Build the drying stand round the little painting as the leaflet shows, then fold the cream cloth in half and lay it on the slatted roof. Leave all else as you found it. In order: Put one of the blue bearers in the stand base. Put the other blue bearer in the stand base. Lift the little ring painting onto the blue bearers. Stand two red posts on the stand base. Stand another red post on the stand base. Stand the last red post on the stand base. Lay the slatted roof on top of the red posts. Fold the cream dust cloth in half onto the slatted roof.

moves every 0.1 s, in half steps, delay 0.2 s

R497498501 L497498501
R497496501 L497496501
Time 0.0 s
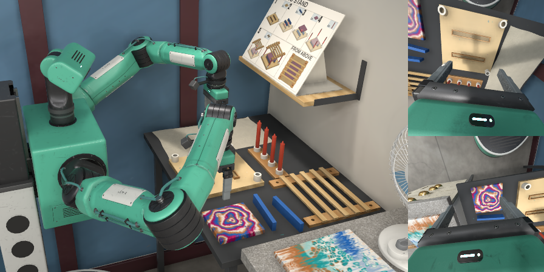C528 R511693527500600500460500592110e485653440 L510689629499600500460500592110e441647688

R497490501e503492504 L497490501e503494499
R497482501e503482504 L497484501e503486499
R497474501e503474504 L497476501e503478499
R497468501e503468504 L496470503e503472499
R497460501e503462504 L497460501e503464499
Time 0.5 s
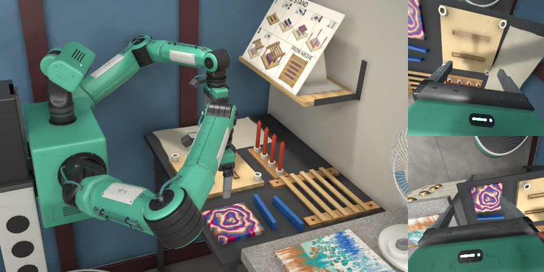C528 R511691527500600500460500592110e485652440 L510688629499600500460500592110e441645688

R496454503e503456504 L497454501e503460499
R496448503e503454504 L497448501e501456498
R497444501e503452504 L497444501e502456497
R497448501e501454503 L497448501e502456497
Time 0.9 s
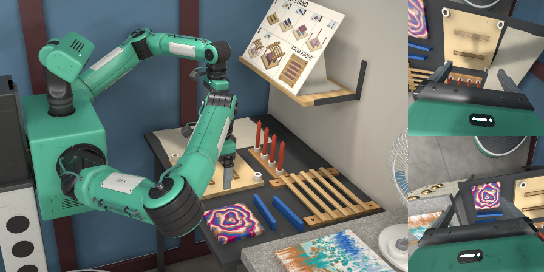C528 R511683527500600500460500592110e485644440 L510680629499600500460500592110e441638688

R497456501e502458501 L496458500e503462499
R497460501e503460502 L497460501e503462499
R497458501e502458501 L497458501e503460499
R497454501e501456503 L497456501e503460499
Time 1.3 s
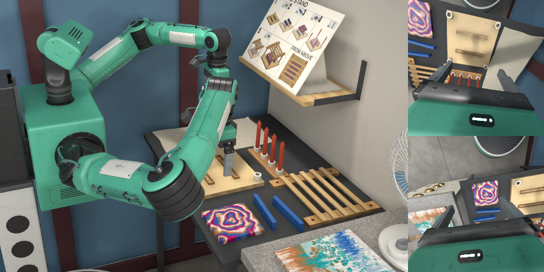C528 R511673527500600500460500592110e485635440 L510669629499600500460500592110e441628688

R497456501e501458503 L495458502e503462499
R497460501e503460502 L496458503e503462499
R497458501e503458502 L497456501e503460499
R497452501e503454504 L497452501e504458497
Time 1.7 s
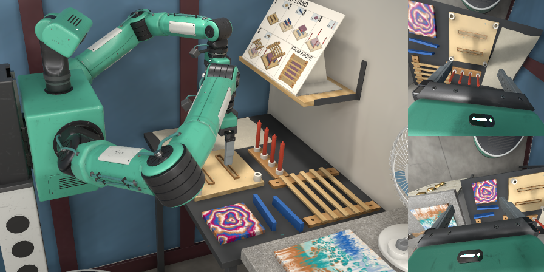C528 R511664527500600500460500592110e485626440 L510661629499600500460500592110e441619688

R497452501e501454503 L497454501e503460499
R495456502e503456504 L497458501e503460499
R496458503e503458502 L497460501e503460499
R497456501e503456504 L497456501e503458499
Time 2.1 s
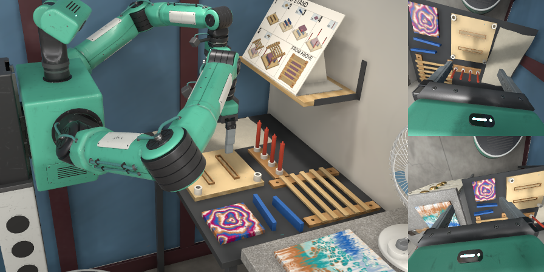C528 R511655527500600500460500592110e485617440 L510651629499600500460500592110e441610688

R497456501e501454503 L497454501e503458499
R497452501e501454503 L496452503e503458499
R497454501e503456504 L495456502e503460499
R497454501e503456504 L496454503e503460499
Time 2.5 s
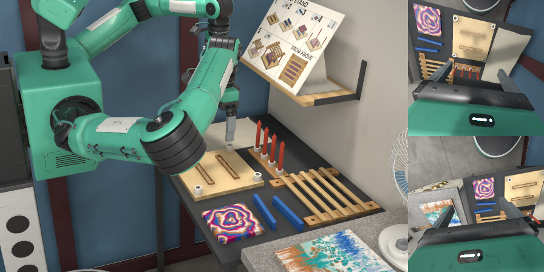C528 R511646527500600500460500592110e485608440 L511643629499600500460500592110e441601688

R496458503e503458502 L497456501e503460499
R496456503e503456502 L497456501e503458499
R496454500e503454502 L496456500e503458499
R496450500e501452503 L497452501e503456499
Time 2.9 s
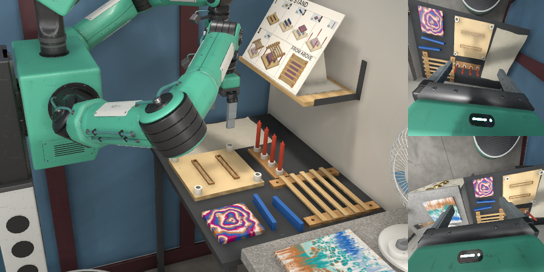C528 R511637527500600500460500592110e485599440 L510633629499600499460500592110e441592688

R497452501e503454504 L496454503e503456499
R496454503e503454504 L496454503e501456498
R496454503e503456504 L497454501e503460499
R497454501e503456504 L497456501e504460497
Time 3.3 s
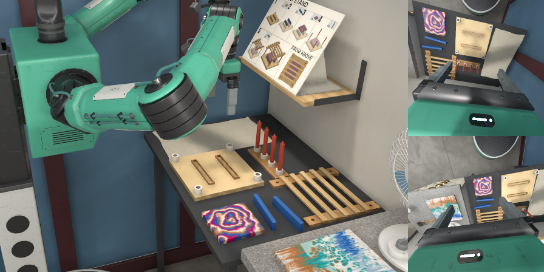C528 R511627527500600500460500592110e485589440 L510624629499600500460500592110e441583688

R497456501e503456504 L496456500e503460499
R497458501e503456502 L496456500e503460499
R495456502e503456502 L496456503e503458499
R495458502e503456502 L496460503e503460499
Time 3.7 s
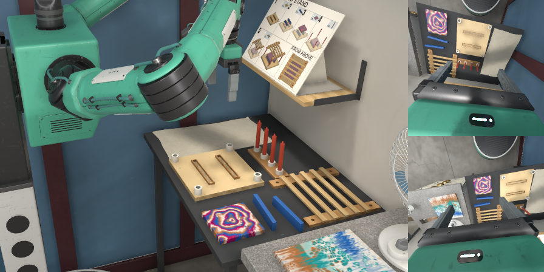C528 R511618527500600500460500592110e485580440 L510615629499600500460500592110e441574688

R496464503e502458501 L496466503e503462499
R497472501e503466502 L497472501e503472499
R497480501e503478502 L497480501e503482499
R497488501e503488504 L497488501
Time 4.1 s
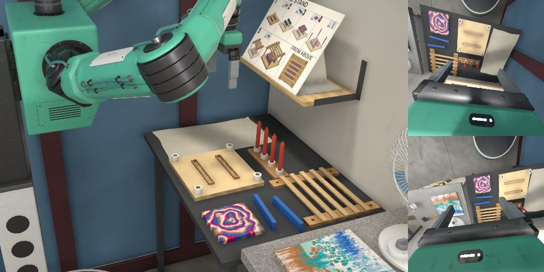C528 R511610527500600500460500592110e485571440 L510607629499600500460500592110e441565688

hold
hold
L495496502
R495496502
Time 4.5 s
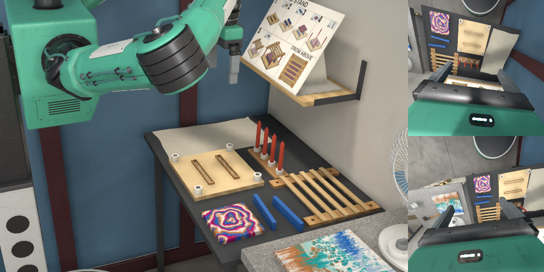C528 R511608527500600500460500592110e485568440 L511605629499600500460500592110e441562688

hold
B501498503
B503491512
B508480526
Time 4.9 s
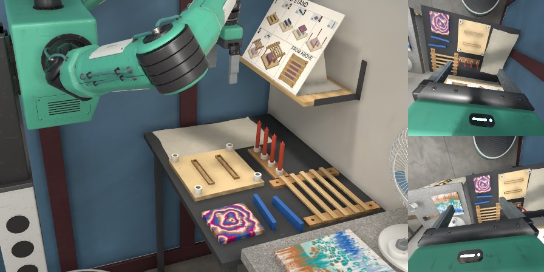C528 R511608527500600500460500592110e485568440 L510604629499600500460500592110e441562688

B513469541
B517461553
B520454563
B523448570
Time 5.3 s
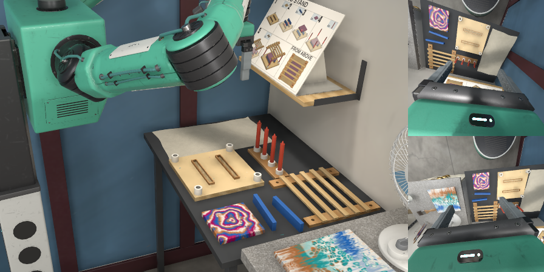C528 R520607533500600500452500588110e499568442 L510604634500600499452500588110e438562686

B525445574
B525445575
B524447573
B522451568
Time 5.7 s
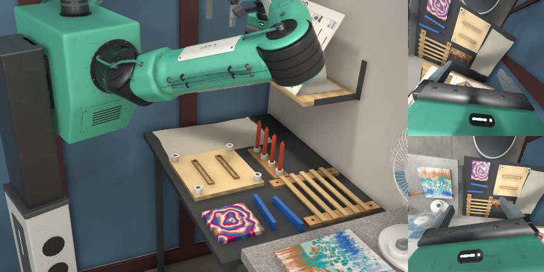C528 R542608545500600500435500576110e538568452 L512604642499600499435500576110e429562680

B519457559
B515465548
B510475534
B506486520
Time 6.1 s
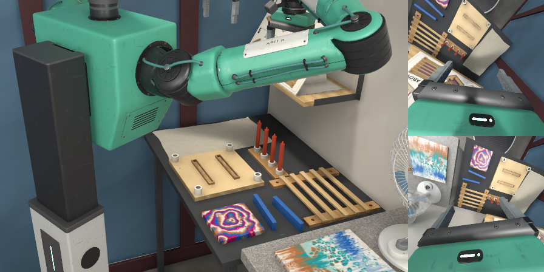C528 R559608562500600500422500563110e573568471 L512605651499600499422500563110e422562672

hold
hold
hold
hold
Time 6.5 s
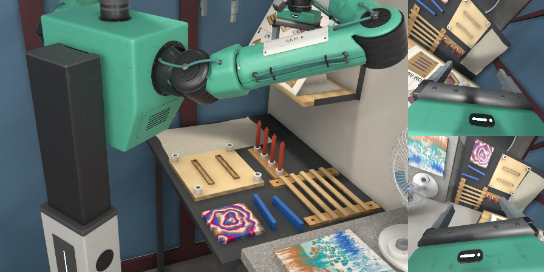C528 R562608567500600500419500559110e585568479 L510604654500600499419500559110e419562669

hold
R499518497500510500460 L505514503499502502460
R494540499500522500460 L508532507497506501460
R489566499498534499460 L511552513496508500460
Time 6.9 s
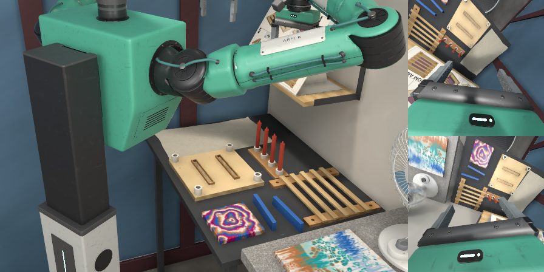C528 R562608567500600500420500559110e585568478 L511604654500600499419500559109e420562669

R489584499497544501464e508520507 L517568519494510499472
R488600498497554501500e510524508 L522584522493512501500
R489608496497558501500e515538511 L527594522493514501500
R490610494498558499500e516544513 L529596523491516500500
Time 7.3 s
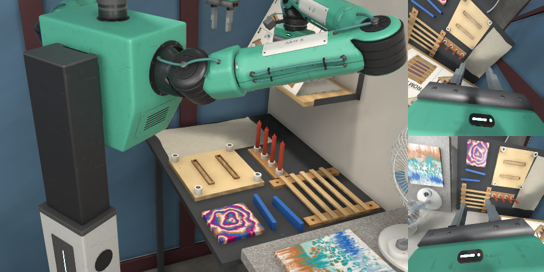C528 R561623566499600499439501579044e586572478 L514617657499600495423502564050e423568671

R489610496498558499500e517548514 L528598525491516500500
R487608495498558499500 L523598524492514498500
R485608494498558499500e514544519 L521598523493514496500e524562502
R485608494499558497500e513546521 L520598525491514495500e523562499
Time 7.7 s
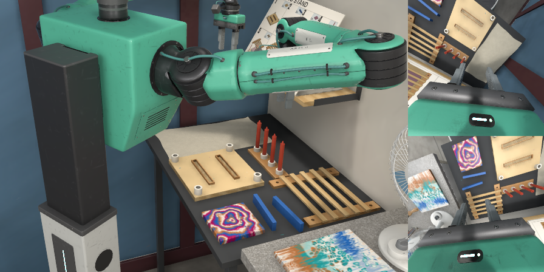C528 R560647566499600497477503597044e589581480 L521638662497599489430506572050e429581673

R485608494499560497500 L519600524492514493500e526566498
R486608492501560498500e511548522 L517600523493514492500e520570497
R486608492501558498500e510552524 L512600523492514489500e513570501
R485610489501558498500 L507600524493512487500
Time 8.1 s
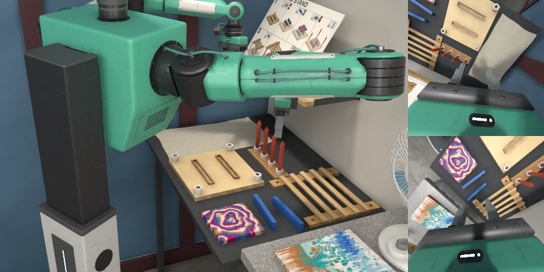C528 R557670565499600496520504598044e592590484 L526659667499599483438513578050e433594673

R485608489501558498500e508556523 L500600525494512485500
R485608489501560498500 L493600526495512481500
R486608488501560498500 L489600524497512477500e473566503
R484606487501558498500 L484596521498510474500
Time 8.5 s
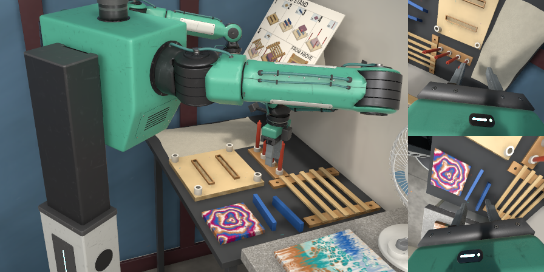C528 R555694563498600497559503581044e593601488 L527681673506597478448522582050e433609673

R484604487504556497500 L478588520501510473500
R486594488504552497500 L477574517502508476500
R487580490501544498500e499542527 L477558512503506479500
R490558492500532500500e498530524 L482542508503504483500
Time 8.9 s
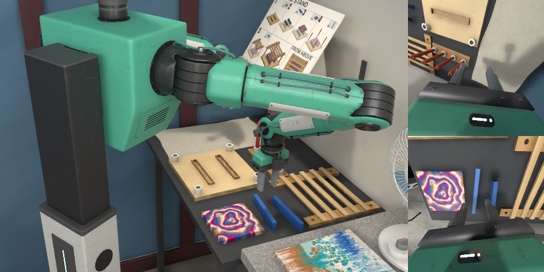C528 R553717561499600499587502550044e594612493 L524701677522595476459531586050e425622675

R494538494501522498500 L487528507502502488500
R497518496501512498500 L492512502
L496502500
R497498501
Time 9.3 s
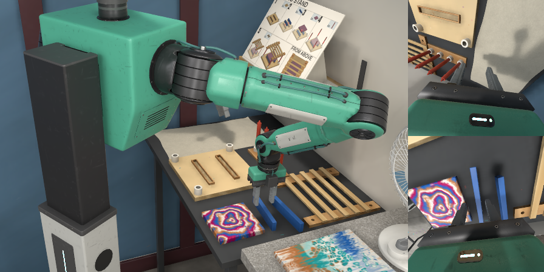C528 R552729559500600499595501530044e593619497 L521710679531592477465534587050e418629675

hold
hold
hold
hold
hold
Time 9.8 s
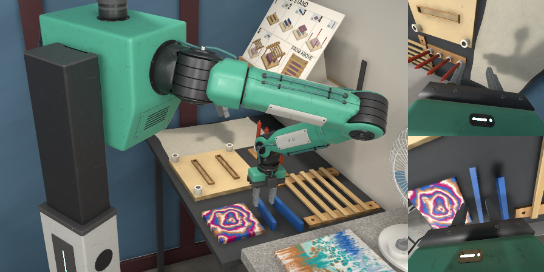C528 R552729560500600499595501530044e593620497 L521710679531592477464534587050e417630675

R497496498 L495496497
R495496497
L496496500
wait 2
R500518500
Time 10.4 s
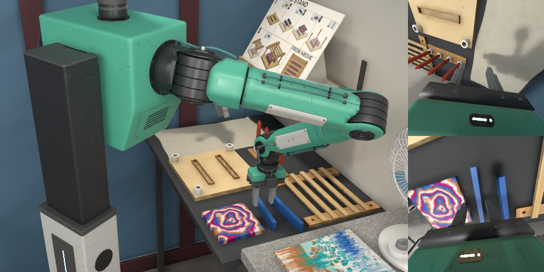C528 R551728559500600499595501530044e593620497 L521709679531592477465534587050e417630675

R504536500501502498500
R505542498
R504534497503502499500
R501520498
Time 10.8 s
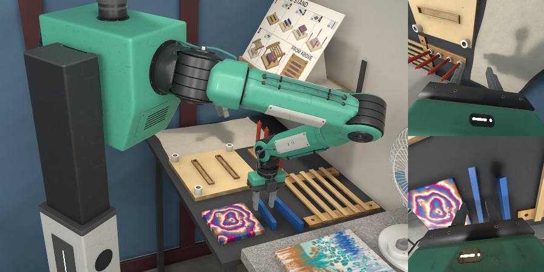C528 R552734559500600500596500529044e593622498 L521709679531592477464534587050e417630675

hold
hold
hold
R498498499500500500460
R498498499500500500460
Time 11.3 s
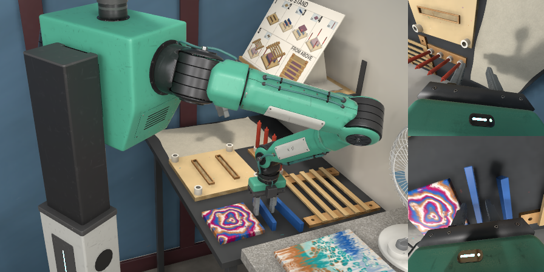C528 R553737559500600501596500528044e593625499 L521709679531592477465534587050e417630675

R498498499500500500462
hold
hold
hold
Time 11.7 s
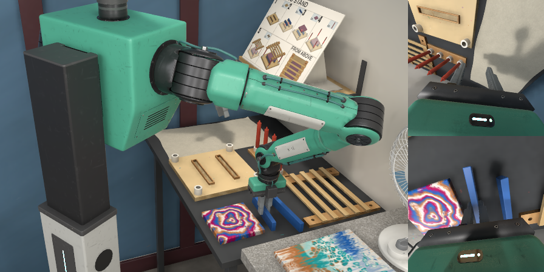C528 R553737559500600501596500528013e593624499 L521709679531592477464534587050e417630675

R498488499
R497468501499500497500e504482500
R494444510e505474503
R487424527500500496500e507472508
R477420549502498492500e507478533
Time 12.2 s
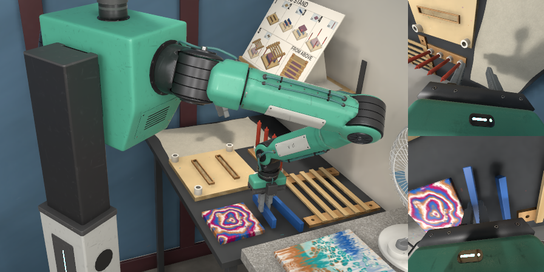C528 R553733560501600501596499529013e593623499 L521709679531592477464534587050e417630675

R467428571502496488500
R458442591502494485500
R453450604503494483500
R450458610503494483500e482504639
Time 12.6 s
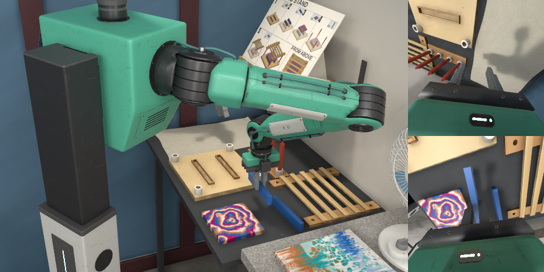C528 R548718571507600502595492530013e594618505 L521709679531592477464534587050e417630675

R448466610503494483500e472500645
R447478612504494481500e461504643
R447490612504494481500e447512640
R448508610504494481500
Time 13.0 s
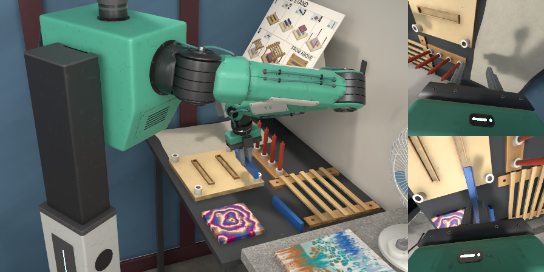C528 R538710594520598504592480534013e591619532 L521709679531592477464534587050e417630675

R450530607503494483500
R458548589502494485500
R469560563501496489500
R482560536503498495500
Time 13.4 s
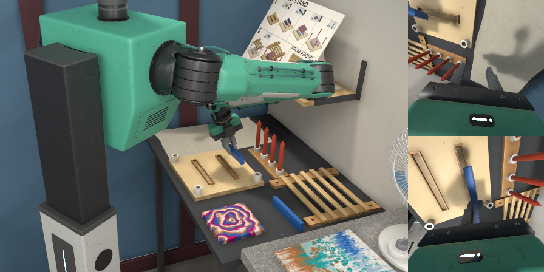C528 R528714618532595505587469538013e578623560 L520709679531592477465534587050e417630675

R494550515
R500532500
R500514496
hold
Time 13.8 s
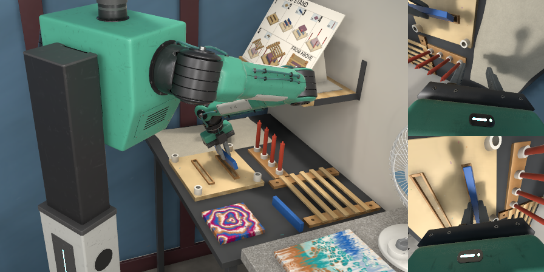C528 R525725625535593507585465538013e569632569 L520709679532592477465534587050e416630675

hold
hold
R501498498
hold
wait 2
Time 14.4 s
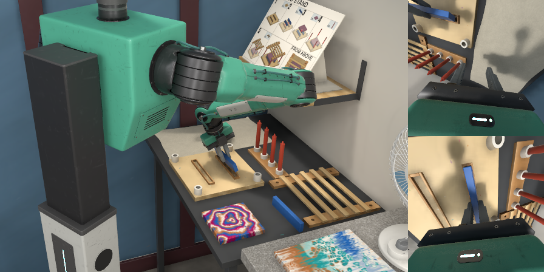C528 R525726625535593507585465538013e569633569 L520709679532592477465534587050e416630675

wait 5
R502500497498500499500
R505502496
R504506497
R501508498
R496506503503500499500
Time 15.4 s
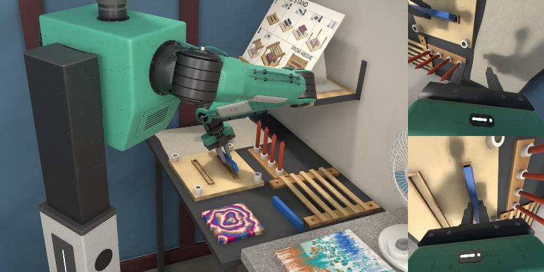C528 R526727625536593506585465539013e569633569 L520709679532592477465534587050e416630675

R494506506506500501500
R495506504509500505500
R498508499510500506500
R495504497509500505500
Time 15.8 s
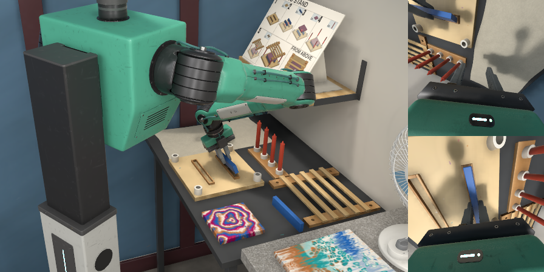C528 R525729625535593508586464538013e568634569 L520709679532592477465534587050e416630675

R493502496e501498498
R496500495499500506500
R496500495494500515500
R497502496488500525500
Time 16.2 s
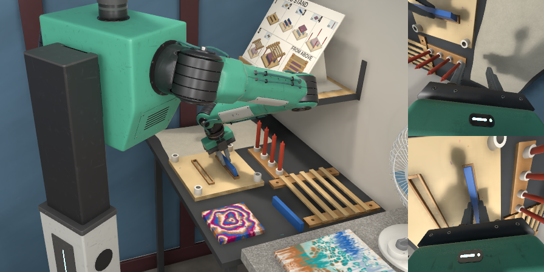C528 R525730625533594513586465536013e569635567 L521709679531592477465534587050e417630675

R500504496487500532500
R502510497485500535500
R503512499486502533500
R501506498493502521500
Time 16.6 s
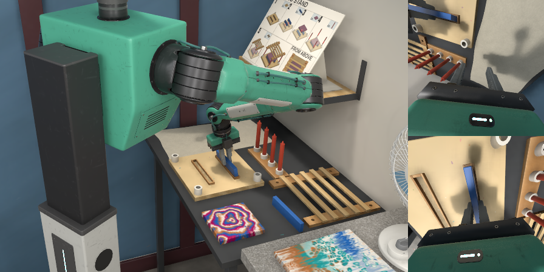C528 R526731625515599505591485538013e573634563 L521709679531592477465534587050e417630675

R501500498498500508500
hold
hold
hold
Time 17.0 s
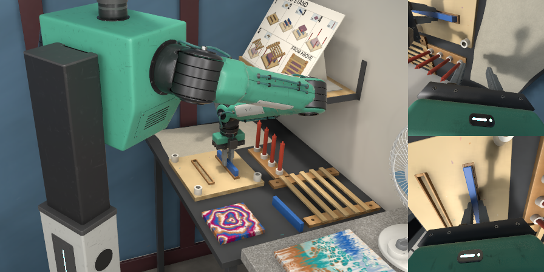C528 R526732625501600500592499539013e575635560 L520709679531592477465534587050e416630675

hold
hold
R501500498
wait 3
R499500497500500500531
R499498497
hold
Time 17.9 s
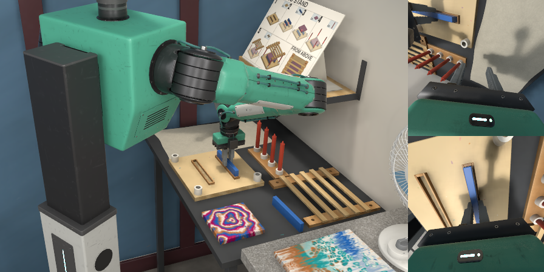C528 R526732625501600500592499539013e575635560 L520709679532592477465534587050e417630675

hold
R499488497
R499472497
R501456498
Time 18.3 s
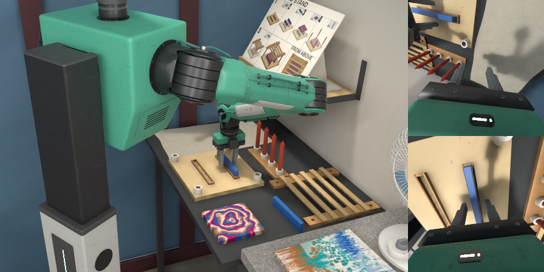C528 R526732625501600500592499539044e575635559 L521709679531592477465534587050e417630675

R502446497
R507442488
R517446473
R532452451
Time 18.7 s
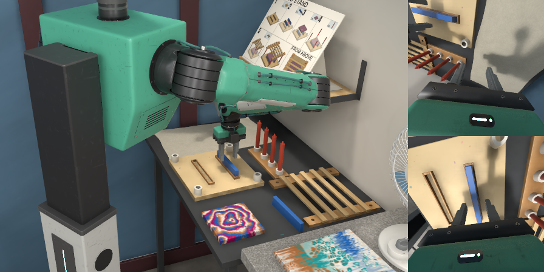C528 R526724625501600500592499539044e577631558 L520709679532592477465534587050e417630675

R547462428498500499500e543464435
R561472411e546468413
R568484398e544474396
R571496393500498500500e537480388
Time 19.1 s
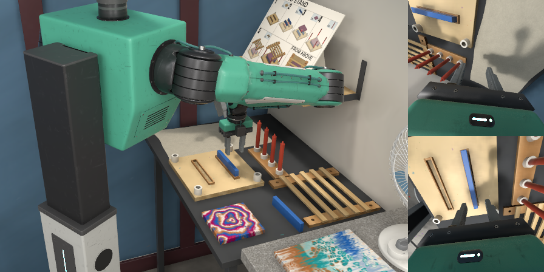C528 R533714616502600500592499539044e584624549 L520709679532592477465534587050e416630675

R571510393e528486388
R569520397500498500500e520488390
R568528398
R568534398498498499500
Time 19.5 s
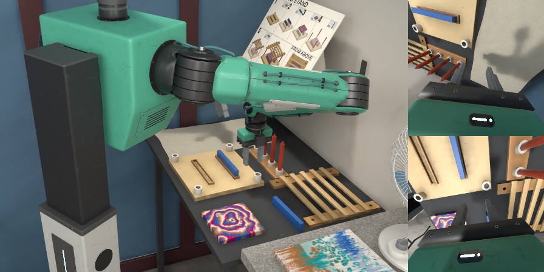C528 R547713594502600500592499540044e593619525 L521709679531592477465534587050e416630675

R567536400
R563534407500498500500
R555530418
R542524437500498500500e494490449
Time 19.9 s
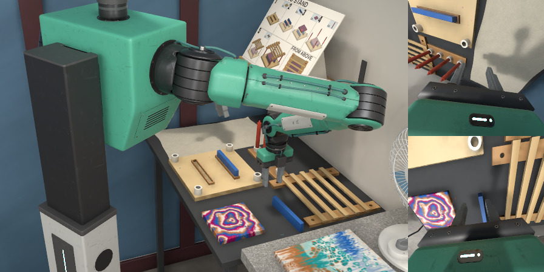C528 R562721573502600500591499541044e594618501 L521709679531592477464534587050e417630675

R529518457
R518508476
R506502490
R499498497
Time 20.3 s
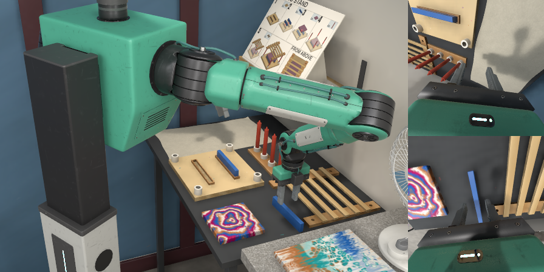C528 R572726559501600500591499542044e593616488 L521709679531592477464534587050e417630675

hold
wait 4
R496498500
R495496502
hold
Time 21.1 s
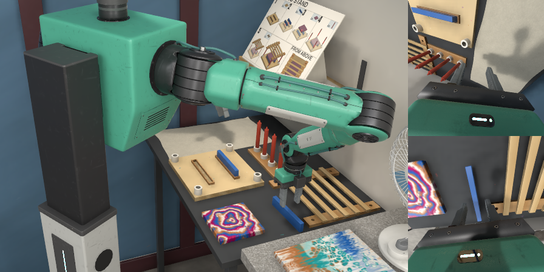C528 R573727558501600500591499542044e592616487 L521709679531592477464534587050e417630675

hold
hold
R498512499
R497526498
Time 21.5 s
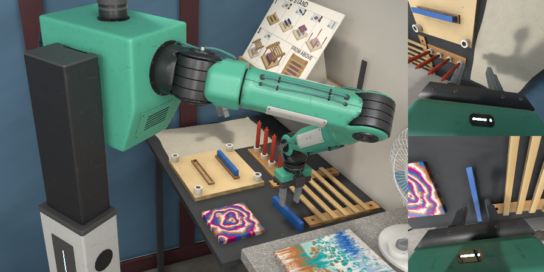C528 R572727558501600500591499542044e592616487 L521709679531592477464534587050e417630675

R496536500
R496538500502500501500
R496532500
R495524497
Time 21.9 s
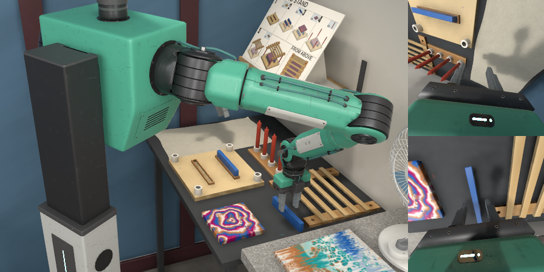C528 R572733558501600500591499542044e593618489 L521709679531592477464534587050e417630675

R496512500500500500500
hold
hold
hold
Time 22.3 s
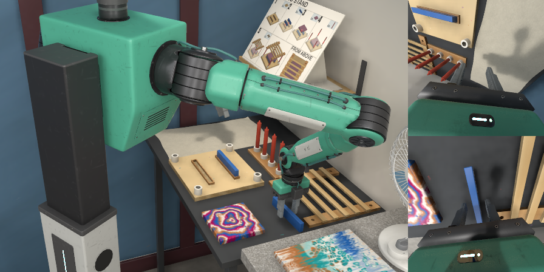C528 R572737558501600500591499542044e592621492 L521709679531592477465534587050e417630675

R498496499500500500460
R498496499500500500460
R498498499500500500460
R497498501500500500479
hold
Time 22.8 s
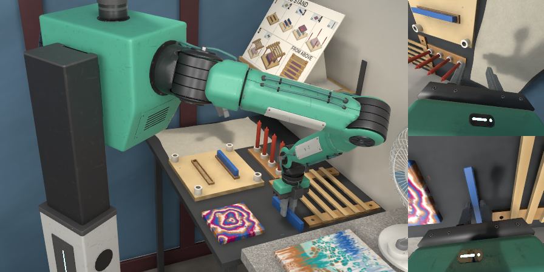C528 R572737558500600500591500542013e592621491 L521709679531592477464534587050e417630675

hold
R496488500
R496470500
R488448509501500498500e503478495
R469430522500500496500e504478505
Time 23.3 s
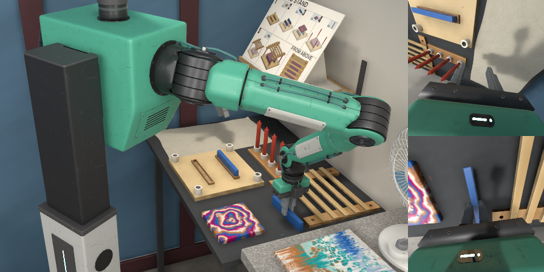C528 R572736558500600500591500542013e592621491 L521709679531592477464534587050e417630675

R451422539499500493500e507482524
R434424553500500491500e509492546
R421434564501502489500e509502574
R414446569502502488500e507510593
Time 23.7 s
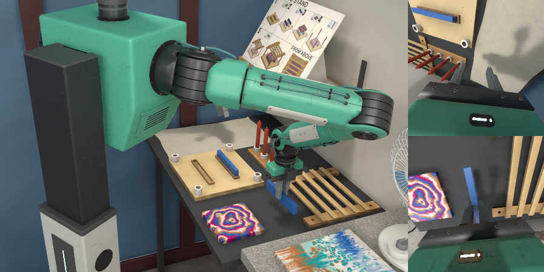C528 R565722564504600501591496542013e593616491 L521709679531592477464534587050e417630675

R410456571502500488500e501516613
R407466572502500488500e493520627
R405474573502500488500e483522637
R405482573505502487500e470526641
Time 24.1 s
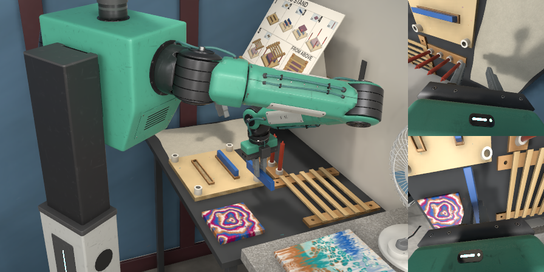C528 R547711578513599502590487541013e594618509 L521709679531592477464534587050e417630675

R404490574505502487500
R405496573502500488500
R405500573502500488500
R407506572502500488500e423530626
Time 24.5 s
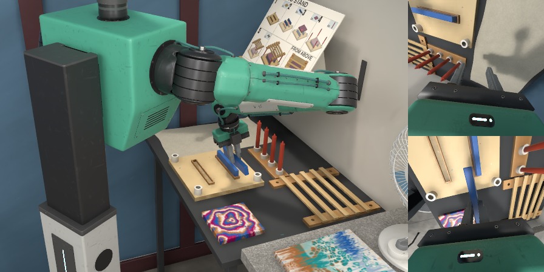C528 R528708594522597505589478539013e588624539 L521709679531592477465534587050e417630675

R414518569504500489500
R425534557504500489500
R440548542
R458560529503500495500
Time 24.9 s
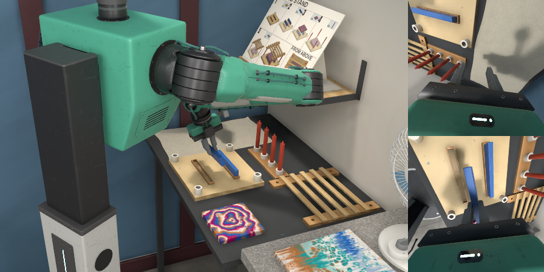C528 R509711609531595506587469539013e573631565 L520709679532592477465534587050e417630675

R477560517
R490548506
R497528501
R499512497
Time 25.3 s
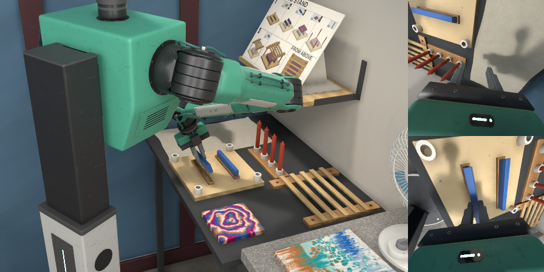C528 R502723616535594507586466538013e561640574 L520709679532592477465534587050e417630675

hold
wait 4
R500498496
R501500494
hold
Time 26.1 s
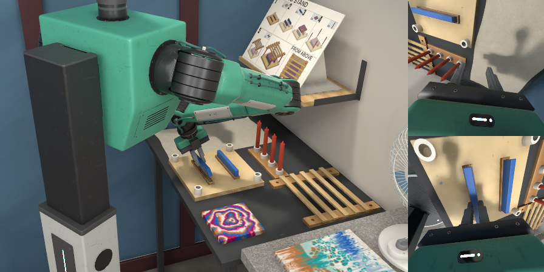C528 R502726616534594507586466538013e560642574 L520709679532592477465534587050e416630675

hold
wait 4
R504500497499500497500
R508504498500500496500
R506508497
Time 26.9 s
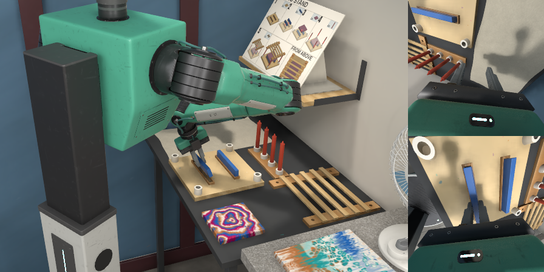C528 R502726615534594507586466538013e560642574 L520709679532592477465534587050e417630675

R501510498
R498508503502500501500
R496506507503500502500
R496506503510500503500
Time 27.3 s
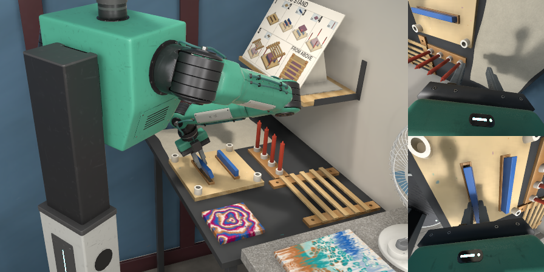C528 R503728615536593507585464538013e559643574 L520709679532592477465534587050e417630675

R497508498513500505500
R497506498
R495502497503500504500
R494500494498500508500
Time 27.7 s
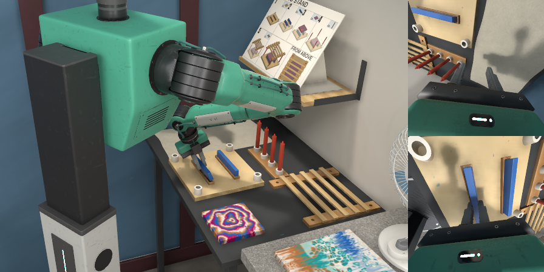C528 R503730616534593512586464536013e560644572 L520709679532592477465534587050e417630675

R494500494494500515500
R497500496489500524500
R502502497486500533500
R504508497485500535500
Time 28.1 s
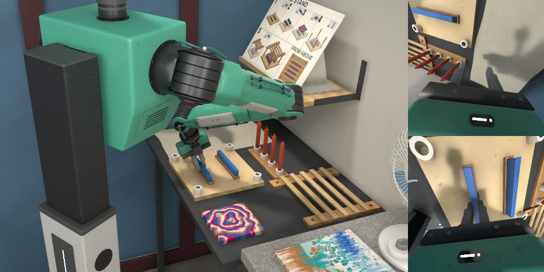C528 R502730615529595511588469537013e562644570 L520709679532592477465534587050e417630675

R505510498486500533500
R503506499491500520500
hold
hold
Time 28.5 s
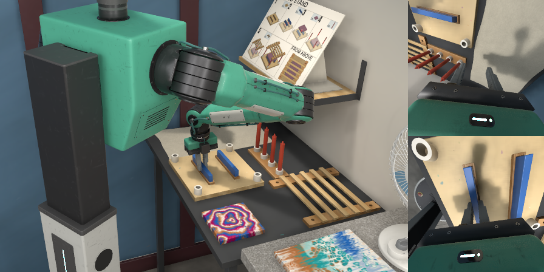C528 R503732615505600501592495539013e568644563 L520709679531592477465534587050e416630675

R500500500500500500540
R501498498500500500540
R501498498500500500540
R499498497500500500533 L499496497
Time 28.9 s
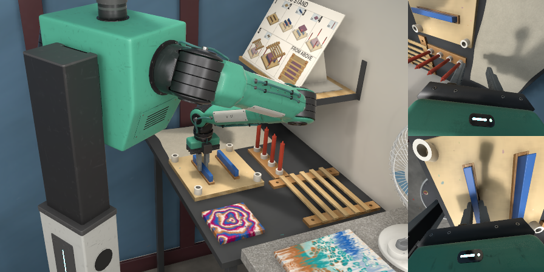C528 R503732616502600500592498539025e569644562 L520709679532592477465534587050e416630675

hold
hold
R498494499 L498500495
R499480497e503484506 L504504481496502503500
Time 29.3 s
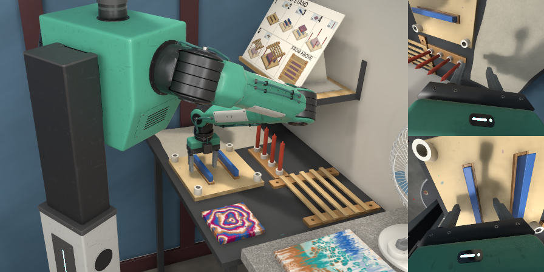C528 R503732616502600500592499539080e569644562 L520709679532592477465534587050e416630675

R501464498 L508508461494506506500
R502450497 L513512436491508509500
R504444493503498499500 L514518416488510509500e541514484
R513442477510490499500 L513520399488512509500e539516483
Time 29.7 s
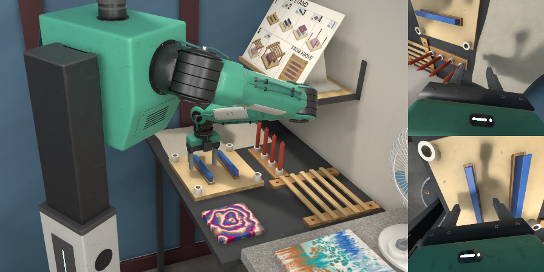C528 R503728616502600500592498539080e570641562 L521710676529592474465535587050e418630674

R522444460519482499500 L508518388489512508500e535518483
R535456437528472499500 L500516381490510506500e522520485
R544470421536466497500 L493512381492506502500e513518489
R553486413534460496500 L489512384493506501500e508520490
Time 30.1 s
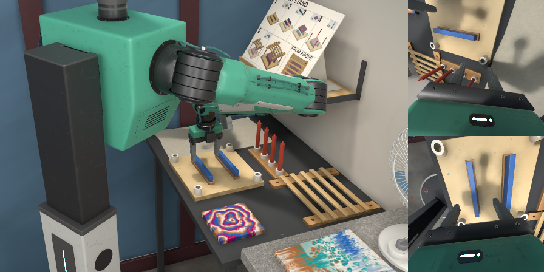C528 R506717612502600507589495545080e577635557 L524715656521591464470541586050e425633672

R557498410529456493500 L486512385494504499500e510520490
R561510411523456492500 L486512385494504499500e513518489
R561520411517456491500e527478353 L485512387
R561526408509454489500e512490347 L487514388497500498500
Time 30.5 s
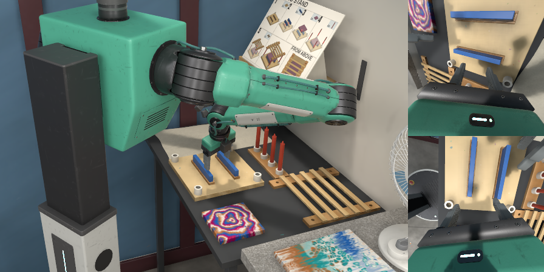C528 R517713594500595531573479565080e589629531 L522718632518589459473545585050e427637670

R555528405506454485500e496498347 L488514386
R551530400501454482500e488492361 L489518388497498498500
R548528398498452478500e484480381 L491518389497498501500
R541528397497452477500e480476393 L492522395497496501500
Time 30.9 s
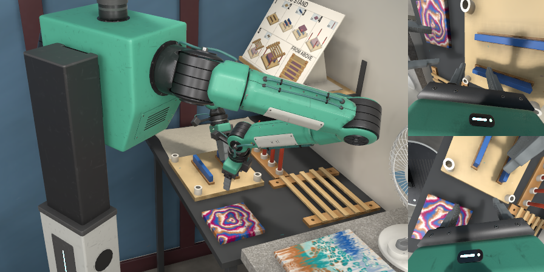C528 R529718575496592538546468583080e592626499 L520721608519588457474547585050e431640667

R533526395494452478500e476476404 L494522396496496500500
R518526398495448481500e475476417 L496524397495496502500
R501524409497444485500e478478433 L495524399496496503500
R480522429500448491500e483488456 L497522411496494503500
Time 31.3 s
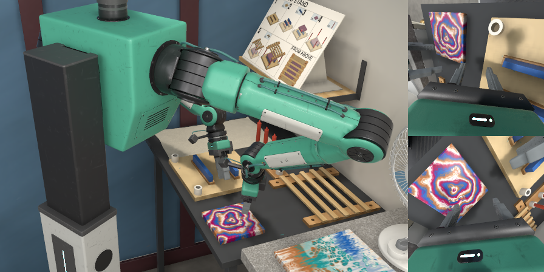C528 R539725553498594534510466594080e588622475 L519726586520587456472548583050e438645660

R465516453503456499500e488498473 L498518426
R462510474503468502500e494504490 L498514446497496501500
R466506488503478502500 L497508464
R477502496 L498502483
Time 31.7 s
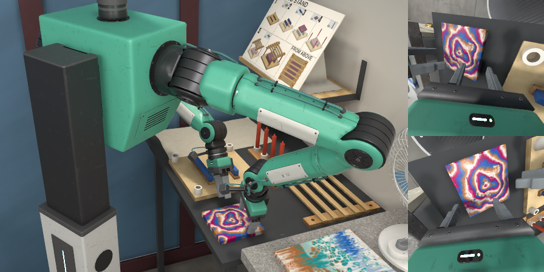C528 R536729538492594532473467591080e584619464 L519731567520587454468550581050e445652652

R489500499502496501500 L497500494
hold
R498498499
hold
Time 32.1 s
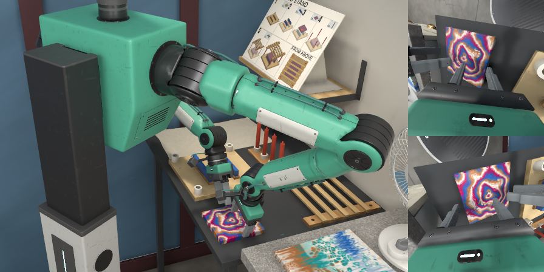C528 R532731536487594533465465587080e584620464 L519732562520586454467550580050e447655649

hold
hold
hold
R495498502 L499498502
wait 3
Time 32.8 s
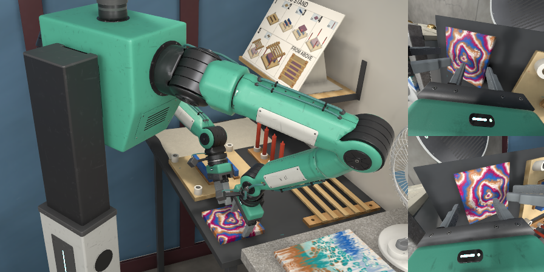C528 R532730536487594533465465587080e584620464 L519732562520586454467550580050e447655649

Le488520493
Le469550482
L497498498e454570472
Le451574464
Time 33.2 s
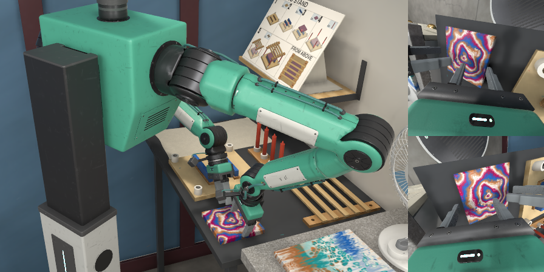C528 R532730536487594533465465587080e584620464 L520732562520586454467550580050e446656649

L498498499e453572458
Le456568452
Le459564447
L500498500e461562442
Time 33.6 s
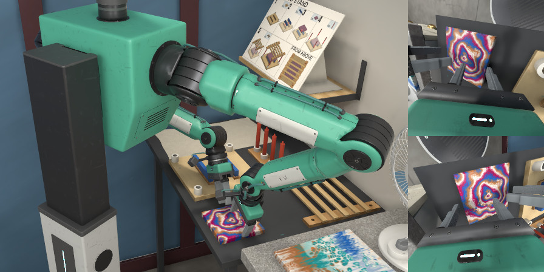C528 R531730536487594533465465587080e584620464 L519732562519586454467550580050e436671642

Le463558436
Le466554430
L499498497e470548426
Le476540432
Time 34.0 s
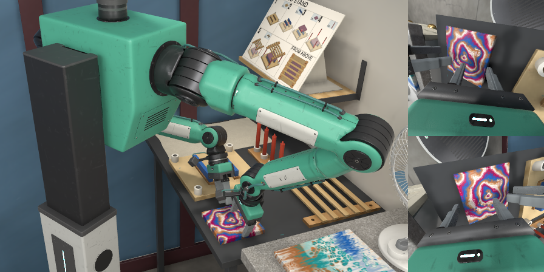C528 R532730536487594533465465587080e584620464 L519732562519586454467550580050e427684630

L498498499
hold
hold
hold
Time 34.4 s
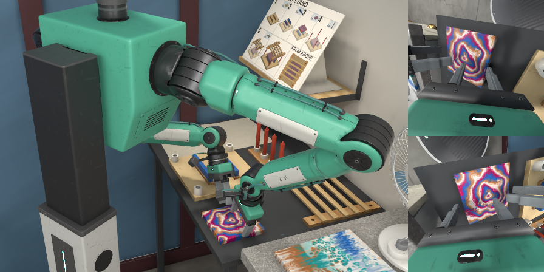C528 R531730536487594533465465587080e584620464 L519732562519586454467550580050e422692618

hold
hold
Re494504490
R497500501e489510483
Re488510480
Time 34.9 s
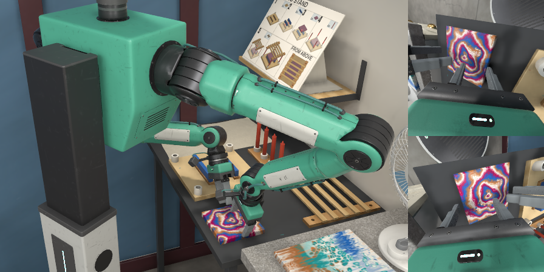C528 R532730536487594533465465587080e584620464 L519732562519587454467550580050e422692618

Re489508483
Re489508483
Re489508483
hold
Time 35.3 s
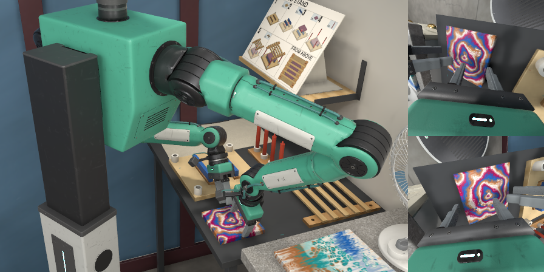C528 R532731536487594532464465587080e581622460 L519732562519587454467550580050e422692618

R497498501500502500500e490508485
R497498501e486510481
Re486510481
Re488508484
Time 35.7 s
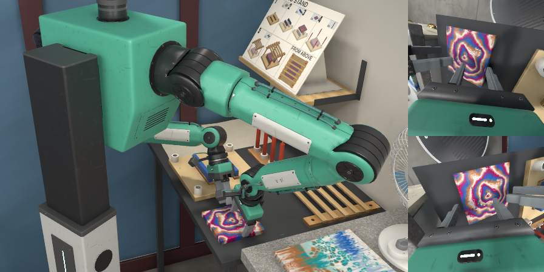C528 R532731537487594533465465587080e579624458 L519732562519587454467550580050e422692618

Re488508484
Re486508483
R498498499e485510482
Re485510482
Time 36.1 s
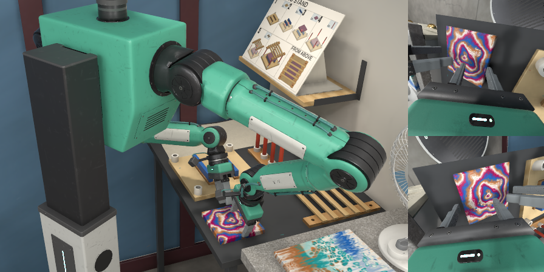C528 R532731537487594532465465587080e576626454 L519732562519587454467550580050e422692618

Re483512481
Re481512480
Re479514479
Re476516477
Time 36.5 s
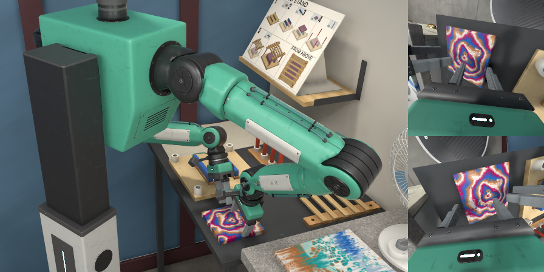C528 R532730537487594532465465587080e573628450 L519732562519587454467550580050e422692618

R498500499e472518475
Re469520474
Re465522472
R498498499e459526470
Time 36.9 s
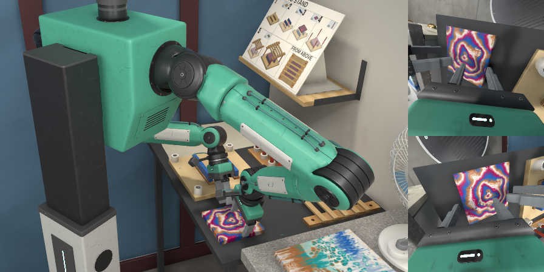C528 R531731537487594532465465587080e568631445 L519732562519587454467550580050e422692618

R500498500501502498500e453530469
Re447534468
Re440538469
Re432542469 L497498501
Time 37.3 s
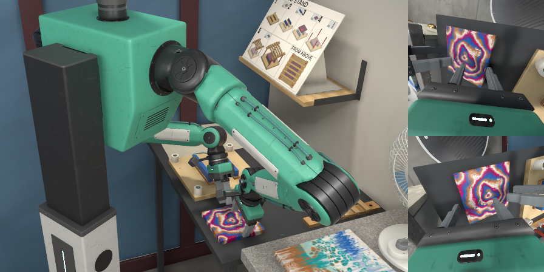C528 R532731537487594532465465587080e559636439 L519732562519587454467550580050e422692618

Re429544472
R498498499e450530483
Re477514496
hold
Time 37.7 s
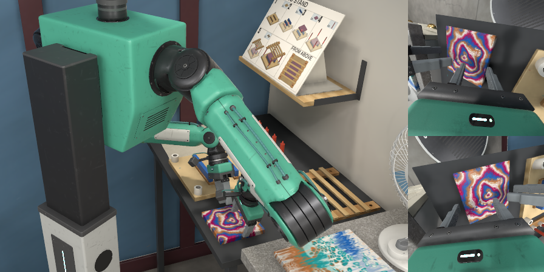C528 R531731537487594533465465587080e546645432 L519732562519587454467550580050e422692618

hold
hold
R496514503498498499500 L497512498500498500500
R496528507 L497526498502498501500
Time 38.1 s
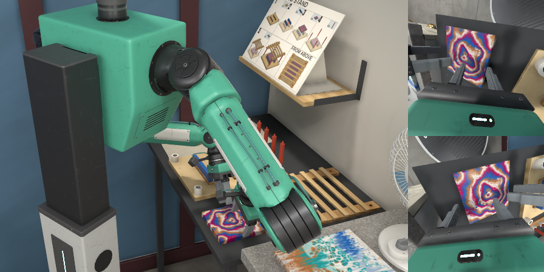C528 R532731537487594533465465587080e543646432 L519732562519587454467550580050e422692618

R497532510498498499500 L498530499502498501500
R496526507 L498524499502498501500
R495514504 L497514498
hold
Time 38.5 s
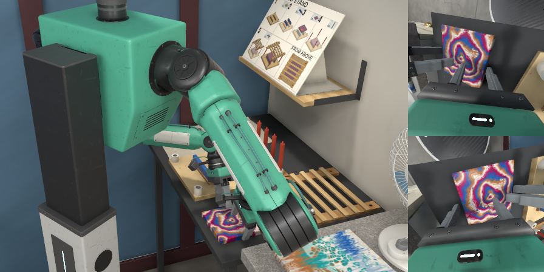C528 R531735538487594531464466587080e542651433 L519737562519587455466549580050e422692617

R497500501
hold
R497500501500500500478 L498498499500500500478
hold
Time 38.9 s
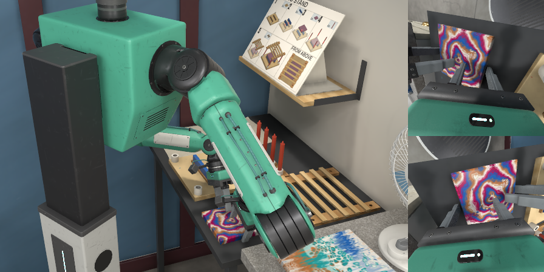C528 R531737538487594531463467587080e541652434 L519739562519587455465549580050e421692616

hold
L501494489
R492492510 L502494488
R492476510 L501476487
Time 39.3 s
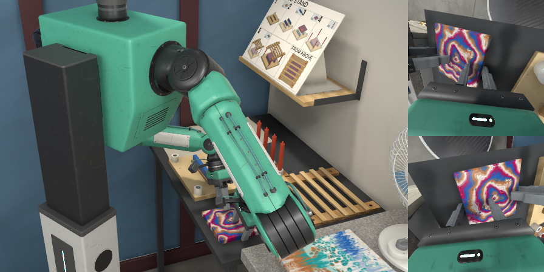C528 R532738537488595529463468587060e541652434 L519739563518588456465547581030e421692617

R494458510 L501458489
R497444526506498501500 L503444502497498498500
R501438544506496501500 L505440519497496498500
R507438573506492501500 L509438549495494497500
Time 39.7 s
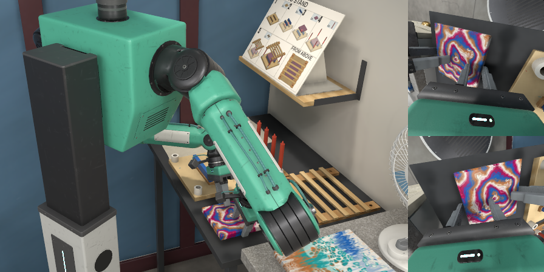C528 R532733537488595529463469587060e543650434 L519734563518588457465547581030e422692618

R510440597503490502500e529560567 L511442570495492497500
R507442611505492503500e521580585 L510444585497492498500
R500444615505492503500e517584597 L503446589497492498500
R489448615 L496450589
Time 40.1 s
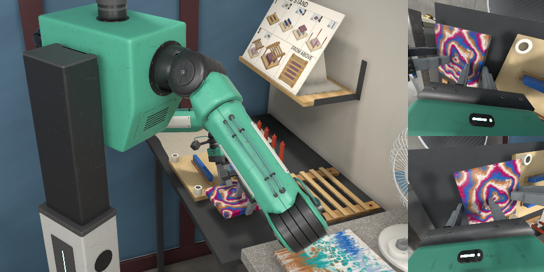C528 R535721551487595528458469586061e549655442 L521722577521588458460547579031e422689624

R479450616 L489452590
R468456615 L481458592495502497500
R460462617506502501500e485574629 L475464594495504497500
R454470616508504502500e475568631 L470474595495506497500
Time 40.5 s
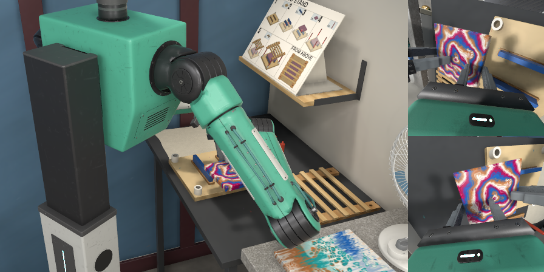C528 R534711573486595527456469585061e552672464 L519712598522589459458546578031e419683635

R449478616507506504500e470558628 L466480593495506497500
R447494612505506503500e465548620 L464498590495506497500
R448510606505506503500e459538606 L467516584495508497500
R453536588508506502500 L472542567
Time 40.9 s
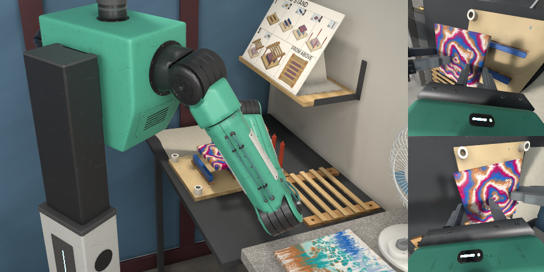C528 R526707595487595528459469586061e549685490 L512708621520589458461547579031e411678646

R463554566508504502500 L480556544497504498500
R476554539 L491556516
R487540520 L500544496497502498500
R491522509 L503526486
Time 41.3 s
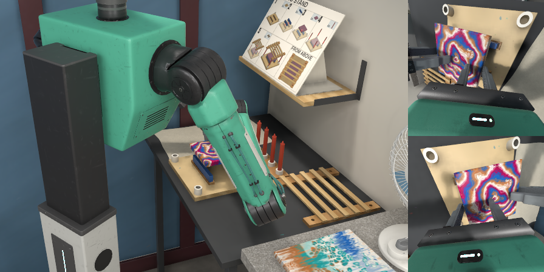C528 R519716610488595528462469587061e542691506 L506717636518588457464547581031e405675650

hold
hold
R492496510505500503500
hold
hold
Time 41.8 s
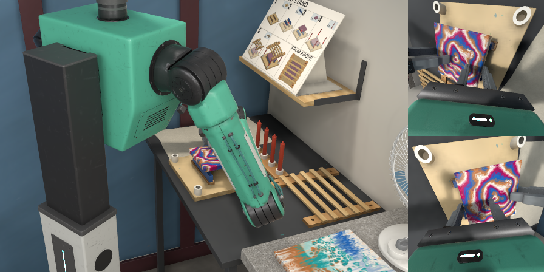C528 R519721610488595529462469587061e541692506 L505722637518589457464546581031e404676648

hold
R493502505e489506496 L504504481
R491510504508498502500 L503512479497500496500
R491514504 L503516479
R493512505 L504514481
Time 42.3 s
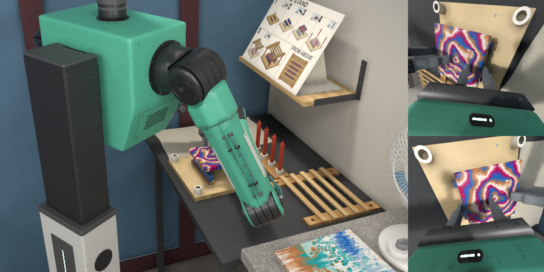C528 R519721610488595529462469587061e540692505 L505722637518589457464546581031e404676648

R493506508
hold
hold
R492496510507500504517 L504498484497500498517
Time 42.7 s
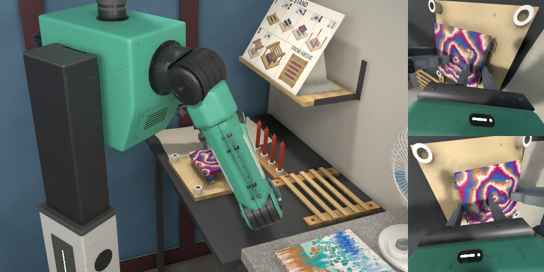C528 R519724610488595529462468587061e539692504 L505725636518589458464546581031e403677647

hold
R494496506
R498498499502500501500
R501490494 L497490501
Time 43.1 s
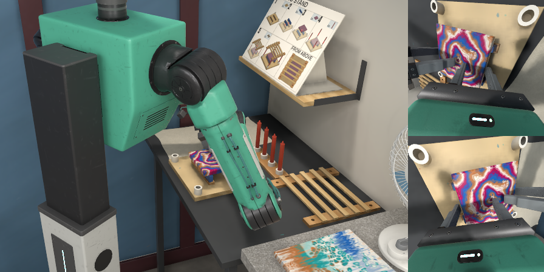C528 R518724611487594531462466586078e539693504 L506725634519589457464547581048e404678647

R503476490 L496476507
R506462485 L493460512
R507454483e511494497 L491454516
R516452484499498497500e516492500 L499448522503500499500
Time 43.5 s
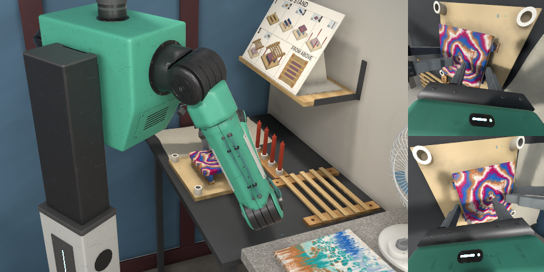C528 R518721610487594532462466586078e540692503 L505722635519588457464547581048e404677647

R531450485499496493500e528486504 L510442531506498497500
R554456493501494487500e540478506 L532448536515498494500
R571468500500490479500e547472510 L553466541524498493500
R589486508498488474500e550468514 L577488543532498492500
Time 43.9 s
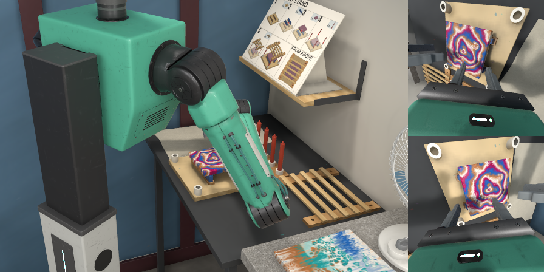C528 R524711607490594532460467585078e544690503 L506711641521589460464545582048e404674651

R602504518497486469500e549468516 L594504545535496490500
R607518525495484468500e545468518 L603516541539494487500
R606524527495482468500e541470521 L602526539541494488500
R596524526494484469500e532474520 L593528534538496489500
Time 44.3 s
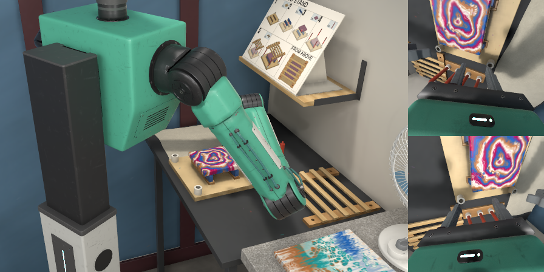C528 R543709610505595530446477581078e554684505 L524710650527594481465528589048e415669653

R580522521495486472500e523480520 L578526528533496491500
R563516519497490477500 L562520521524496493500
R543512513497494485500 L542516514517498494500
R524506506499496490500 L523508508512498495500
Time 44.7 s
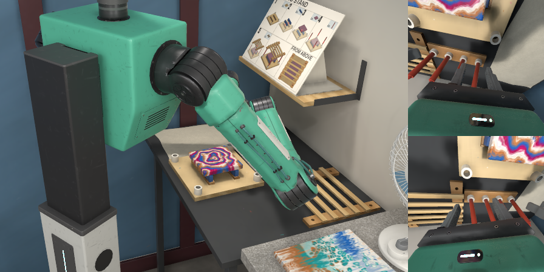C528 R563715615521594527434493575078e561678508 L542716657533594506463507593048e430666650

R508502502 L507502504
L500498500
hold
hold
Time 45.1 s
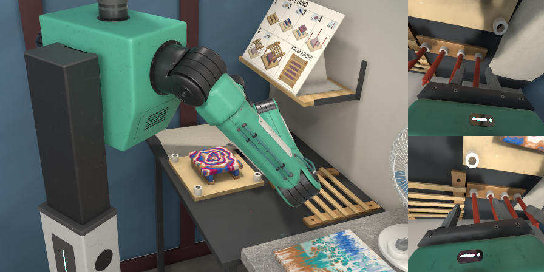C528 R568716616526593527432498574078e563677510 L547717659535593513462502592048e435665647

hold
R497498501500500500463 L497498498500500500493
R497496501
hold
R497496498
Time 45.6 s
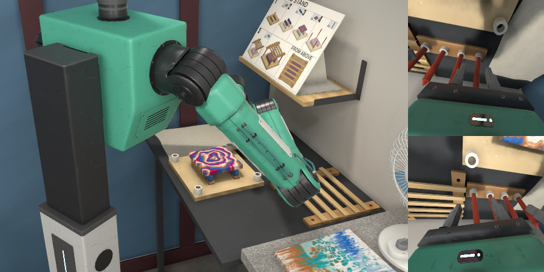C528 R568716616526593527433498574061e563677510 L547718659535593513462502593041e436665647

hold
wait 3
R504502505 L505502503
R515510511 L516508511
R524516518498502499500 L529516518502500501500
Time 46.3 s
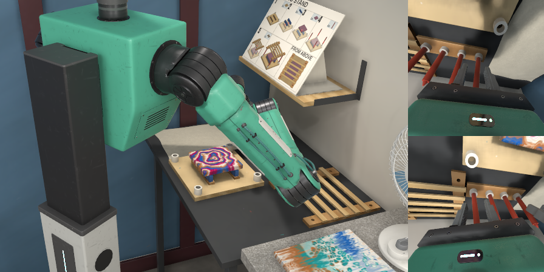C528 R567716616526593527433498574041e563676510 L547718659535593513462502593041e436665647

R531520522497502496500 L536520522503500502500
R531516522 L537520520503500502500
R525512516499502497500 L529514518
R513508510e495504518 L516506511502500501500
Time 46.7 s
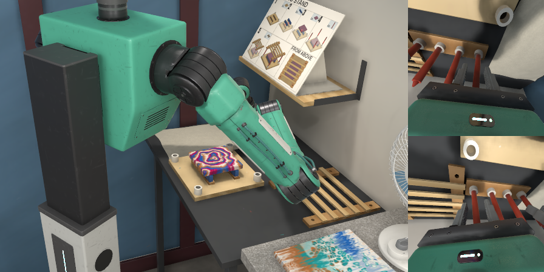C528 R572719620527593526433499574041e563676513 L553721662534593513462501593041e442663645

Re494506510
R497498501
L496498500
hold
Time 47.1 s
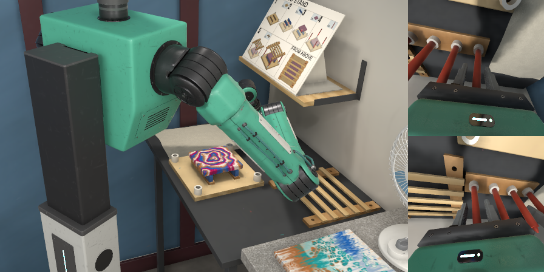C528 R576721622528593525434500575041e563676516 L558723665533593514462499593041e448661642

hold
hold
hold
L497496498
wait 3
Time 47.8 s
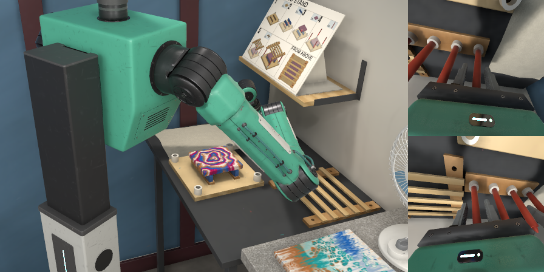C528 R577721622528593525434500575041e563676516 L558723665533593514462499593041e448661642

R498496499500500500460 L497498498500500500460
hold
hold
R497498501 L498498499
hold
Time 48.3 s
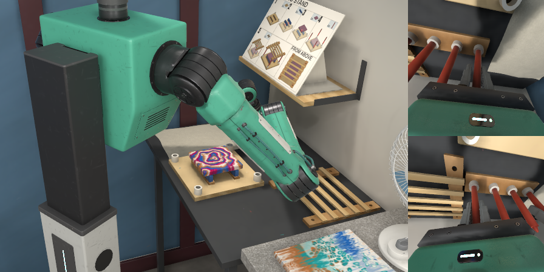C528 R577721622528593525434500575015e563676515 L557723665533593514462499593016e448661642

hold
R497488501 L497488498
R497468501 L497468498
R494448499 L492448498
R488434493500502500500e510490508 L487434495
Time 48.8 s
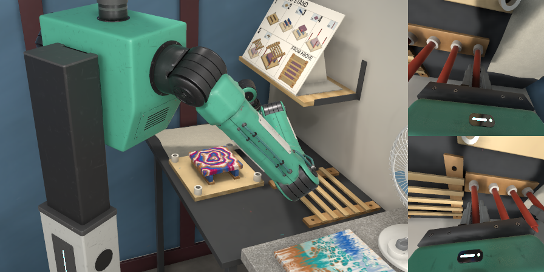C528 R577721622528593525434500575015e563676516 L557723665533593515462499593015e448661642

R467426482499504502500e511486504 L465426492499498502500
R439418470496508503500e534464505 L435420485497498505500
R414420457495510504500e553440507 L405424477496498507500e428500547
R398430448493512508500e557432513 L384438470495500509500e416506545
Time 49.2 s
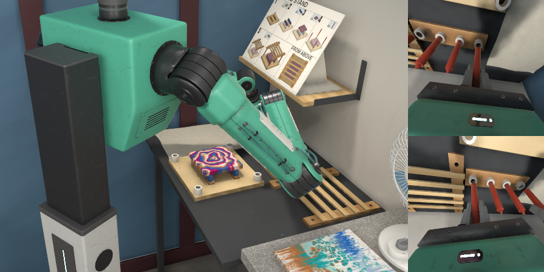C528 R574708621528593525435500576015e566674516 L555711664533593514462499592015e444659647

R388446442492514510500e550434521 L375456465494500510500e412512535
R381462438491516509500e539438533 L371474460494498510500e410516526
R380476436491516509500e529444542 L368490458493498512500
R377488434491516509500e522450551 L366500457493498512500
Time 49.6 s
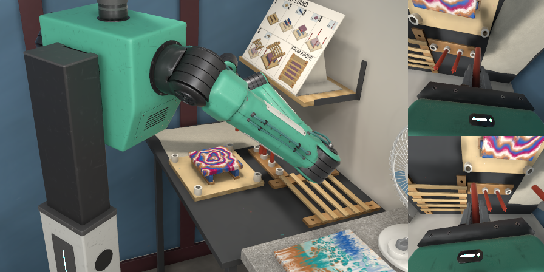C528 R554694611526595519441500581015e576661518 L533697658528595512461499592015e427661656

R375500433490518510500e512458561 L367510456495500513500
R377510434490518510500e504462571 L370516455495500513500
R385524438491516511500e498468570 L377524457496498511500
R402538445494512510500e489492553 L391532462497498510500
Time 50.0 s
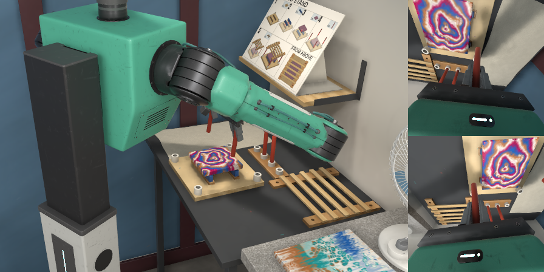C528 R529691598523597511452502587015e581651527 L506696649520597509460499592015e407665659

R423556457496510511500e480524523 L413546467498500508500
R444572469497506510500e477544496 L439562478496500507500
R465574481500504509500 L465564485
R483558490 L483554493
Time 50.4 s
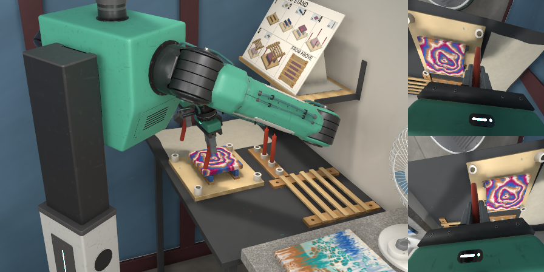C528 R509699587517598505460502592015e579649538 L484703641514599508460499592015e389668657

R496536495 L495534497
R499514497 L498514499
hold
L499498497
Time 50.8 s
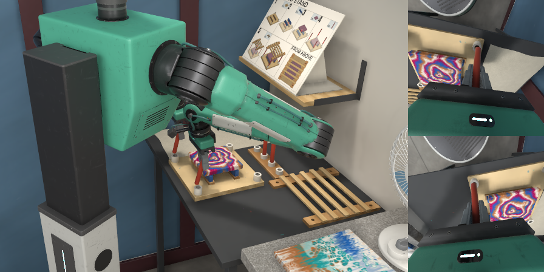C528 R504712585513599505461501592015e576656535 L479714640512599506460499592015e383670654

hold
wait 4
L501500498
R501500498
hold
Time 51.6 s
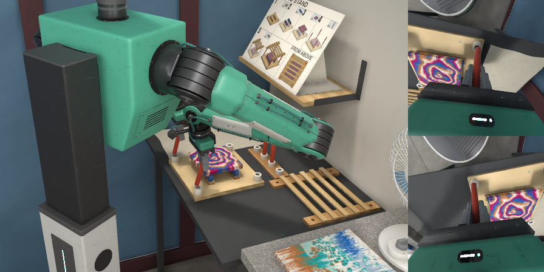C528 R504712585513599505461501592015e576656535 L479714640512599506460499592015e383670654

R499498497
hold
hold
hold
hold
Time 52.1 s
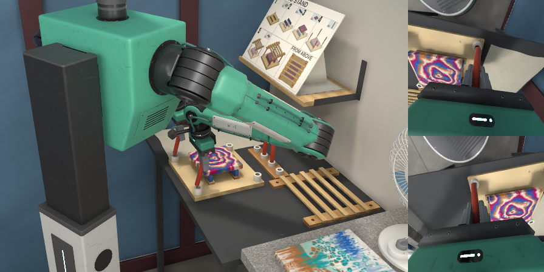C528 R504712585513599505461501592015e576656535 L479715640512599506460499592015e383670654

hold
R500506500501500498500 L498500495
R502510501502500497500 L498500492503500499500
R502512501 L497504494
R500508500 L497506496
R501506498 L500506500
R503504499 L502504501
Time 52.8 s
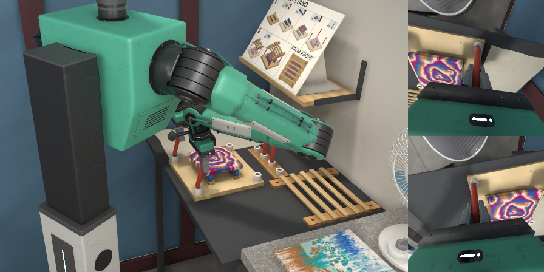C528 R505714585515599505461501592015e575657535 L479715639512599507460498592015e383671654

R504502500501500498500 L504502500499500497500
R502500501503500495500 L504502500501498494500
R495500497506500485500 L497500498506498485500
R490500494508500477500e482504545 L490500494510500478500
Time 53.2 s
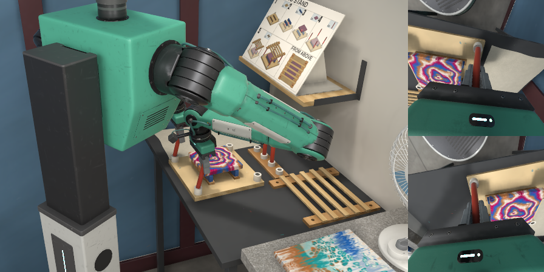C528 R505715585515599506461501592015e575657534 L479717639513599507460499592015e383671653

R486502492511500476500e481494558 L486502492512500475500
R486504492510498478500e481488563 L485504494510500478500
R488508493507500483500e482492549 L488508493507500483500
R491514495504500489500e485494535 L492512493504500489500
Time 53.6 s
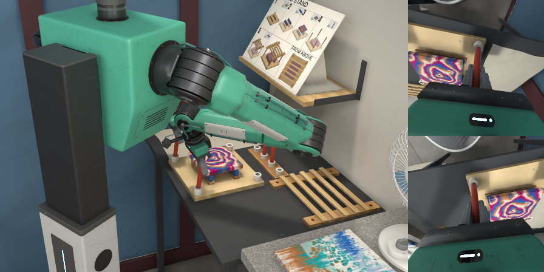C528 R504716585528595511461501592015e572657542 L478717638525596513459499591015e375672651

R496518495e493492521 L496516495
R497518496e499492513 L497518496
R499512497e501494507 L498512499
hold
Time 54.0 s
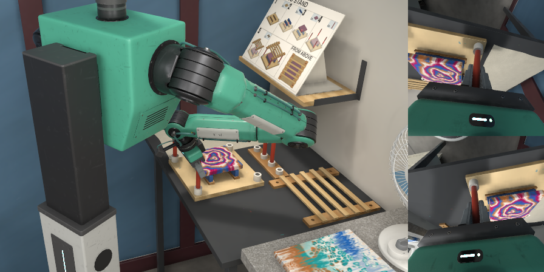C528 R502719584537592515461501592015e569656550 L476720638534593516459499591015e368672649

hold
hold
R499498497
hold
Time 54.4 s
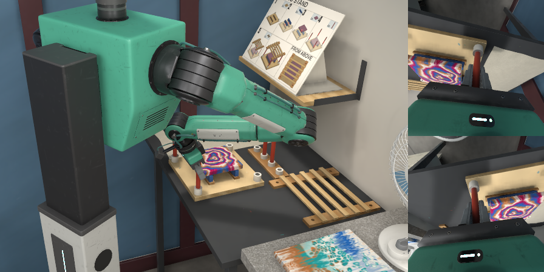C528 R502720584537592515461501592015e569655551 L476721638534593516459499591015e368672648

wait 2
R498498499500500500525 L499500497502500501525
R498500499e501490510 L497500498
R499500497e501486514
L498498499
R494494494 L497494496
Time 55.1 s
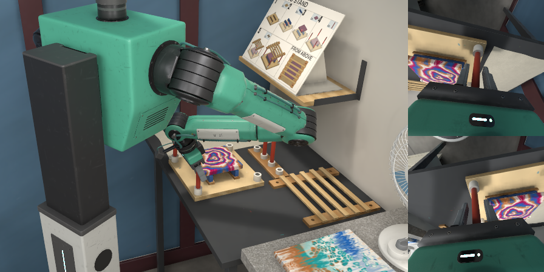C528 R502720584537592515461501592040e569654552 L476721638534593517459499591040e368672648

R483484490e492484527 L486486492
R471474486e484474549 L475478488
R465468485e480470557 L467472486
R464464482e478470556 L466468483
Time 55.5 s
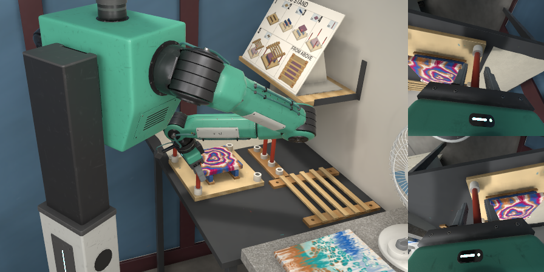C528 R501719583536592515461501592040e568653555 L475720637534593517459499591040e367672649

R469456482498498499500e475464557 L466464483
R479450488494496499500e482448557 L471460486
R504444500489492499500e505430540 L481452489502500501500
R534442512485488498500e531420510 L498448495504498505500
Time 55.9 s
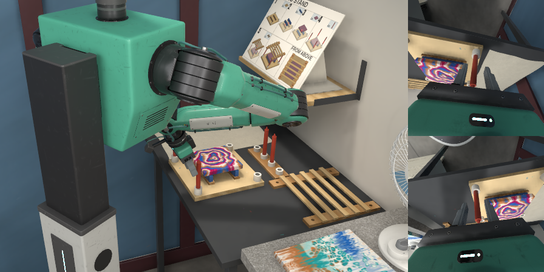C528 R493711580537592515460501592040e563646567 L468714634534593517459499591040e361669649

R563446523482484499500 L525446505506496506500
R585456536484480500500 L550450517508498507500
R599472548488476500500 L570456530510498508500
R603490557495474502500e565440424 L582466541508500507500
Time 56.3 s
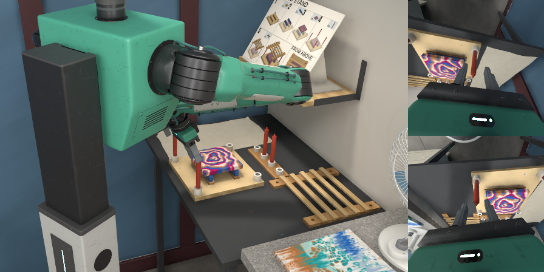C528 R499700583537593509453510588040e568630571 L467704634532593519458496591040e364667652

R603508562501474503500e558464416 L586480550505504503500
R600522563503474504500e548474422 L586494559503508502500
R596530565505474503500 L584506563500510500500
R595534569509476505500 L582512566499512497500
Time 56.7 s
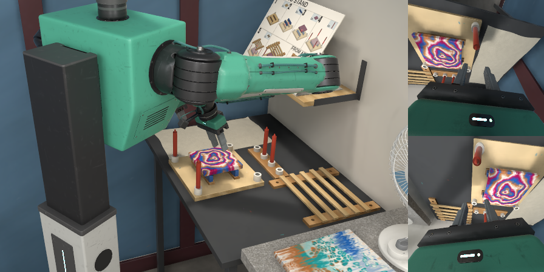C528 R520697595533594510438514577040e582617556 L484697642528593524459489590040e383668656

R593538568510476503500 L580518570499512497500
R592540565510476503500 L578520569499512497500
R589542566510476503500 L575522567500512496500
R584542563511476504500 L567520565498512495500
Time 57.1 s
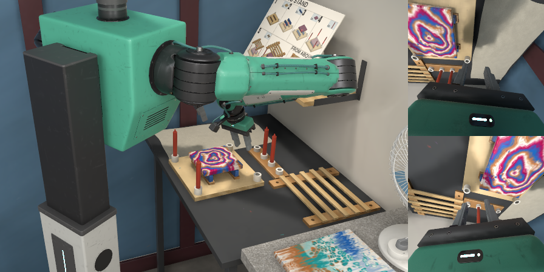C528 R540704609528594520425508566040e588614544 L501700657530593521466490594040e396666659

R572536556511480501500 L554518555497512496500e542484507
R555530545509484500500 L542514544499510497500
R537522532506488501500 L529510530502506497500
R523512517504492500500 L519506520502504497500
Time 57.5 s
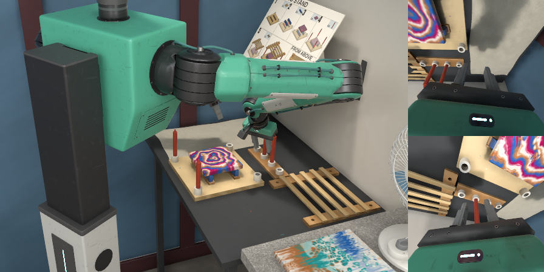C528 R559713622522593530415503553040e590615539 L516704670533593516474492596040e406663660

R510504508
hold
hold
hold
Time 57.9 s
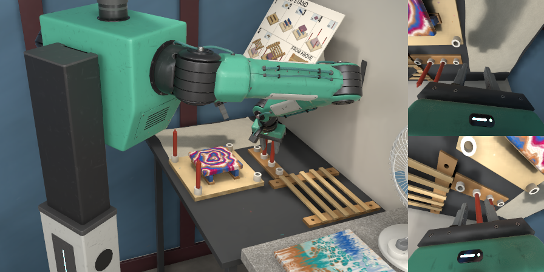C528 R565716627519592534412501547040e590616538 L521706675535592516477492597040e409662661

L498498499
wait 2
R503504511
R511510525499500502500
R516514537e486504538
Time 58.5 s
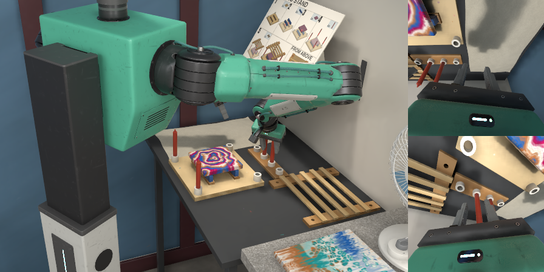C528 R565716627519592534412501548040e590616538 L521706675535592516477492597040e409662661

R519516540499502502500
R515514536
R511510525
R505504512500500500500
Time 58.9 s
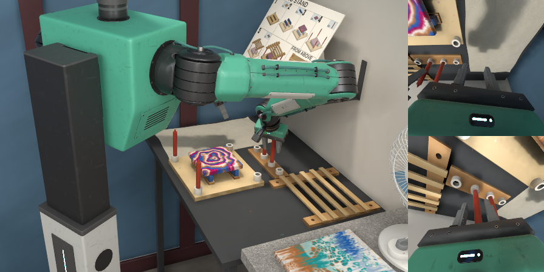C528 R568720634518592533412500548040e588617544 L521706675535592516477492597040e409662661

hold
hold
R498498499
hold
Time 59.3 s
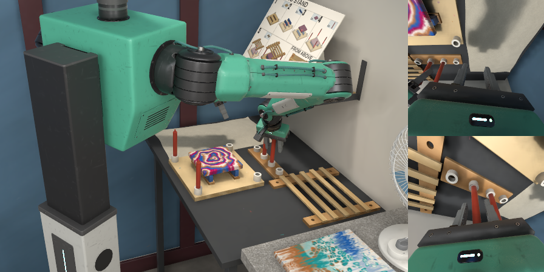C528 R570721637518593533412500548040e586618547 L521706675535592516477492597040e409662661

R498498499500500500460
hold
hold
hold
hold
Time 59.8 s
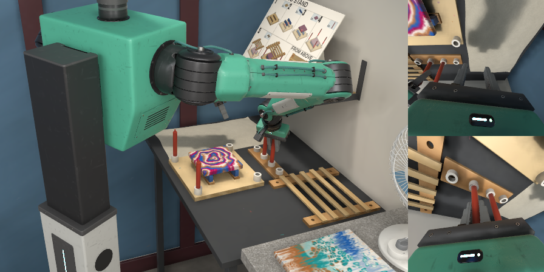C528 R570721637518593533412500548015e586618547 L521706675535592516477492597040e409662661

hold
R498488499 L503500495498500499500
R498468499 L511504488
R496448495498500499500 L523508479
R492436489 L534512468497500501500
R483430477497498498500 L545516461496502500500
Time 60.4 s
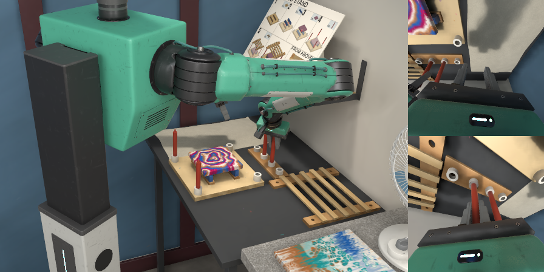C528 R570717637518593533412500548015e587617546 L522707674535592515477493597040e410662660

R475426463494498499500 L554520452497502498500
R464436446488496500500 L559522448497500498500
R456454427481492505500 L561522445497500498500
R453480416478490511500e509472475 L560520446497500498500
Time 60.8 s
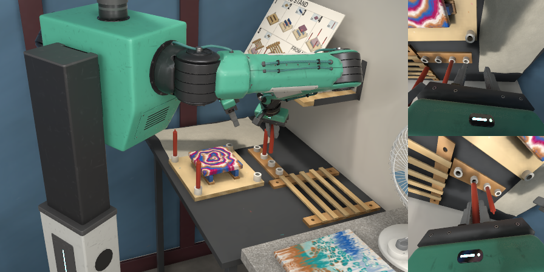C528 R566703632519594530412502547015e589608542 L533711665536593512478496597040e419665656

R456502418477490512500 L554516448497502498500
R464528434481490510500 L546512455
R473552453486494508500 L537510463498500499500
R483560472493496505500 L527506472e534494485
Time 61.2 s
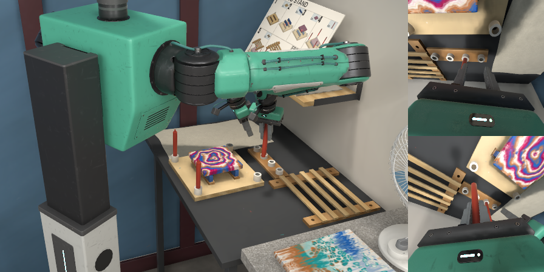C528 R557700616510598517409502540015e592602536 L545715654537593509479498598040e431666649

R491550488496498503500 L519504478498500499500
R493532496 L510500487
R495514497
hold
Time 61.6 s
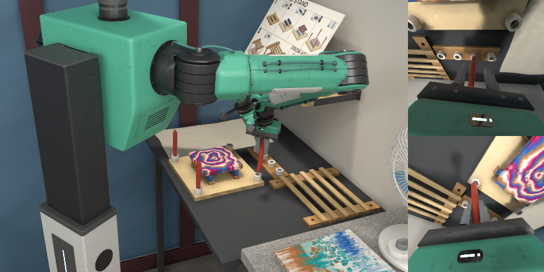C528 R555712611507599512407501538015e591608536 L551717649537593509478500598040e438666645

hold
L498498499
hold
hold
hold
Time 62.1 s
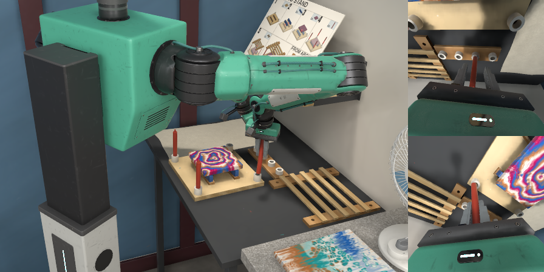C528 R555713610507599512408501538015e591609537 L552717649537593508478500598040e439666645

hold
hold
L495496502
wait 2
L498498499
hold
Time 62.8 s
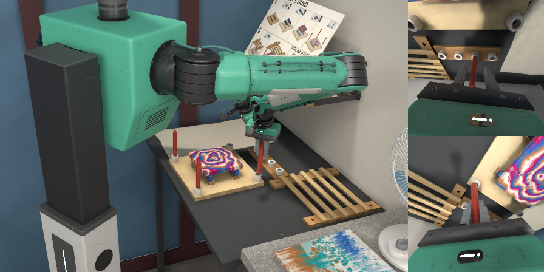C528 R555713610507599512408501538015e591609537 L551717649537593509478500598040e438666645

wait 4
R494502503 L511506501
R492506507 L528514504499500502500
R493510505 L541520505
R496508503 L544520506501498503500
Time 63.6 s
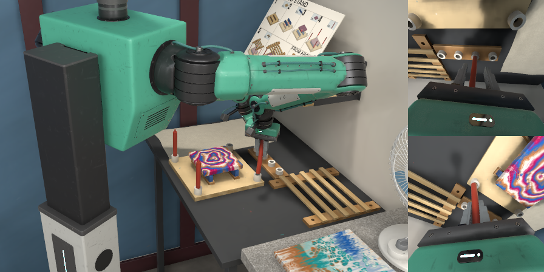C528 R554713611507599512408502538015e591609537 L553718649537593508479500598040e439666644

R497506501 L537518504
R499502502 L526512503
R498500503503500499500 L512504502
R498500503506500497500
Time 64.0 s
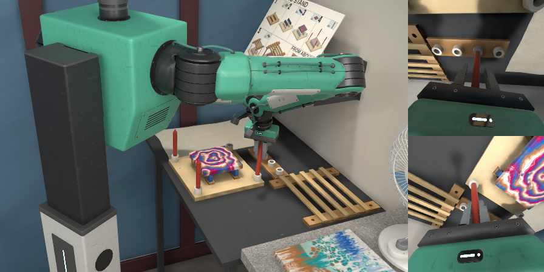C528 R554715612507599512408501538015e590611539 L562723650535593508478499597040e450663639

R495500497515500494500
R493500492523500492500 L496498500
R492502486525500491500
R490504485523500492500
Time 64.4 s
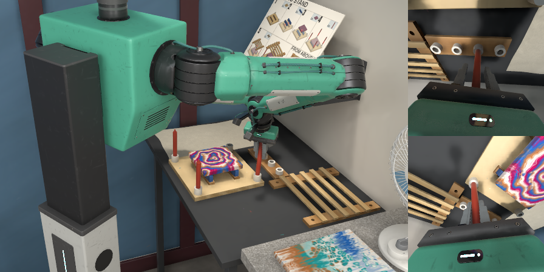C528 R554715611510598519408502538015e591612537 L563723651535593509478499597040e452662638

R491508488517500494500
R491512491511500497500
R494516494e498512499
R495518497e497506510
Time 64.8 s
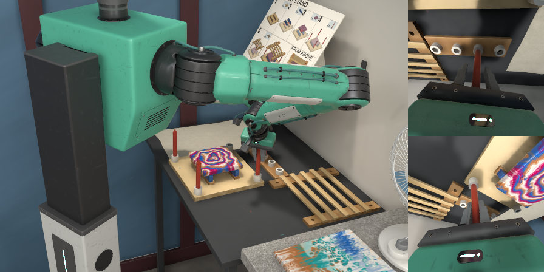C528 R553717609516593533408502538015e592616530 L563723651535593509478499597040e452662638

R494512499
hold
hold
R498498499500500500500
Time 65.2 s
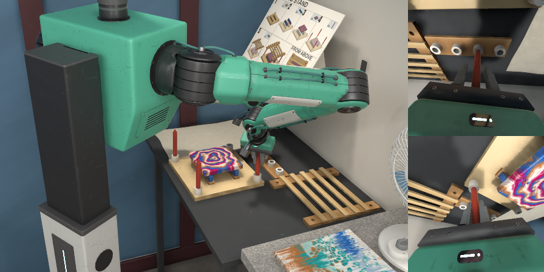C528 R553719609516592535408502538015e592618530 L563723651535593509478499597040e452662638

hold
hold
hold
R497498501500500500517 L498498499500500500460
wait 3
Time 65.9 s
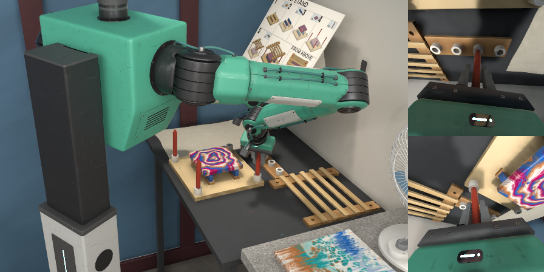C528 R553719609516592535408502538029e592618530 L563724651535593509478499597017e452662638

R495494493 L496494500
R488484480 L496486500
R484476468 L497478498
R482468462499500502500 L497472498
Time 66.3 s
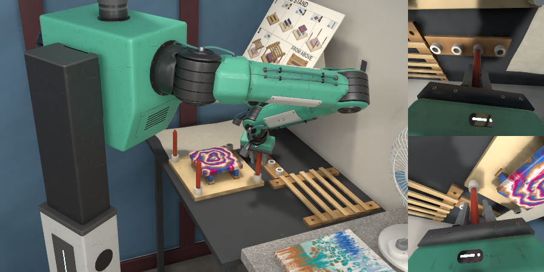C528 R553719608516592535408502538032e592618530 L563723651535593509478499597015e452662638

R483464461499502502500 L496470500
R487462458501506503500 L497470501
R493464455502514505500 L495468502
R507470454499526511500 L490462501499500502500
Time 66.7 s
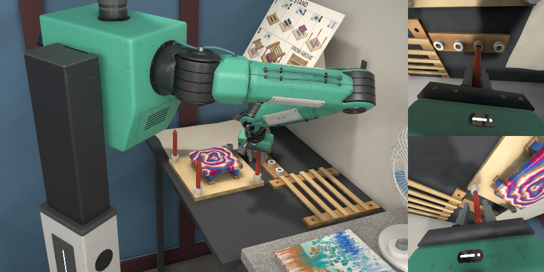C528 R549712600515593534408501539032e593615523 L563718650535593509478499597015e451661639

R520478456499538518500 L485458503499498502500
R531488460499550522500 L479456504498496503500
R540498465499558522500e501494445 L473458508498496503500
R548504472498564524500 L469464510499496506500
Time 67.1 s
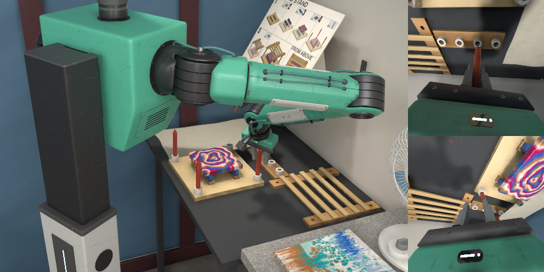C528 R552707591513594532419492558032e595613511 L561710651534594509477500597015e450659642

R552510481498564524500 L463470514498494508500
R556516486497564521500 L455476516497492510500
R558520491496564519500 L446480518496492511500
R558524495496564519500 L443484521496490511500
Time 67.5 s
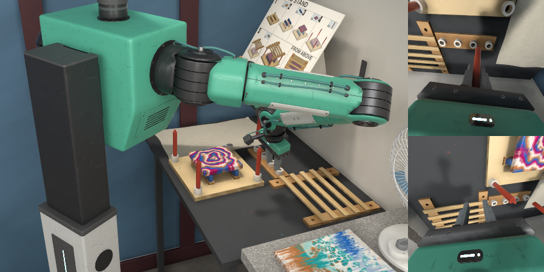C528 R563709586509596525455481588032e595613500 L555703654529595508473500596015e447658646

R557526500496564519500e501508503 L442490522496490511500e474494522
R560528504495566518500e500508512 L445498520496490511500
R562528505494566515500e501510519 L451502518496492511500
R562530505492564514500 L457508515497494510500
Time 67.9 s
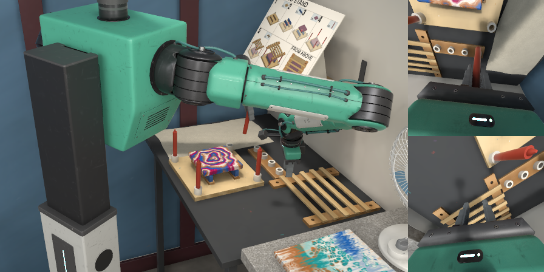C528 R575714585506598519503481598032e594615497 L544701658521598507466500594015e441658651

R561530506491564511500 L465516510498494508500
R560528508491564511500 L470524509499496506500
R560528508491566509500 L475530509497496505500
R559530510492566507500 L480534507498496503500
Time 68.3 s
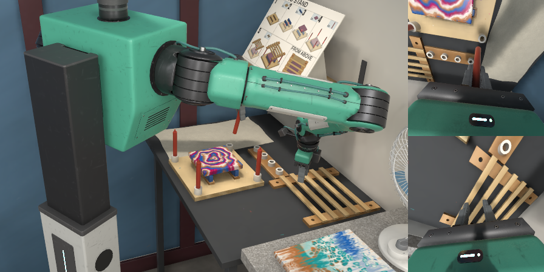C528 R589721586503599511550489586032e594617501 L536703661514599506462500592015e436659653

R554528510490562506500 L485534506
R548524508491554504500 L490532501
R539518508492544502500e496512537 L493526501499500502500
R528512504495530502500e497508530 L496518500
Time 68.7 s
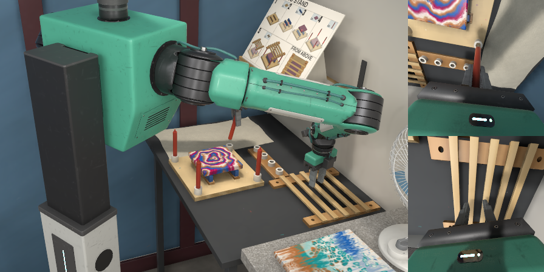C528 R601727588500600503584498555032e594622507 L532711662512599506460500592015e434661652

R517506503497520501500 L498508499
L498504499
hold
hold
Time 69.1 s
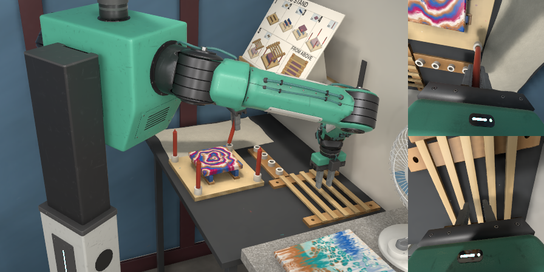C528 R607730589499600500593501536032e593624513 L532714662511599505460500592015e434663651

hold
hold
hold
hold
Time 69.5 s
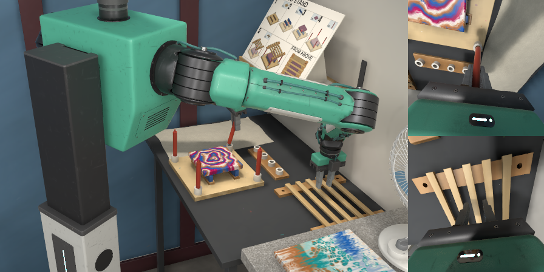C528 R607730589499600500593501536032e593624513 L532715662511599505460500592015e434663651

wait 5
R502494485
R507492467499500497500
R511490451
R513492448
R511494456
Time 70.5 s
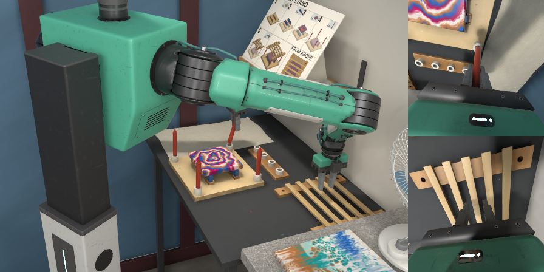C528 R608729585500600500593500536032e593623510 L532715662511599505460500592015e434663651

R507496467
R503496483498498499500
hold
R497496501500500500500
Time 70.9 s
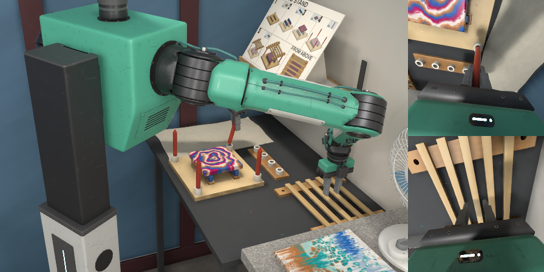C528 R611729576500600500593500537032e594621502 L532715662511599505460500592015e434663651

hold
hold
R497498498
hold
hold
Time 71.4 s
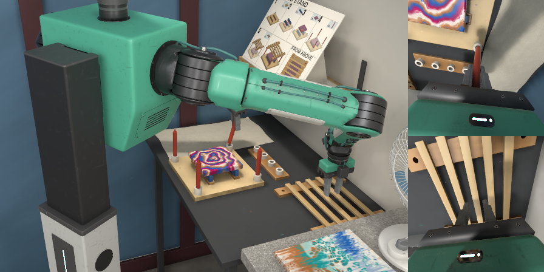C528 R611729576500600500593500537032e594621502 L532715662511599505460500592015e434663651

R497510501 L495500497501498498500
R497524501 L493502496502498497500
R497536498 L493504496
R498540499 L496506500
R497534498 L498506499
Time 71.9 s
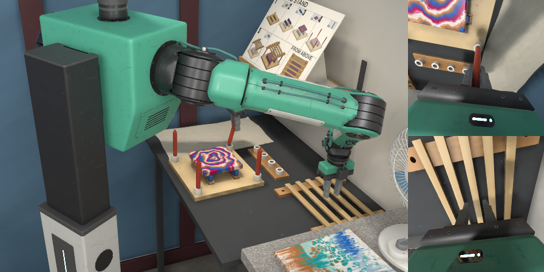C528 R611731576500600500593500537032e593623503 L532715662512599506459499591015e433663651

R498524499 L500504500
R497512498 L502500501501500498500
L500500500503500495500
R497496501 L494500499505498487500
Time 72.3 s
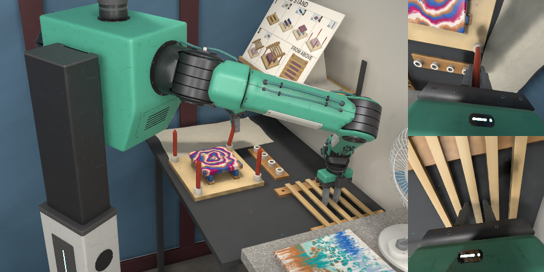C528 R611739576500600500593500537032e593627505 L532716662512599506459499591015e433664651

L485500494510498478500
L483500493512500475500
L483504493508502477500
L487508495505500482500
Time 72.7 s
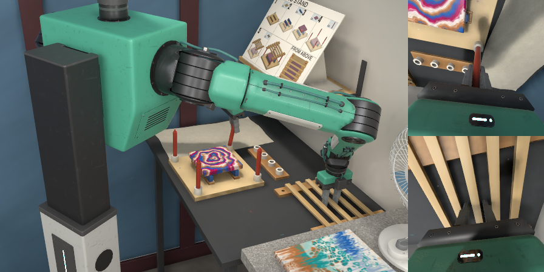C528 R611740576500600500593500537032e592627506 L531717662521597510458499591015e427667651

L489512496504500489500
L493516496
L497518498
L497512498
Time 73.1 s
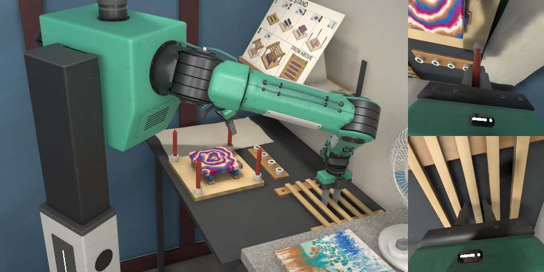C528 R611740576500600500593500537032e592627506 L529719661534593516459500591015e418671651

hold
hold
hold
R498496499500500500468 L496498500500500500540
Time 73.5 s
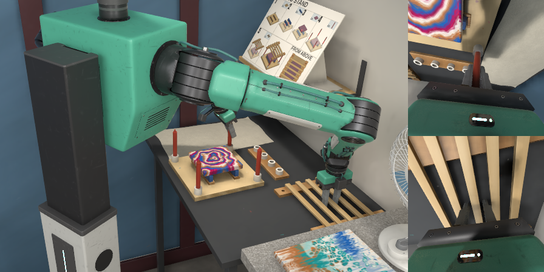C528 R611740576500600500593500537032e592627506 L529721661534593516459500591015e417672650

L496498500500500500540
L498498499500500500537
L498498499
hold
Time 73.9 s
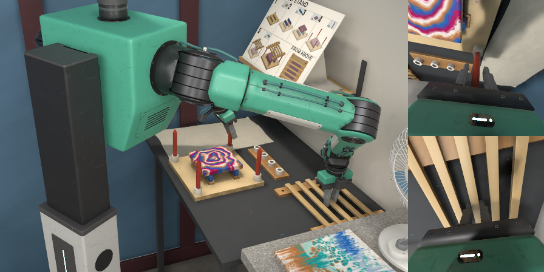C528 R611740576500600500593500537018e592627506 L528721661534593516459500591045e417672650

hold
hold
R496484500 L490492497
R496464500 L482482492
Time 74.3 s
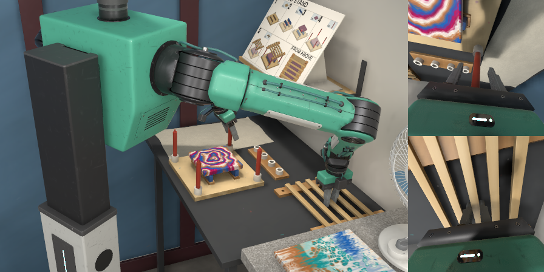C528 R611740576500600500593500537018e592627506 L529721661534593516459500591060e417672650

R488440500503498499500 L472474489e483494511
R474420497504498500500 L468472487e479492513
R455406495508496502500 L467470486
R438400493512494502500e501454441 L464470487499498502500
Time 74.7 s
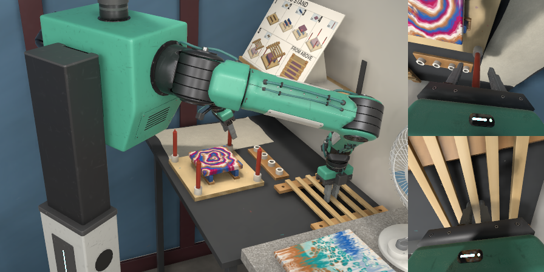C528 R610734576500600500593500537018e593624503 L526719659534593516459499591060e414672651

R423400498512494502500 L463470493497496501500
R415404505512494502500 L462470502496492503500
R408416513508496502500 L463470516494484503500
R406426521505496503500 L462472531491478504500
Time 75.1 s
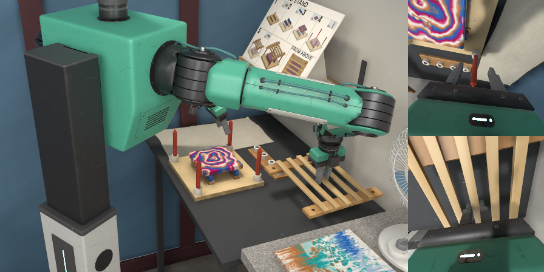C528 R598714575500600508591497541018e593614490 L519713657533593516458500591060e409671653

R402436532503498502500 L460476547488470505500
R397442541503498502500e508490543 L461478561487462507500
R393450548502498501500 L466482570487458507500
R393456552498500499500 L469486576489456508500
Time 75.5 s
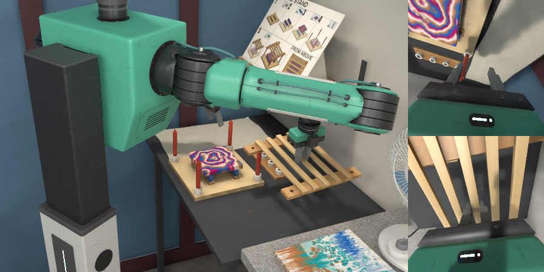C528 R579699579498599513590496543018e593611487 L511707663528595515444504583060e404670655

R393466557496500500500 L473492577488456509500
R393472560496500500500e503500618 L479494578490456510500
R394478562496500500500 L486500579491456509500
R395482565493502501500 L489502581493456508500
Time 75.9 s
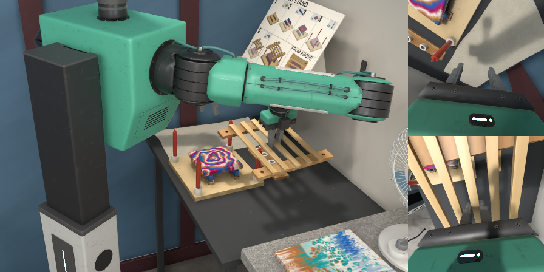C528 R558690590499599512590496543018e595611503 L505704678518597513421507561060e405667657

R394488567493502501500 L492504580495456509500
R396494568491502500500 L495504579495456509500
R399504565492502498500e456514633 L494506577498456508500
R403512563494502499500e447516624 L496506573498460508500
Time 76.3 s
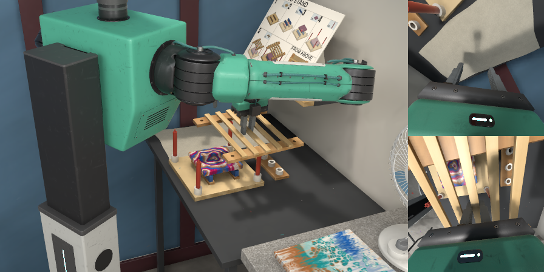C528 R536687604499600507591498542018e593612530 L503705695508599512405504532060e412664659

R422526550496500500500e452522595 L496504564501466507500
R444538535496500500500e462530564 L496502553502472505500
R468542516e472532537 L498502536502478505500
R486536504e488524514 L500500525501484503500
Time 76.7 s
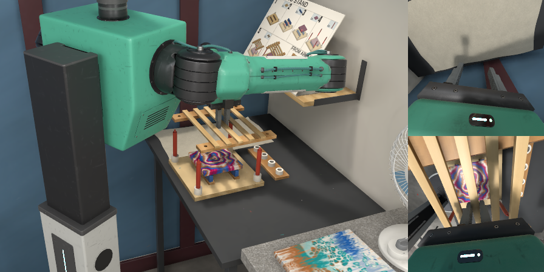C528 R517690618500600501591499541018e583616555 L502707711499599510400498503060e422658660

R497524496e496512503 L499498513502492501500
L498498503502496501500
hold
L497498496
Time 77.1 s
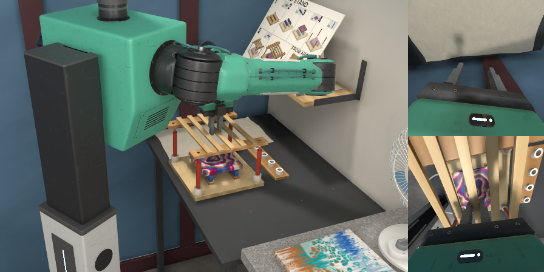C528 R513698620500600500591500540018e579620560 L502708718495599510400496491060e427654661

hold
hold
hold
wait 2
R501498498 L499498497
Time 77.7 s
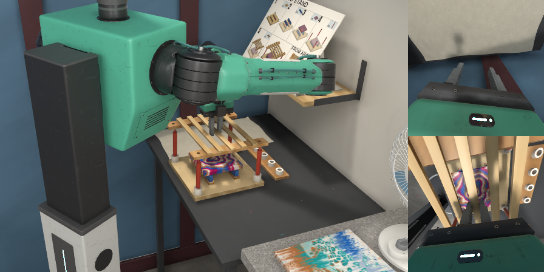C528 R513698620500600500591500540018e579620560 L502707718494599510401495490060e427654661

hold
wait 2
R504502497500502500500
R506506497500504500500
R505510496
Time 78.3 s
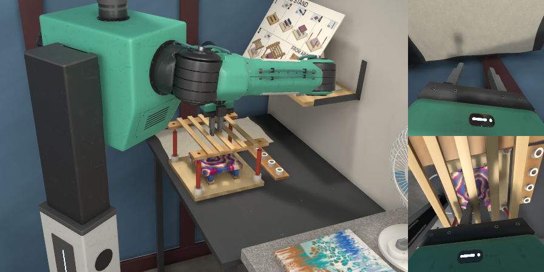C528 R513698620500600500591500540018e579620560 L502708718494599510401495490060e427654661

R499512497
R498512499 L499498497
R498512499
R499510497
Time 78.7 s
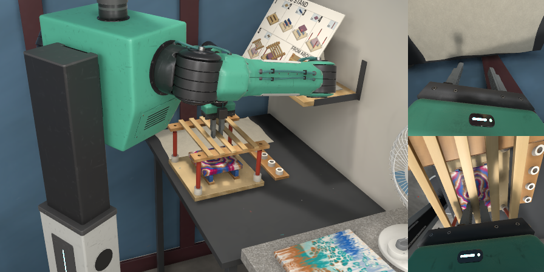C528 R515701620500600500592500539018e579622559 L502708717494599510401495490060e427654661

R499508497
hold
hold
hold
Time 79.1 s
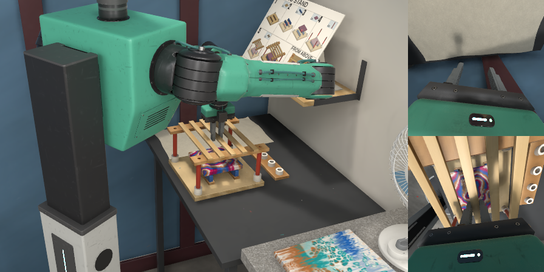C528 R515703620500600500592500539018e579623560 L502708717494599510401495490060e428654661

R499498497500500500516
L499496497
hold
R498498499
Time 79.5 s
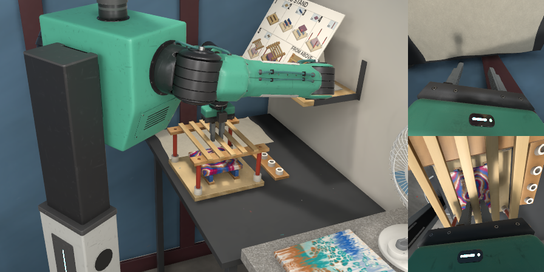C528 R515704620501600500592500539031e579623560 L502708717494599510401495490060e428654661

R498494499
R498478499 L498502499
R498456499 L497508498
R501436507502502501500 L496514500501500498500
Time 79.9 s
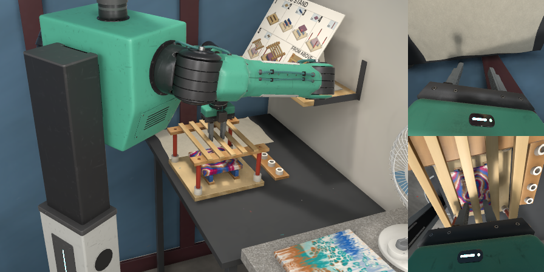C528 R515703620500600499592500539034e579623560 L503707717494599510401495490060e428654661

R502428517502504501500 L496518500504500497500
R506440535502506501500 L495522502
R507460557501508503500 L496526503503498499500
R514482586501514503500 L495530504504498497500
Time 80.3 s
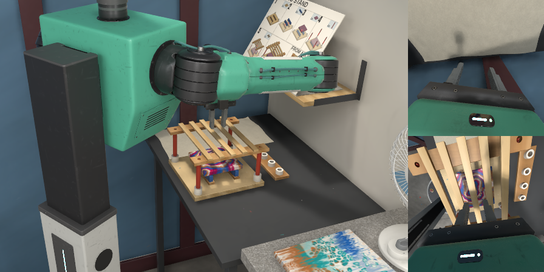C528 R515690623500600501593500537034e580617560 L502711718495599512401497490060e427655660

R518498608503516504500 L496534503
R519512618505518503500 L495538504504500497500
R518524620505518503500 L496538503505498498500
R517542613502516501500 L497536501505498498500
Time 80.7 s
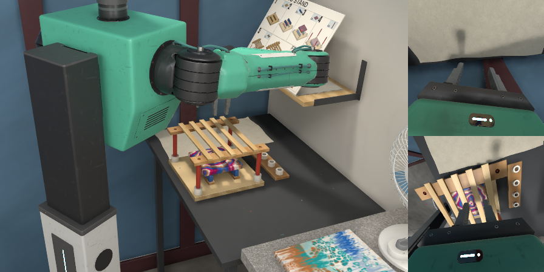C528 R518687642497600502596502528034e575616567 L501718719496599513401498489060e427657659

R514560602501514498500 L499532502
R513576580500512496500 L499530502503498499500e516496495
R510592560498510495500 L500528500503498499500e516494495
R508606543498506495500 L501522498504498500500
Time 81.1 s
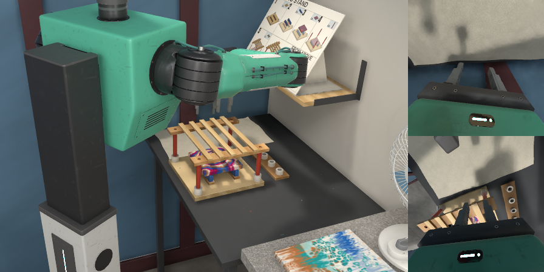C528 R522697665497600502599503517034e563622580 L501726720497599516401499488060e428659657

R505614532498504495500 L501520498
R502606517 L500516496
R502592505 L499512497503500499500
R501570498 L499508497
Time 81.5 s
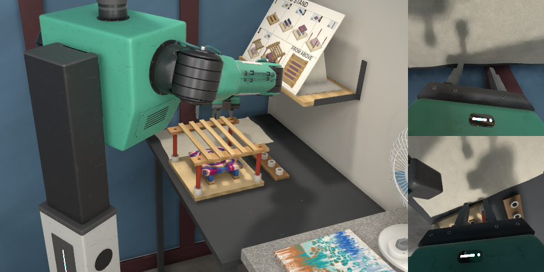C528 R523719675500600500599500512034e547633588 L501732720497598518401499487060e429660656

R500546496 L501506498
R499522497 L502502497
hold
hold
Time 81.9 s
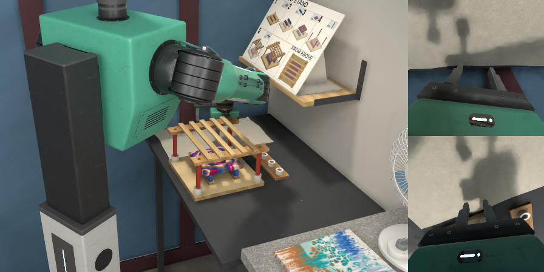C528 R524732675500600500599500512034e538642590 L502734721497598519401499487060e430660655

hold
hold
R498510495500500500526 L497512496
R498524495 L497526496501498498500
R497530494500498500500 L498530495
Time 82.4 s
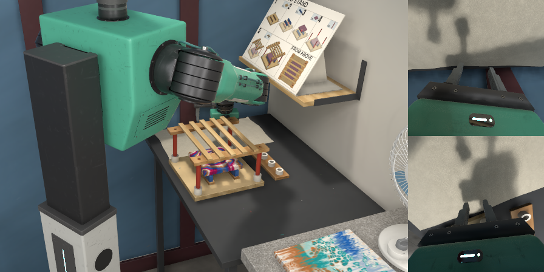C528 R524733675500600500599500512034e537642590 L502734720497598519401499487060e431660655

R498526495 L498524495
R498520495 L498518495
R497514496 L497514496
L499506497
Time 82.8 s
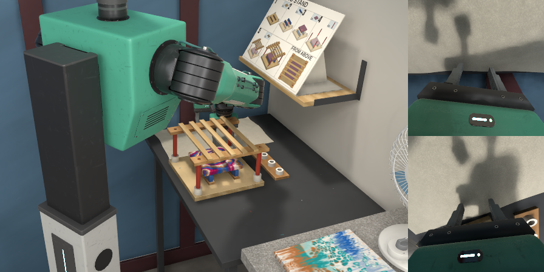C528 R523739675500600500599500513060e533645590 L501740720497598519401500486060e433661653

hold
hold
R499504497 L499506497500500500497
L499506497500500500509
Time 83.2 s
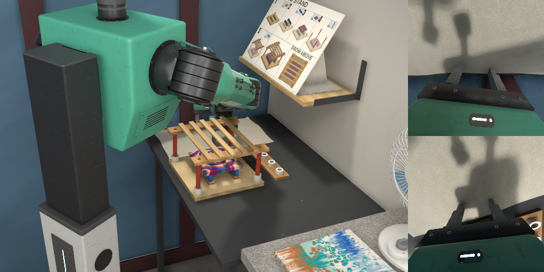C528 R523740675500600500599500513060e531646591 L501742720497598520401500486061e435660653

hold
hold
hold
hold
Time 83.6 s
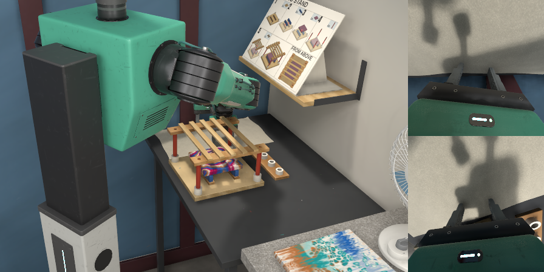C528 R523740675500600500599500513060e531647591 L502742720497598519401499486059e435660652

hold
R499504497500500500490 L497506496500500500490
R499504497500500500490 L497506496500500500490
R499504497500500500490 L497506496500500500490
R500504496500500500490 L497506498500500500490
R500504496500500500490 L497506498500500500490
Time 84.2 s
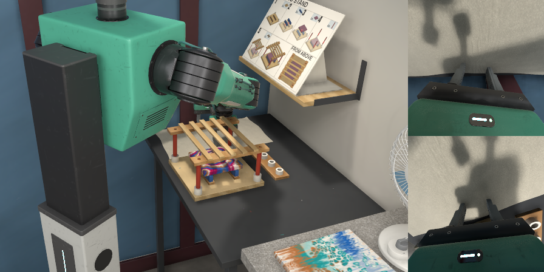C528 R523740675500600500599500513050e530647591 L502742720497598519401499486042e435660652

R500504496500500500490 L497506496500500500490
R500504496500500500490 L497506496500500500490
R500504496500500500490 L497506496500500500490
R502504497500500500490 L497506496500500500490
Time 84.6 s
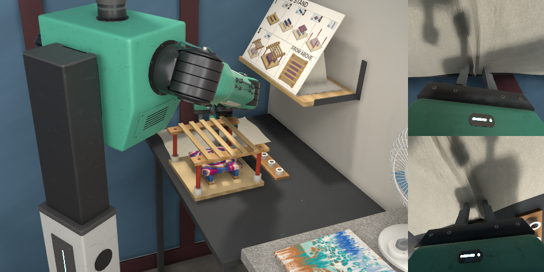C528 R523740675500600500599500513029e530647591 L502742720497598519401499487024e435660652

R502504497500500500490 L497506496500498500490
R500504496500500500490 L499506497498498499492
R500504496500500500493 L499506497498500499493
R500504496500500500495
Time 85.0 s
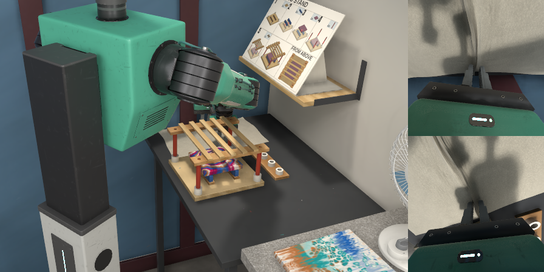C528 R523740675500600500599500513011e530647591 L501741720496598519401499486008e435660652

hold
hold
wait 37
R497488498 L498490495
R496470500 L499472493
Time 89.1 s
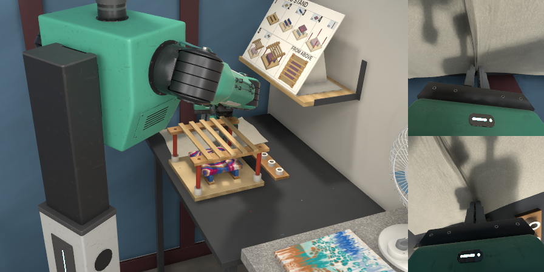C528 R523740675500600500599500513003e531647591 L502741720496598519401499486008e436660652

R497452501501500498495 L501454494502500497495
R499440497502500497500 L498440495503500495500
R498428495504500493500 L497426494502500492500
R500416496504500493500 L497416496502500492500e463492521
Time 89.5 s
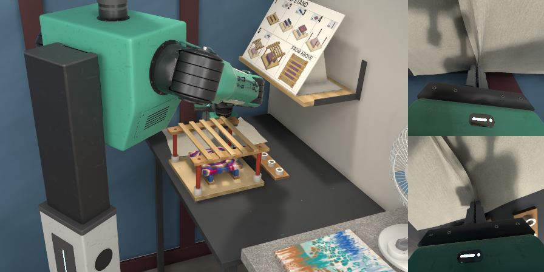C528 R523736676501600500599499513002e535644590 L502737720497598519401500486002e431661654

R502408497503500490500 L499408497503500490500e464488523
R501402498504500489500 L501402498504500489500e465486522
R499400497504500489500 L499400497505500487500
R499400497504500489500 L497400496505500487500
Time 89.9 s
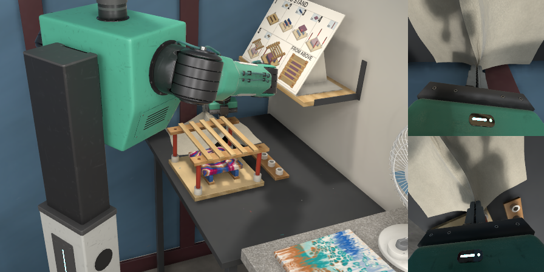C528 R523719675507600503599493513002e545634590 L501720719503598522401506487002e421661658

R502400497505500487500 L497400496505500487500
R503400495506500485500 L500398496505500487500
R502396492507500483500e511430504 L502396492507500483500
R504394489509500480500 L503392490509498480500
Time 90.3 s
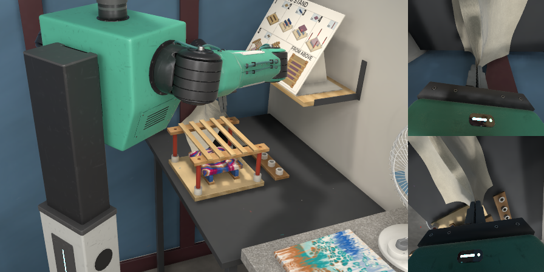C528 R523698675516599507598483513002e551621590 L501699719512596525402516487002e413659662

R505390487510500478500 L503390486511500476500
R505390482509502475500 L505390482510500474500e479490513
R508392477509502475500 L509392475509500475500
R515400469508500477500 L512398470507500479500
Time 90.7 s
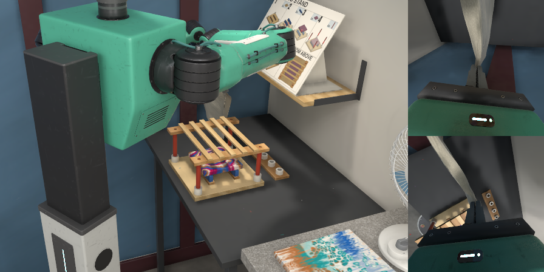C528 R524676674529595513594469511002e554605589 L502677718525592531405530488002e408657664

R523412455507500483500 L521410454507500483500
R531426440504500489500 L528426438506500490500
R539442421 L539442418503500495500
R546454409501500498500 L543454407
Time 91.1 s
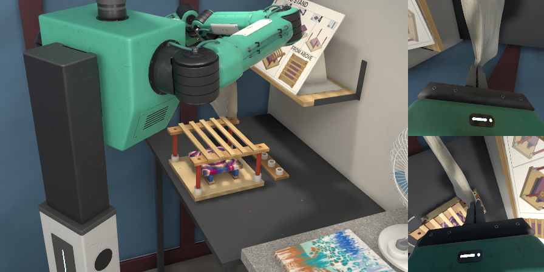C528 R526655668544588518588454509002e558591585 L504656712539584536411545490002e406655666

R548470401500500500500 L548468398e554498489
R549482397e563480420 L547480396e554500485
R549496395 L547494396500498500500e556508478
R549504397 L546502397e556512474
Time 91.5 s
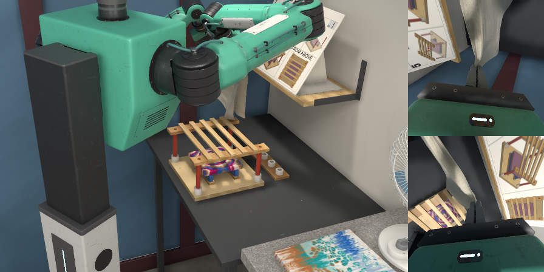C528 R535645650546586520587451508002e570583571 L513647694541583538412547491002e416654664

R546508402 L544508401e552514472
R541506411 L539506410
R533506424498498499500 L531504424
R527504439 L525504438
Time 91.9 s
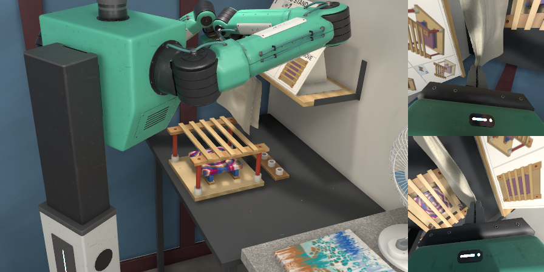C528 R545645629546586520587451508002e582582553 L523647673541583538413547490002e427656659

R518502455 L518504455
R512502470 L510502469499500497500
R504500484 L503500483
hold
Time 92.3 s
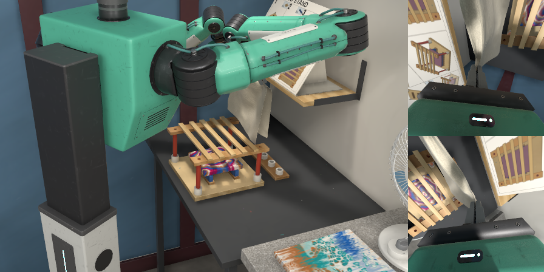C528 R551647615546586520587451509002e588583539 L529648659540583538412547490002e435658654

L497498501500500500500
hold
hold
hold
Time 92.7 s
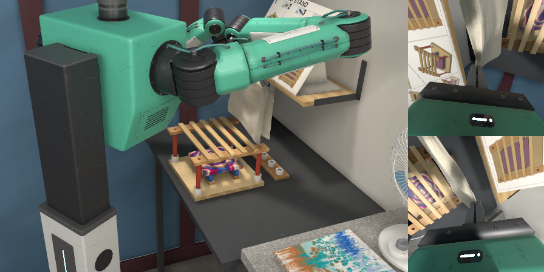C528 R552647614546586520587451509002e589583537 L530648657541583538413548490002e436658653

hold
L496498500
R496498500 L495498502
hold
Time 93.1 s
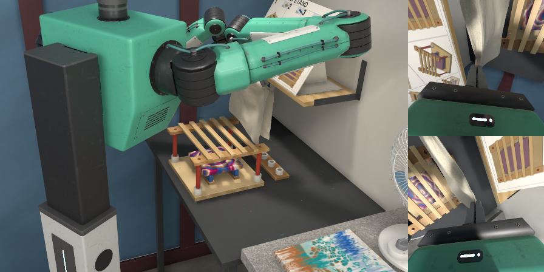C528 R552647613546586520587451509002e589583537 L530648657541583538413548490002e436658653

R496498500 L496498500
hold
hold
hold
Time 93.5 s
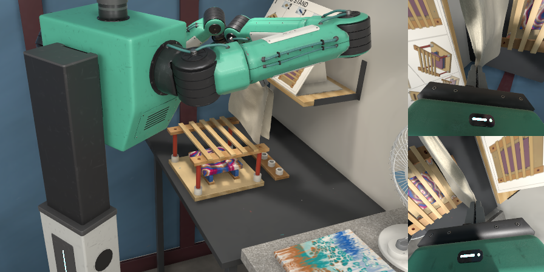C528 R552647614546586520587451509002e589583537 L530648658541583538413548490002e436658653

hold
R489506496 L487506495
R477516492499500502500 L476514489499500502500
R464530487 L465528485500500504500
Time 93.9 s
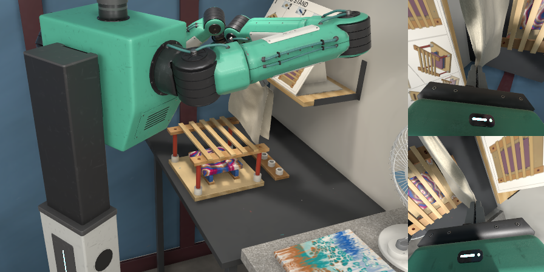C528 R552647614546586520587451509002e589583537 L530648658541583538413548490002e436658653

R455538482498500503500e495516525 L457538483498500503500e464524498
R450546479498500503500e493520528 L451548482498500503500e454530497
R448548478500500504500e492526530 L449548481498500503500e453532494
R448550478498500503500 L450550479498500503500e453534490
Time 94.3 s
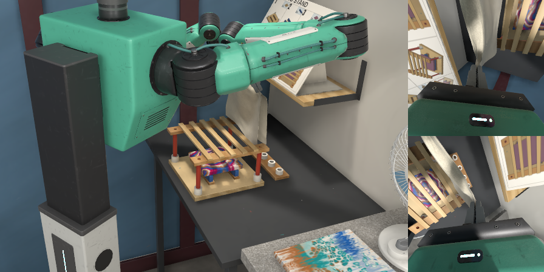C528 R546653611545587519588453510002e588586541 L524654655539584538412546490002e431663653

R451550477497500505500 L450550479498500503500e451532489
R450550479497500505500 L450550479498500503500e451530489
R449550476 L450550479498500503500e450528488
R449550476498500503500 L451550477498500503500e450526488
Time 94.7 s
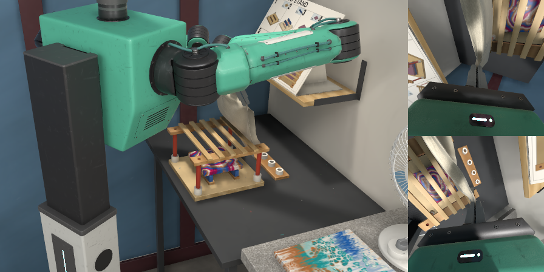C528 R536664607542589518589455510002e586591548 L514665651537585537411544489002e420670651

R450548479500500504500 L450550479498498503500e448524487
R450550479499500506500 L452550480497498505500
R449550476 L453552478499500506500
R449550476498500503500 L451552477
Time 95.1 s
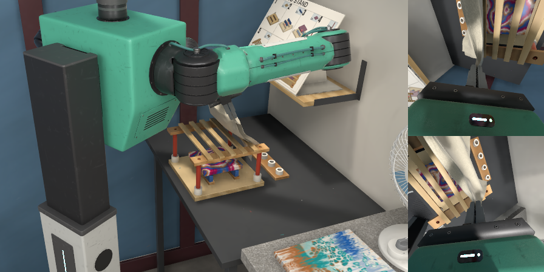C528 R526674603540590517590458511002e583599556 L503675646535587536410541488002e409676649

R451550477498500503500 L451550477498500503500
R451550477498500503500 L450550479
R451548477498500503500 L452548480498500503500
R454540479498500503500e474538527 L456542480498500503500e449504490
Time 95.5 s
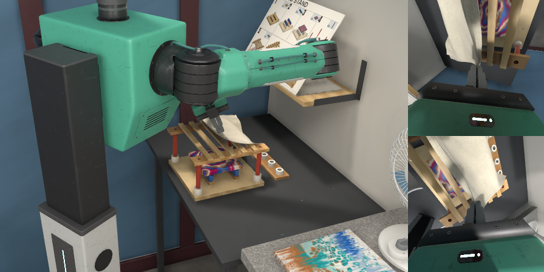C528 R516685599537591516591461511002e579610563 L494686642532588535408538488002e397680645

R461532480e477530524 L460534482498500503500
R466520483501500503500e478524520 L468522484
R473512487 L474512485
L486502492
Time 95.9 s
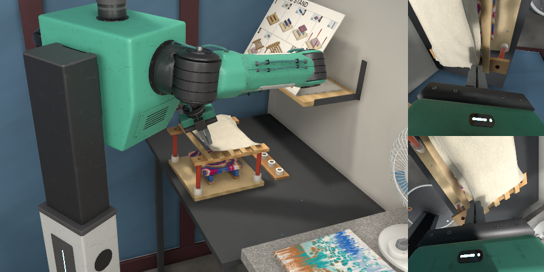C528 R506694595535592515592463512002e573618569 L484696638530589534407535488002e386682642

R496500495
hold
hold
hold
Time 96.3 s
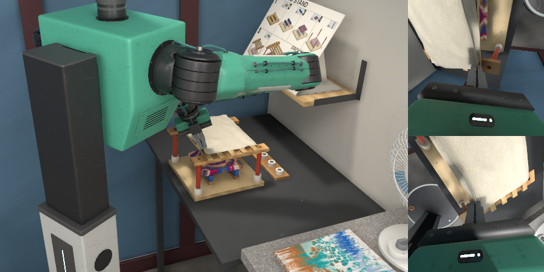C528 R503696593535593515592464511002e571621571 L481697637530590533407535488002e382682641

hold
R501500498
L500500496
hold
hold
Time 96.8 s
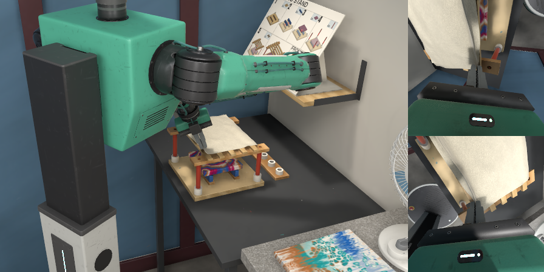C528 R503696593535593515592464511002e571621571 L481697637530590533407535487002e382682641

R499498497
hold
R499498497500500500528 L501498498500500500528
hold
hold
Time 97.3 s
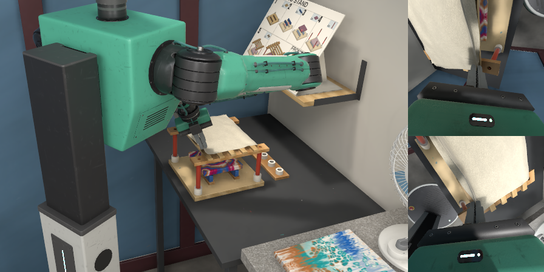C528 R503696593535593515592464511004e571621571 L481697636529590533407535488002e383682641

L498498499
R499486497499500497500 L496484500501500498500
R497464498501500494500 L495464502503500495500
R502442505503500490500 L501442507505500491500
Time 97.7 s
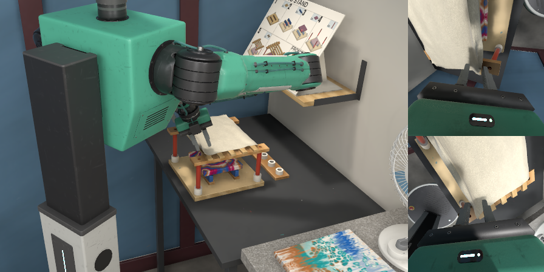C528 R503696593535593515592464511030e571621571 L481697637529590533407535487030e383682641

R514428517504500489500 L515428518505500487500
R528422527505500487500e500420512 L528422527506500485500e532480529
R537422532506500485500e499396511 L534422530506500485500e537478532
R535432528506500485500e497410505 L531430526507500488500e534480526
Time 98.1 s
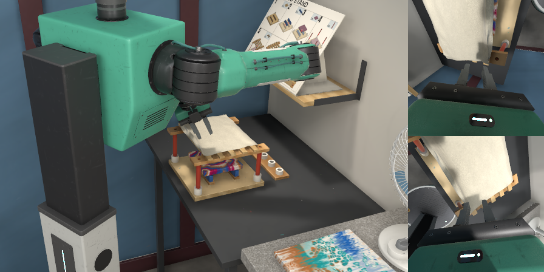C528 R505684596541590517590457511030e570614573 L483685639536586536410542489030e385681643

R525448521504500489500e498432499 L525446521506500490500e527486517
R514466512e497452498 L516466511
Re496474500
R501496498501500498500 L500494500
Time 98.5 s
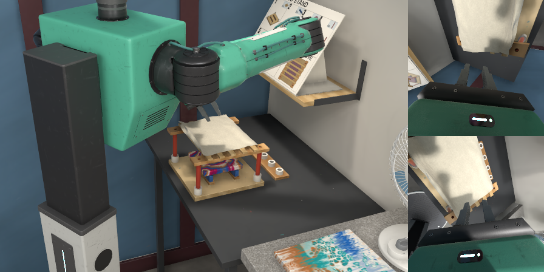C528 R511671601549585520585449509030e570596575 L489672645543581539414550491030e391677648

hold
hold
hold
hold
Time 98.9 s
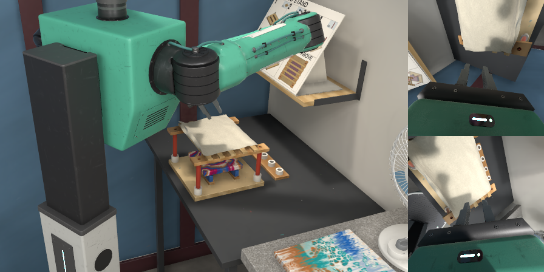C528 R512670602550584520585448509030e569593575 L489671645543581539414550491030e392676649

hold
hold
hold
hold
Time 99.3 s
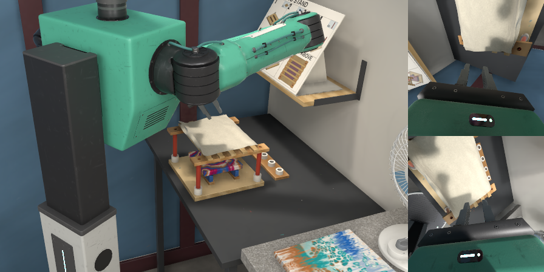C528 R512670602550584520585448509030e569593575 L489671645543581539414550491030e392676649

hold
hold
hold
hold
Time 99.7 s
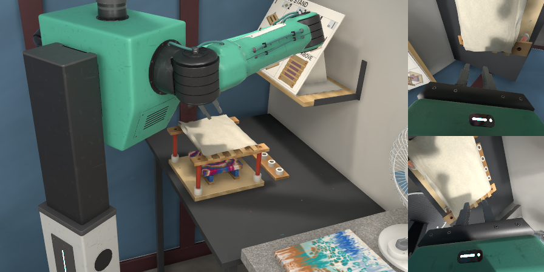C528 R512670602550584520585448509030e569593575 L489671645543581539414550491030e392676649

done
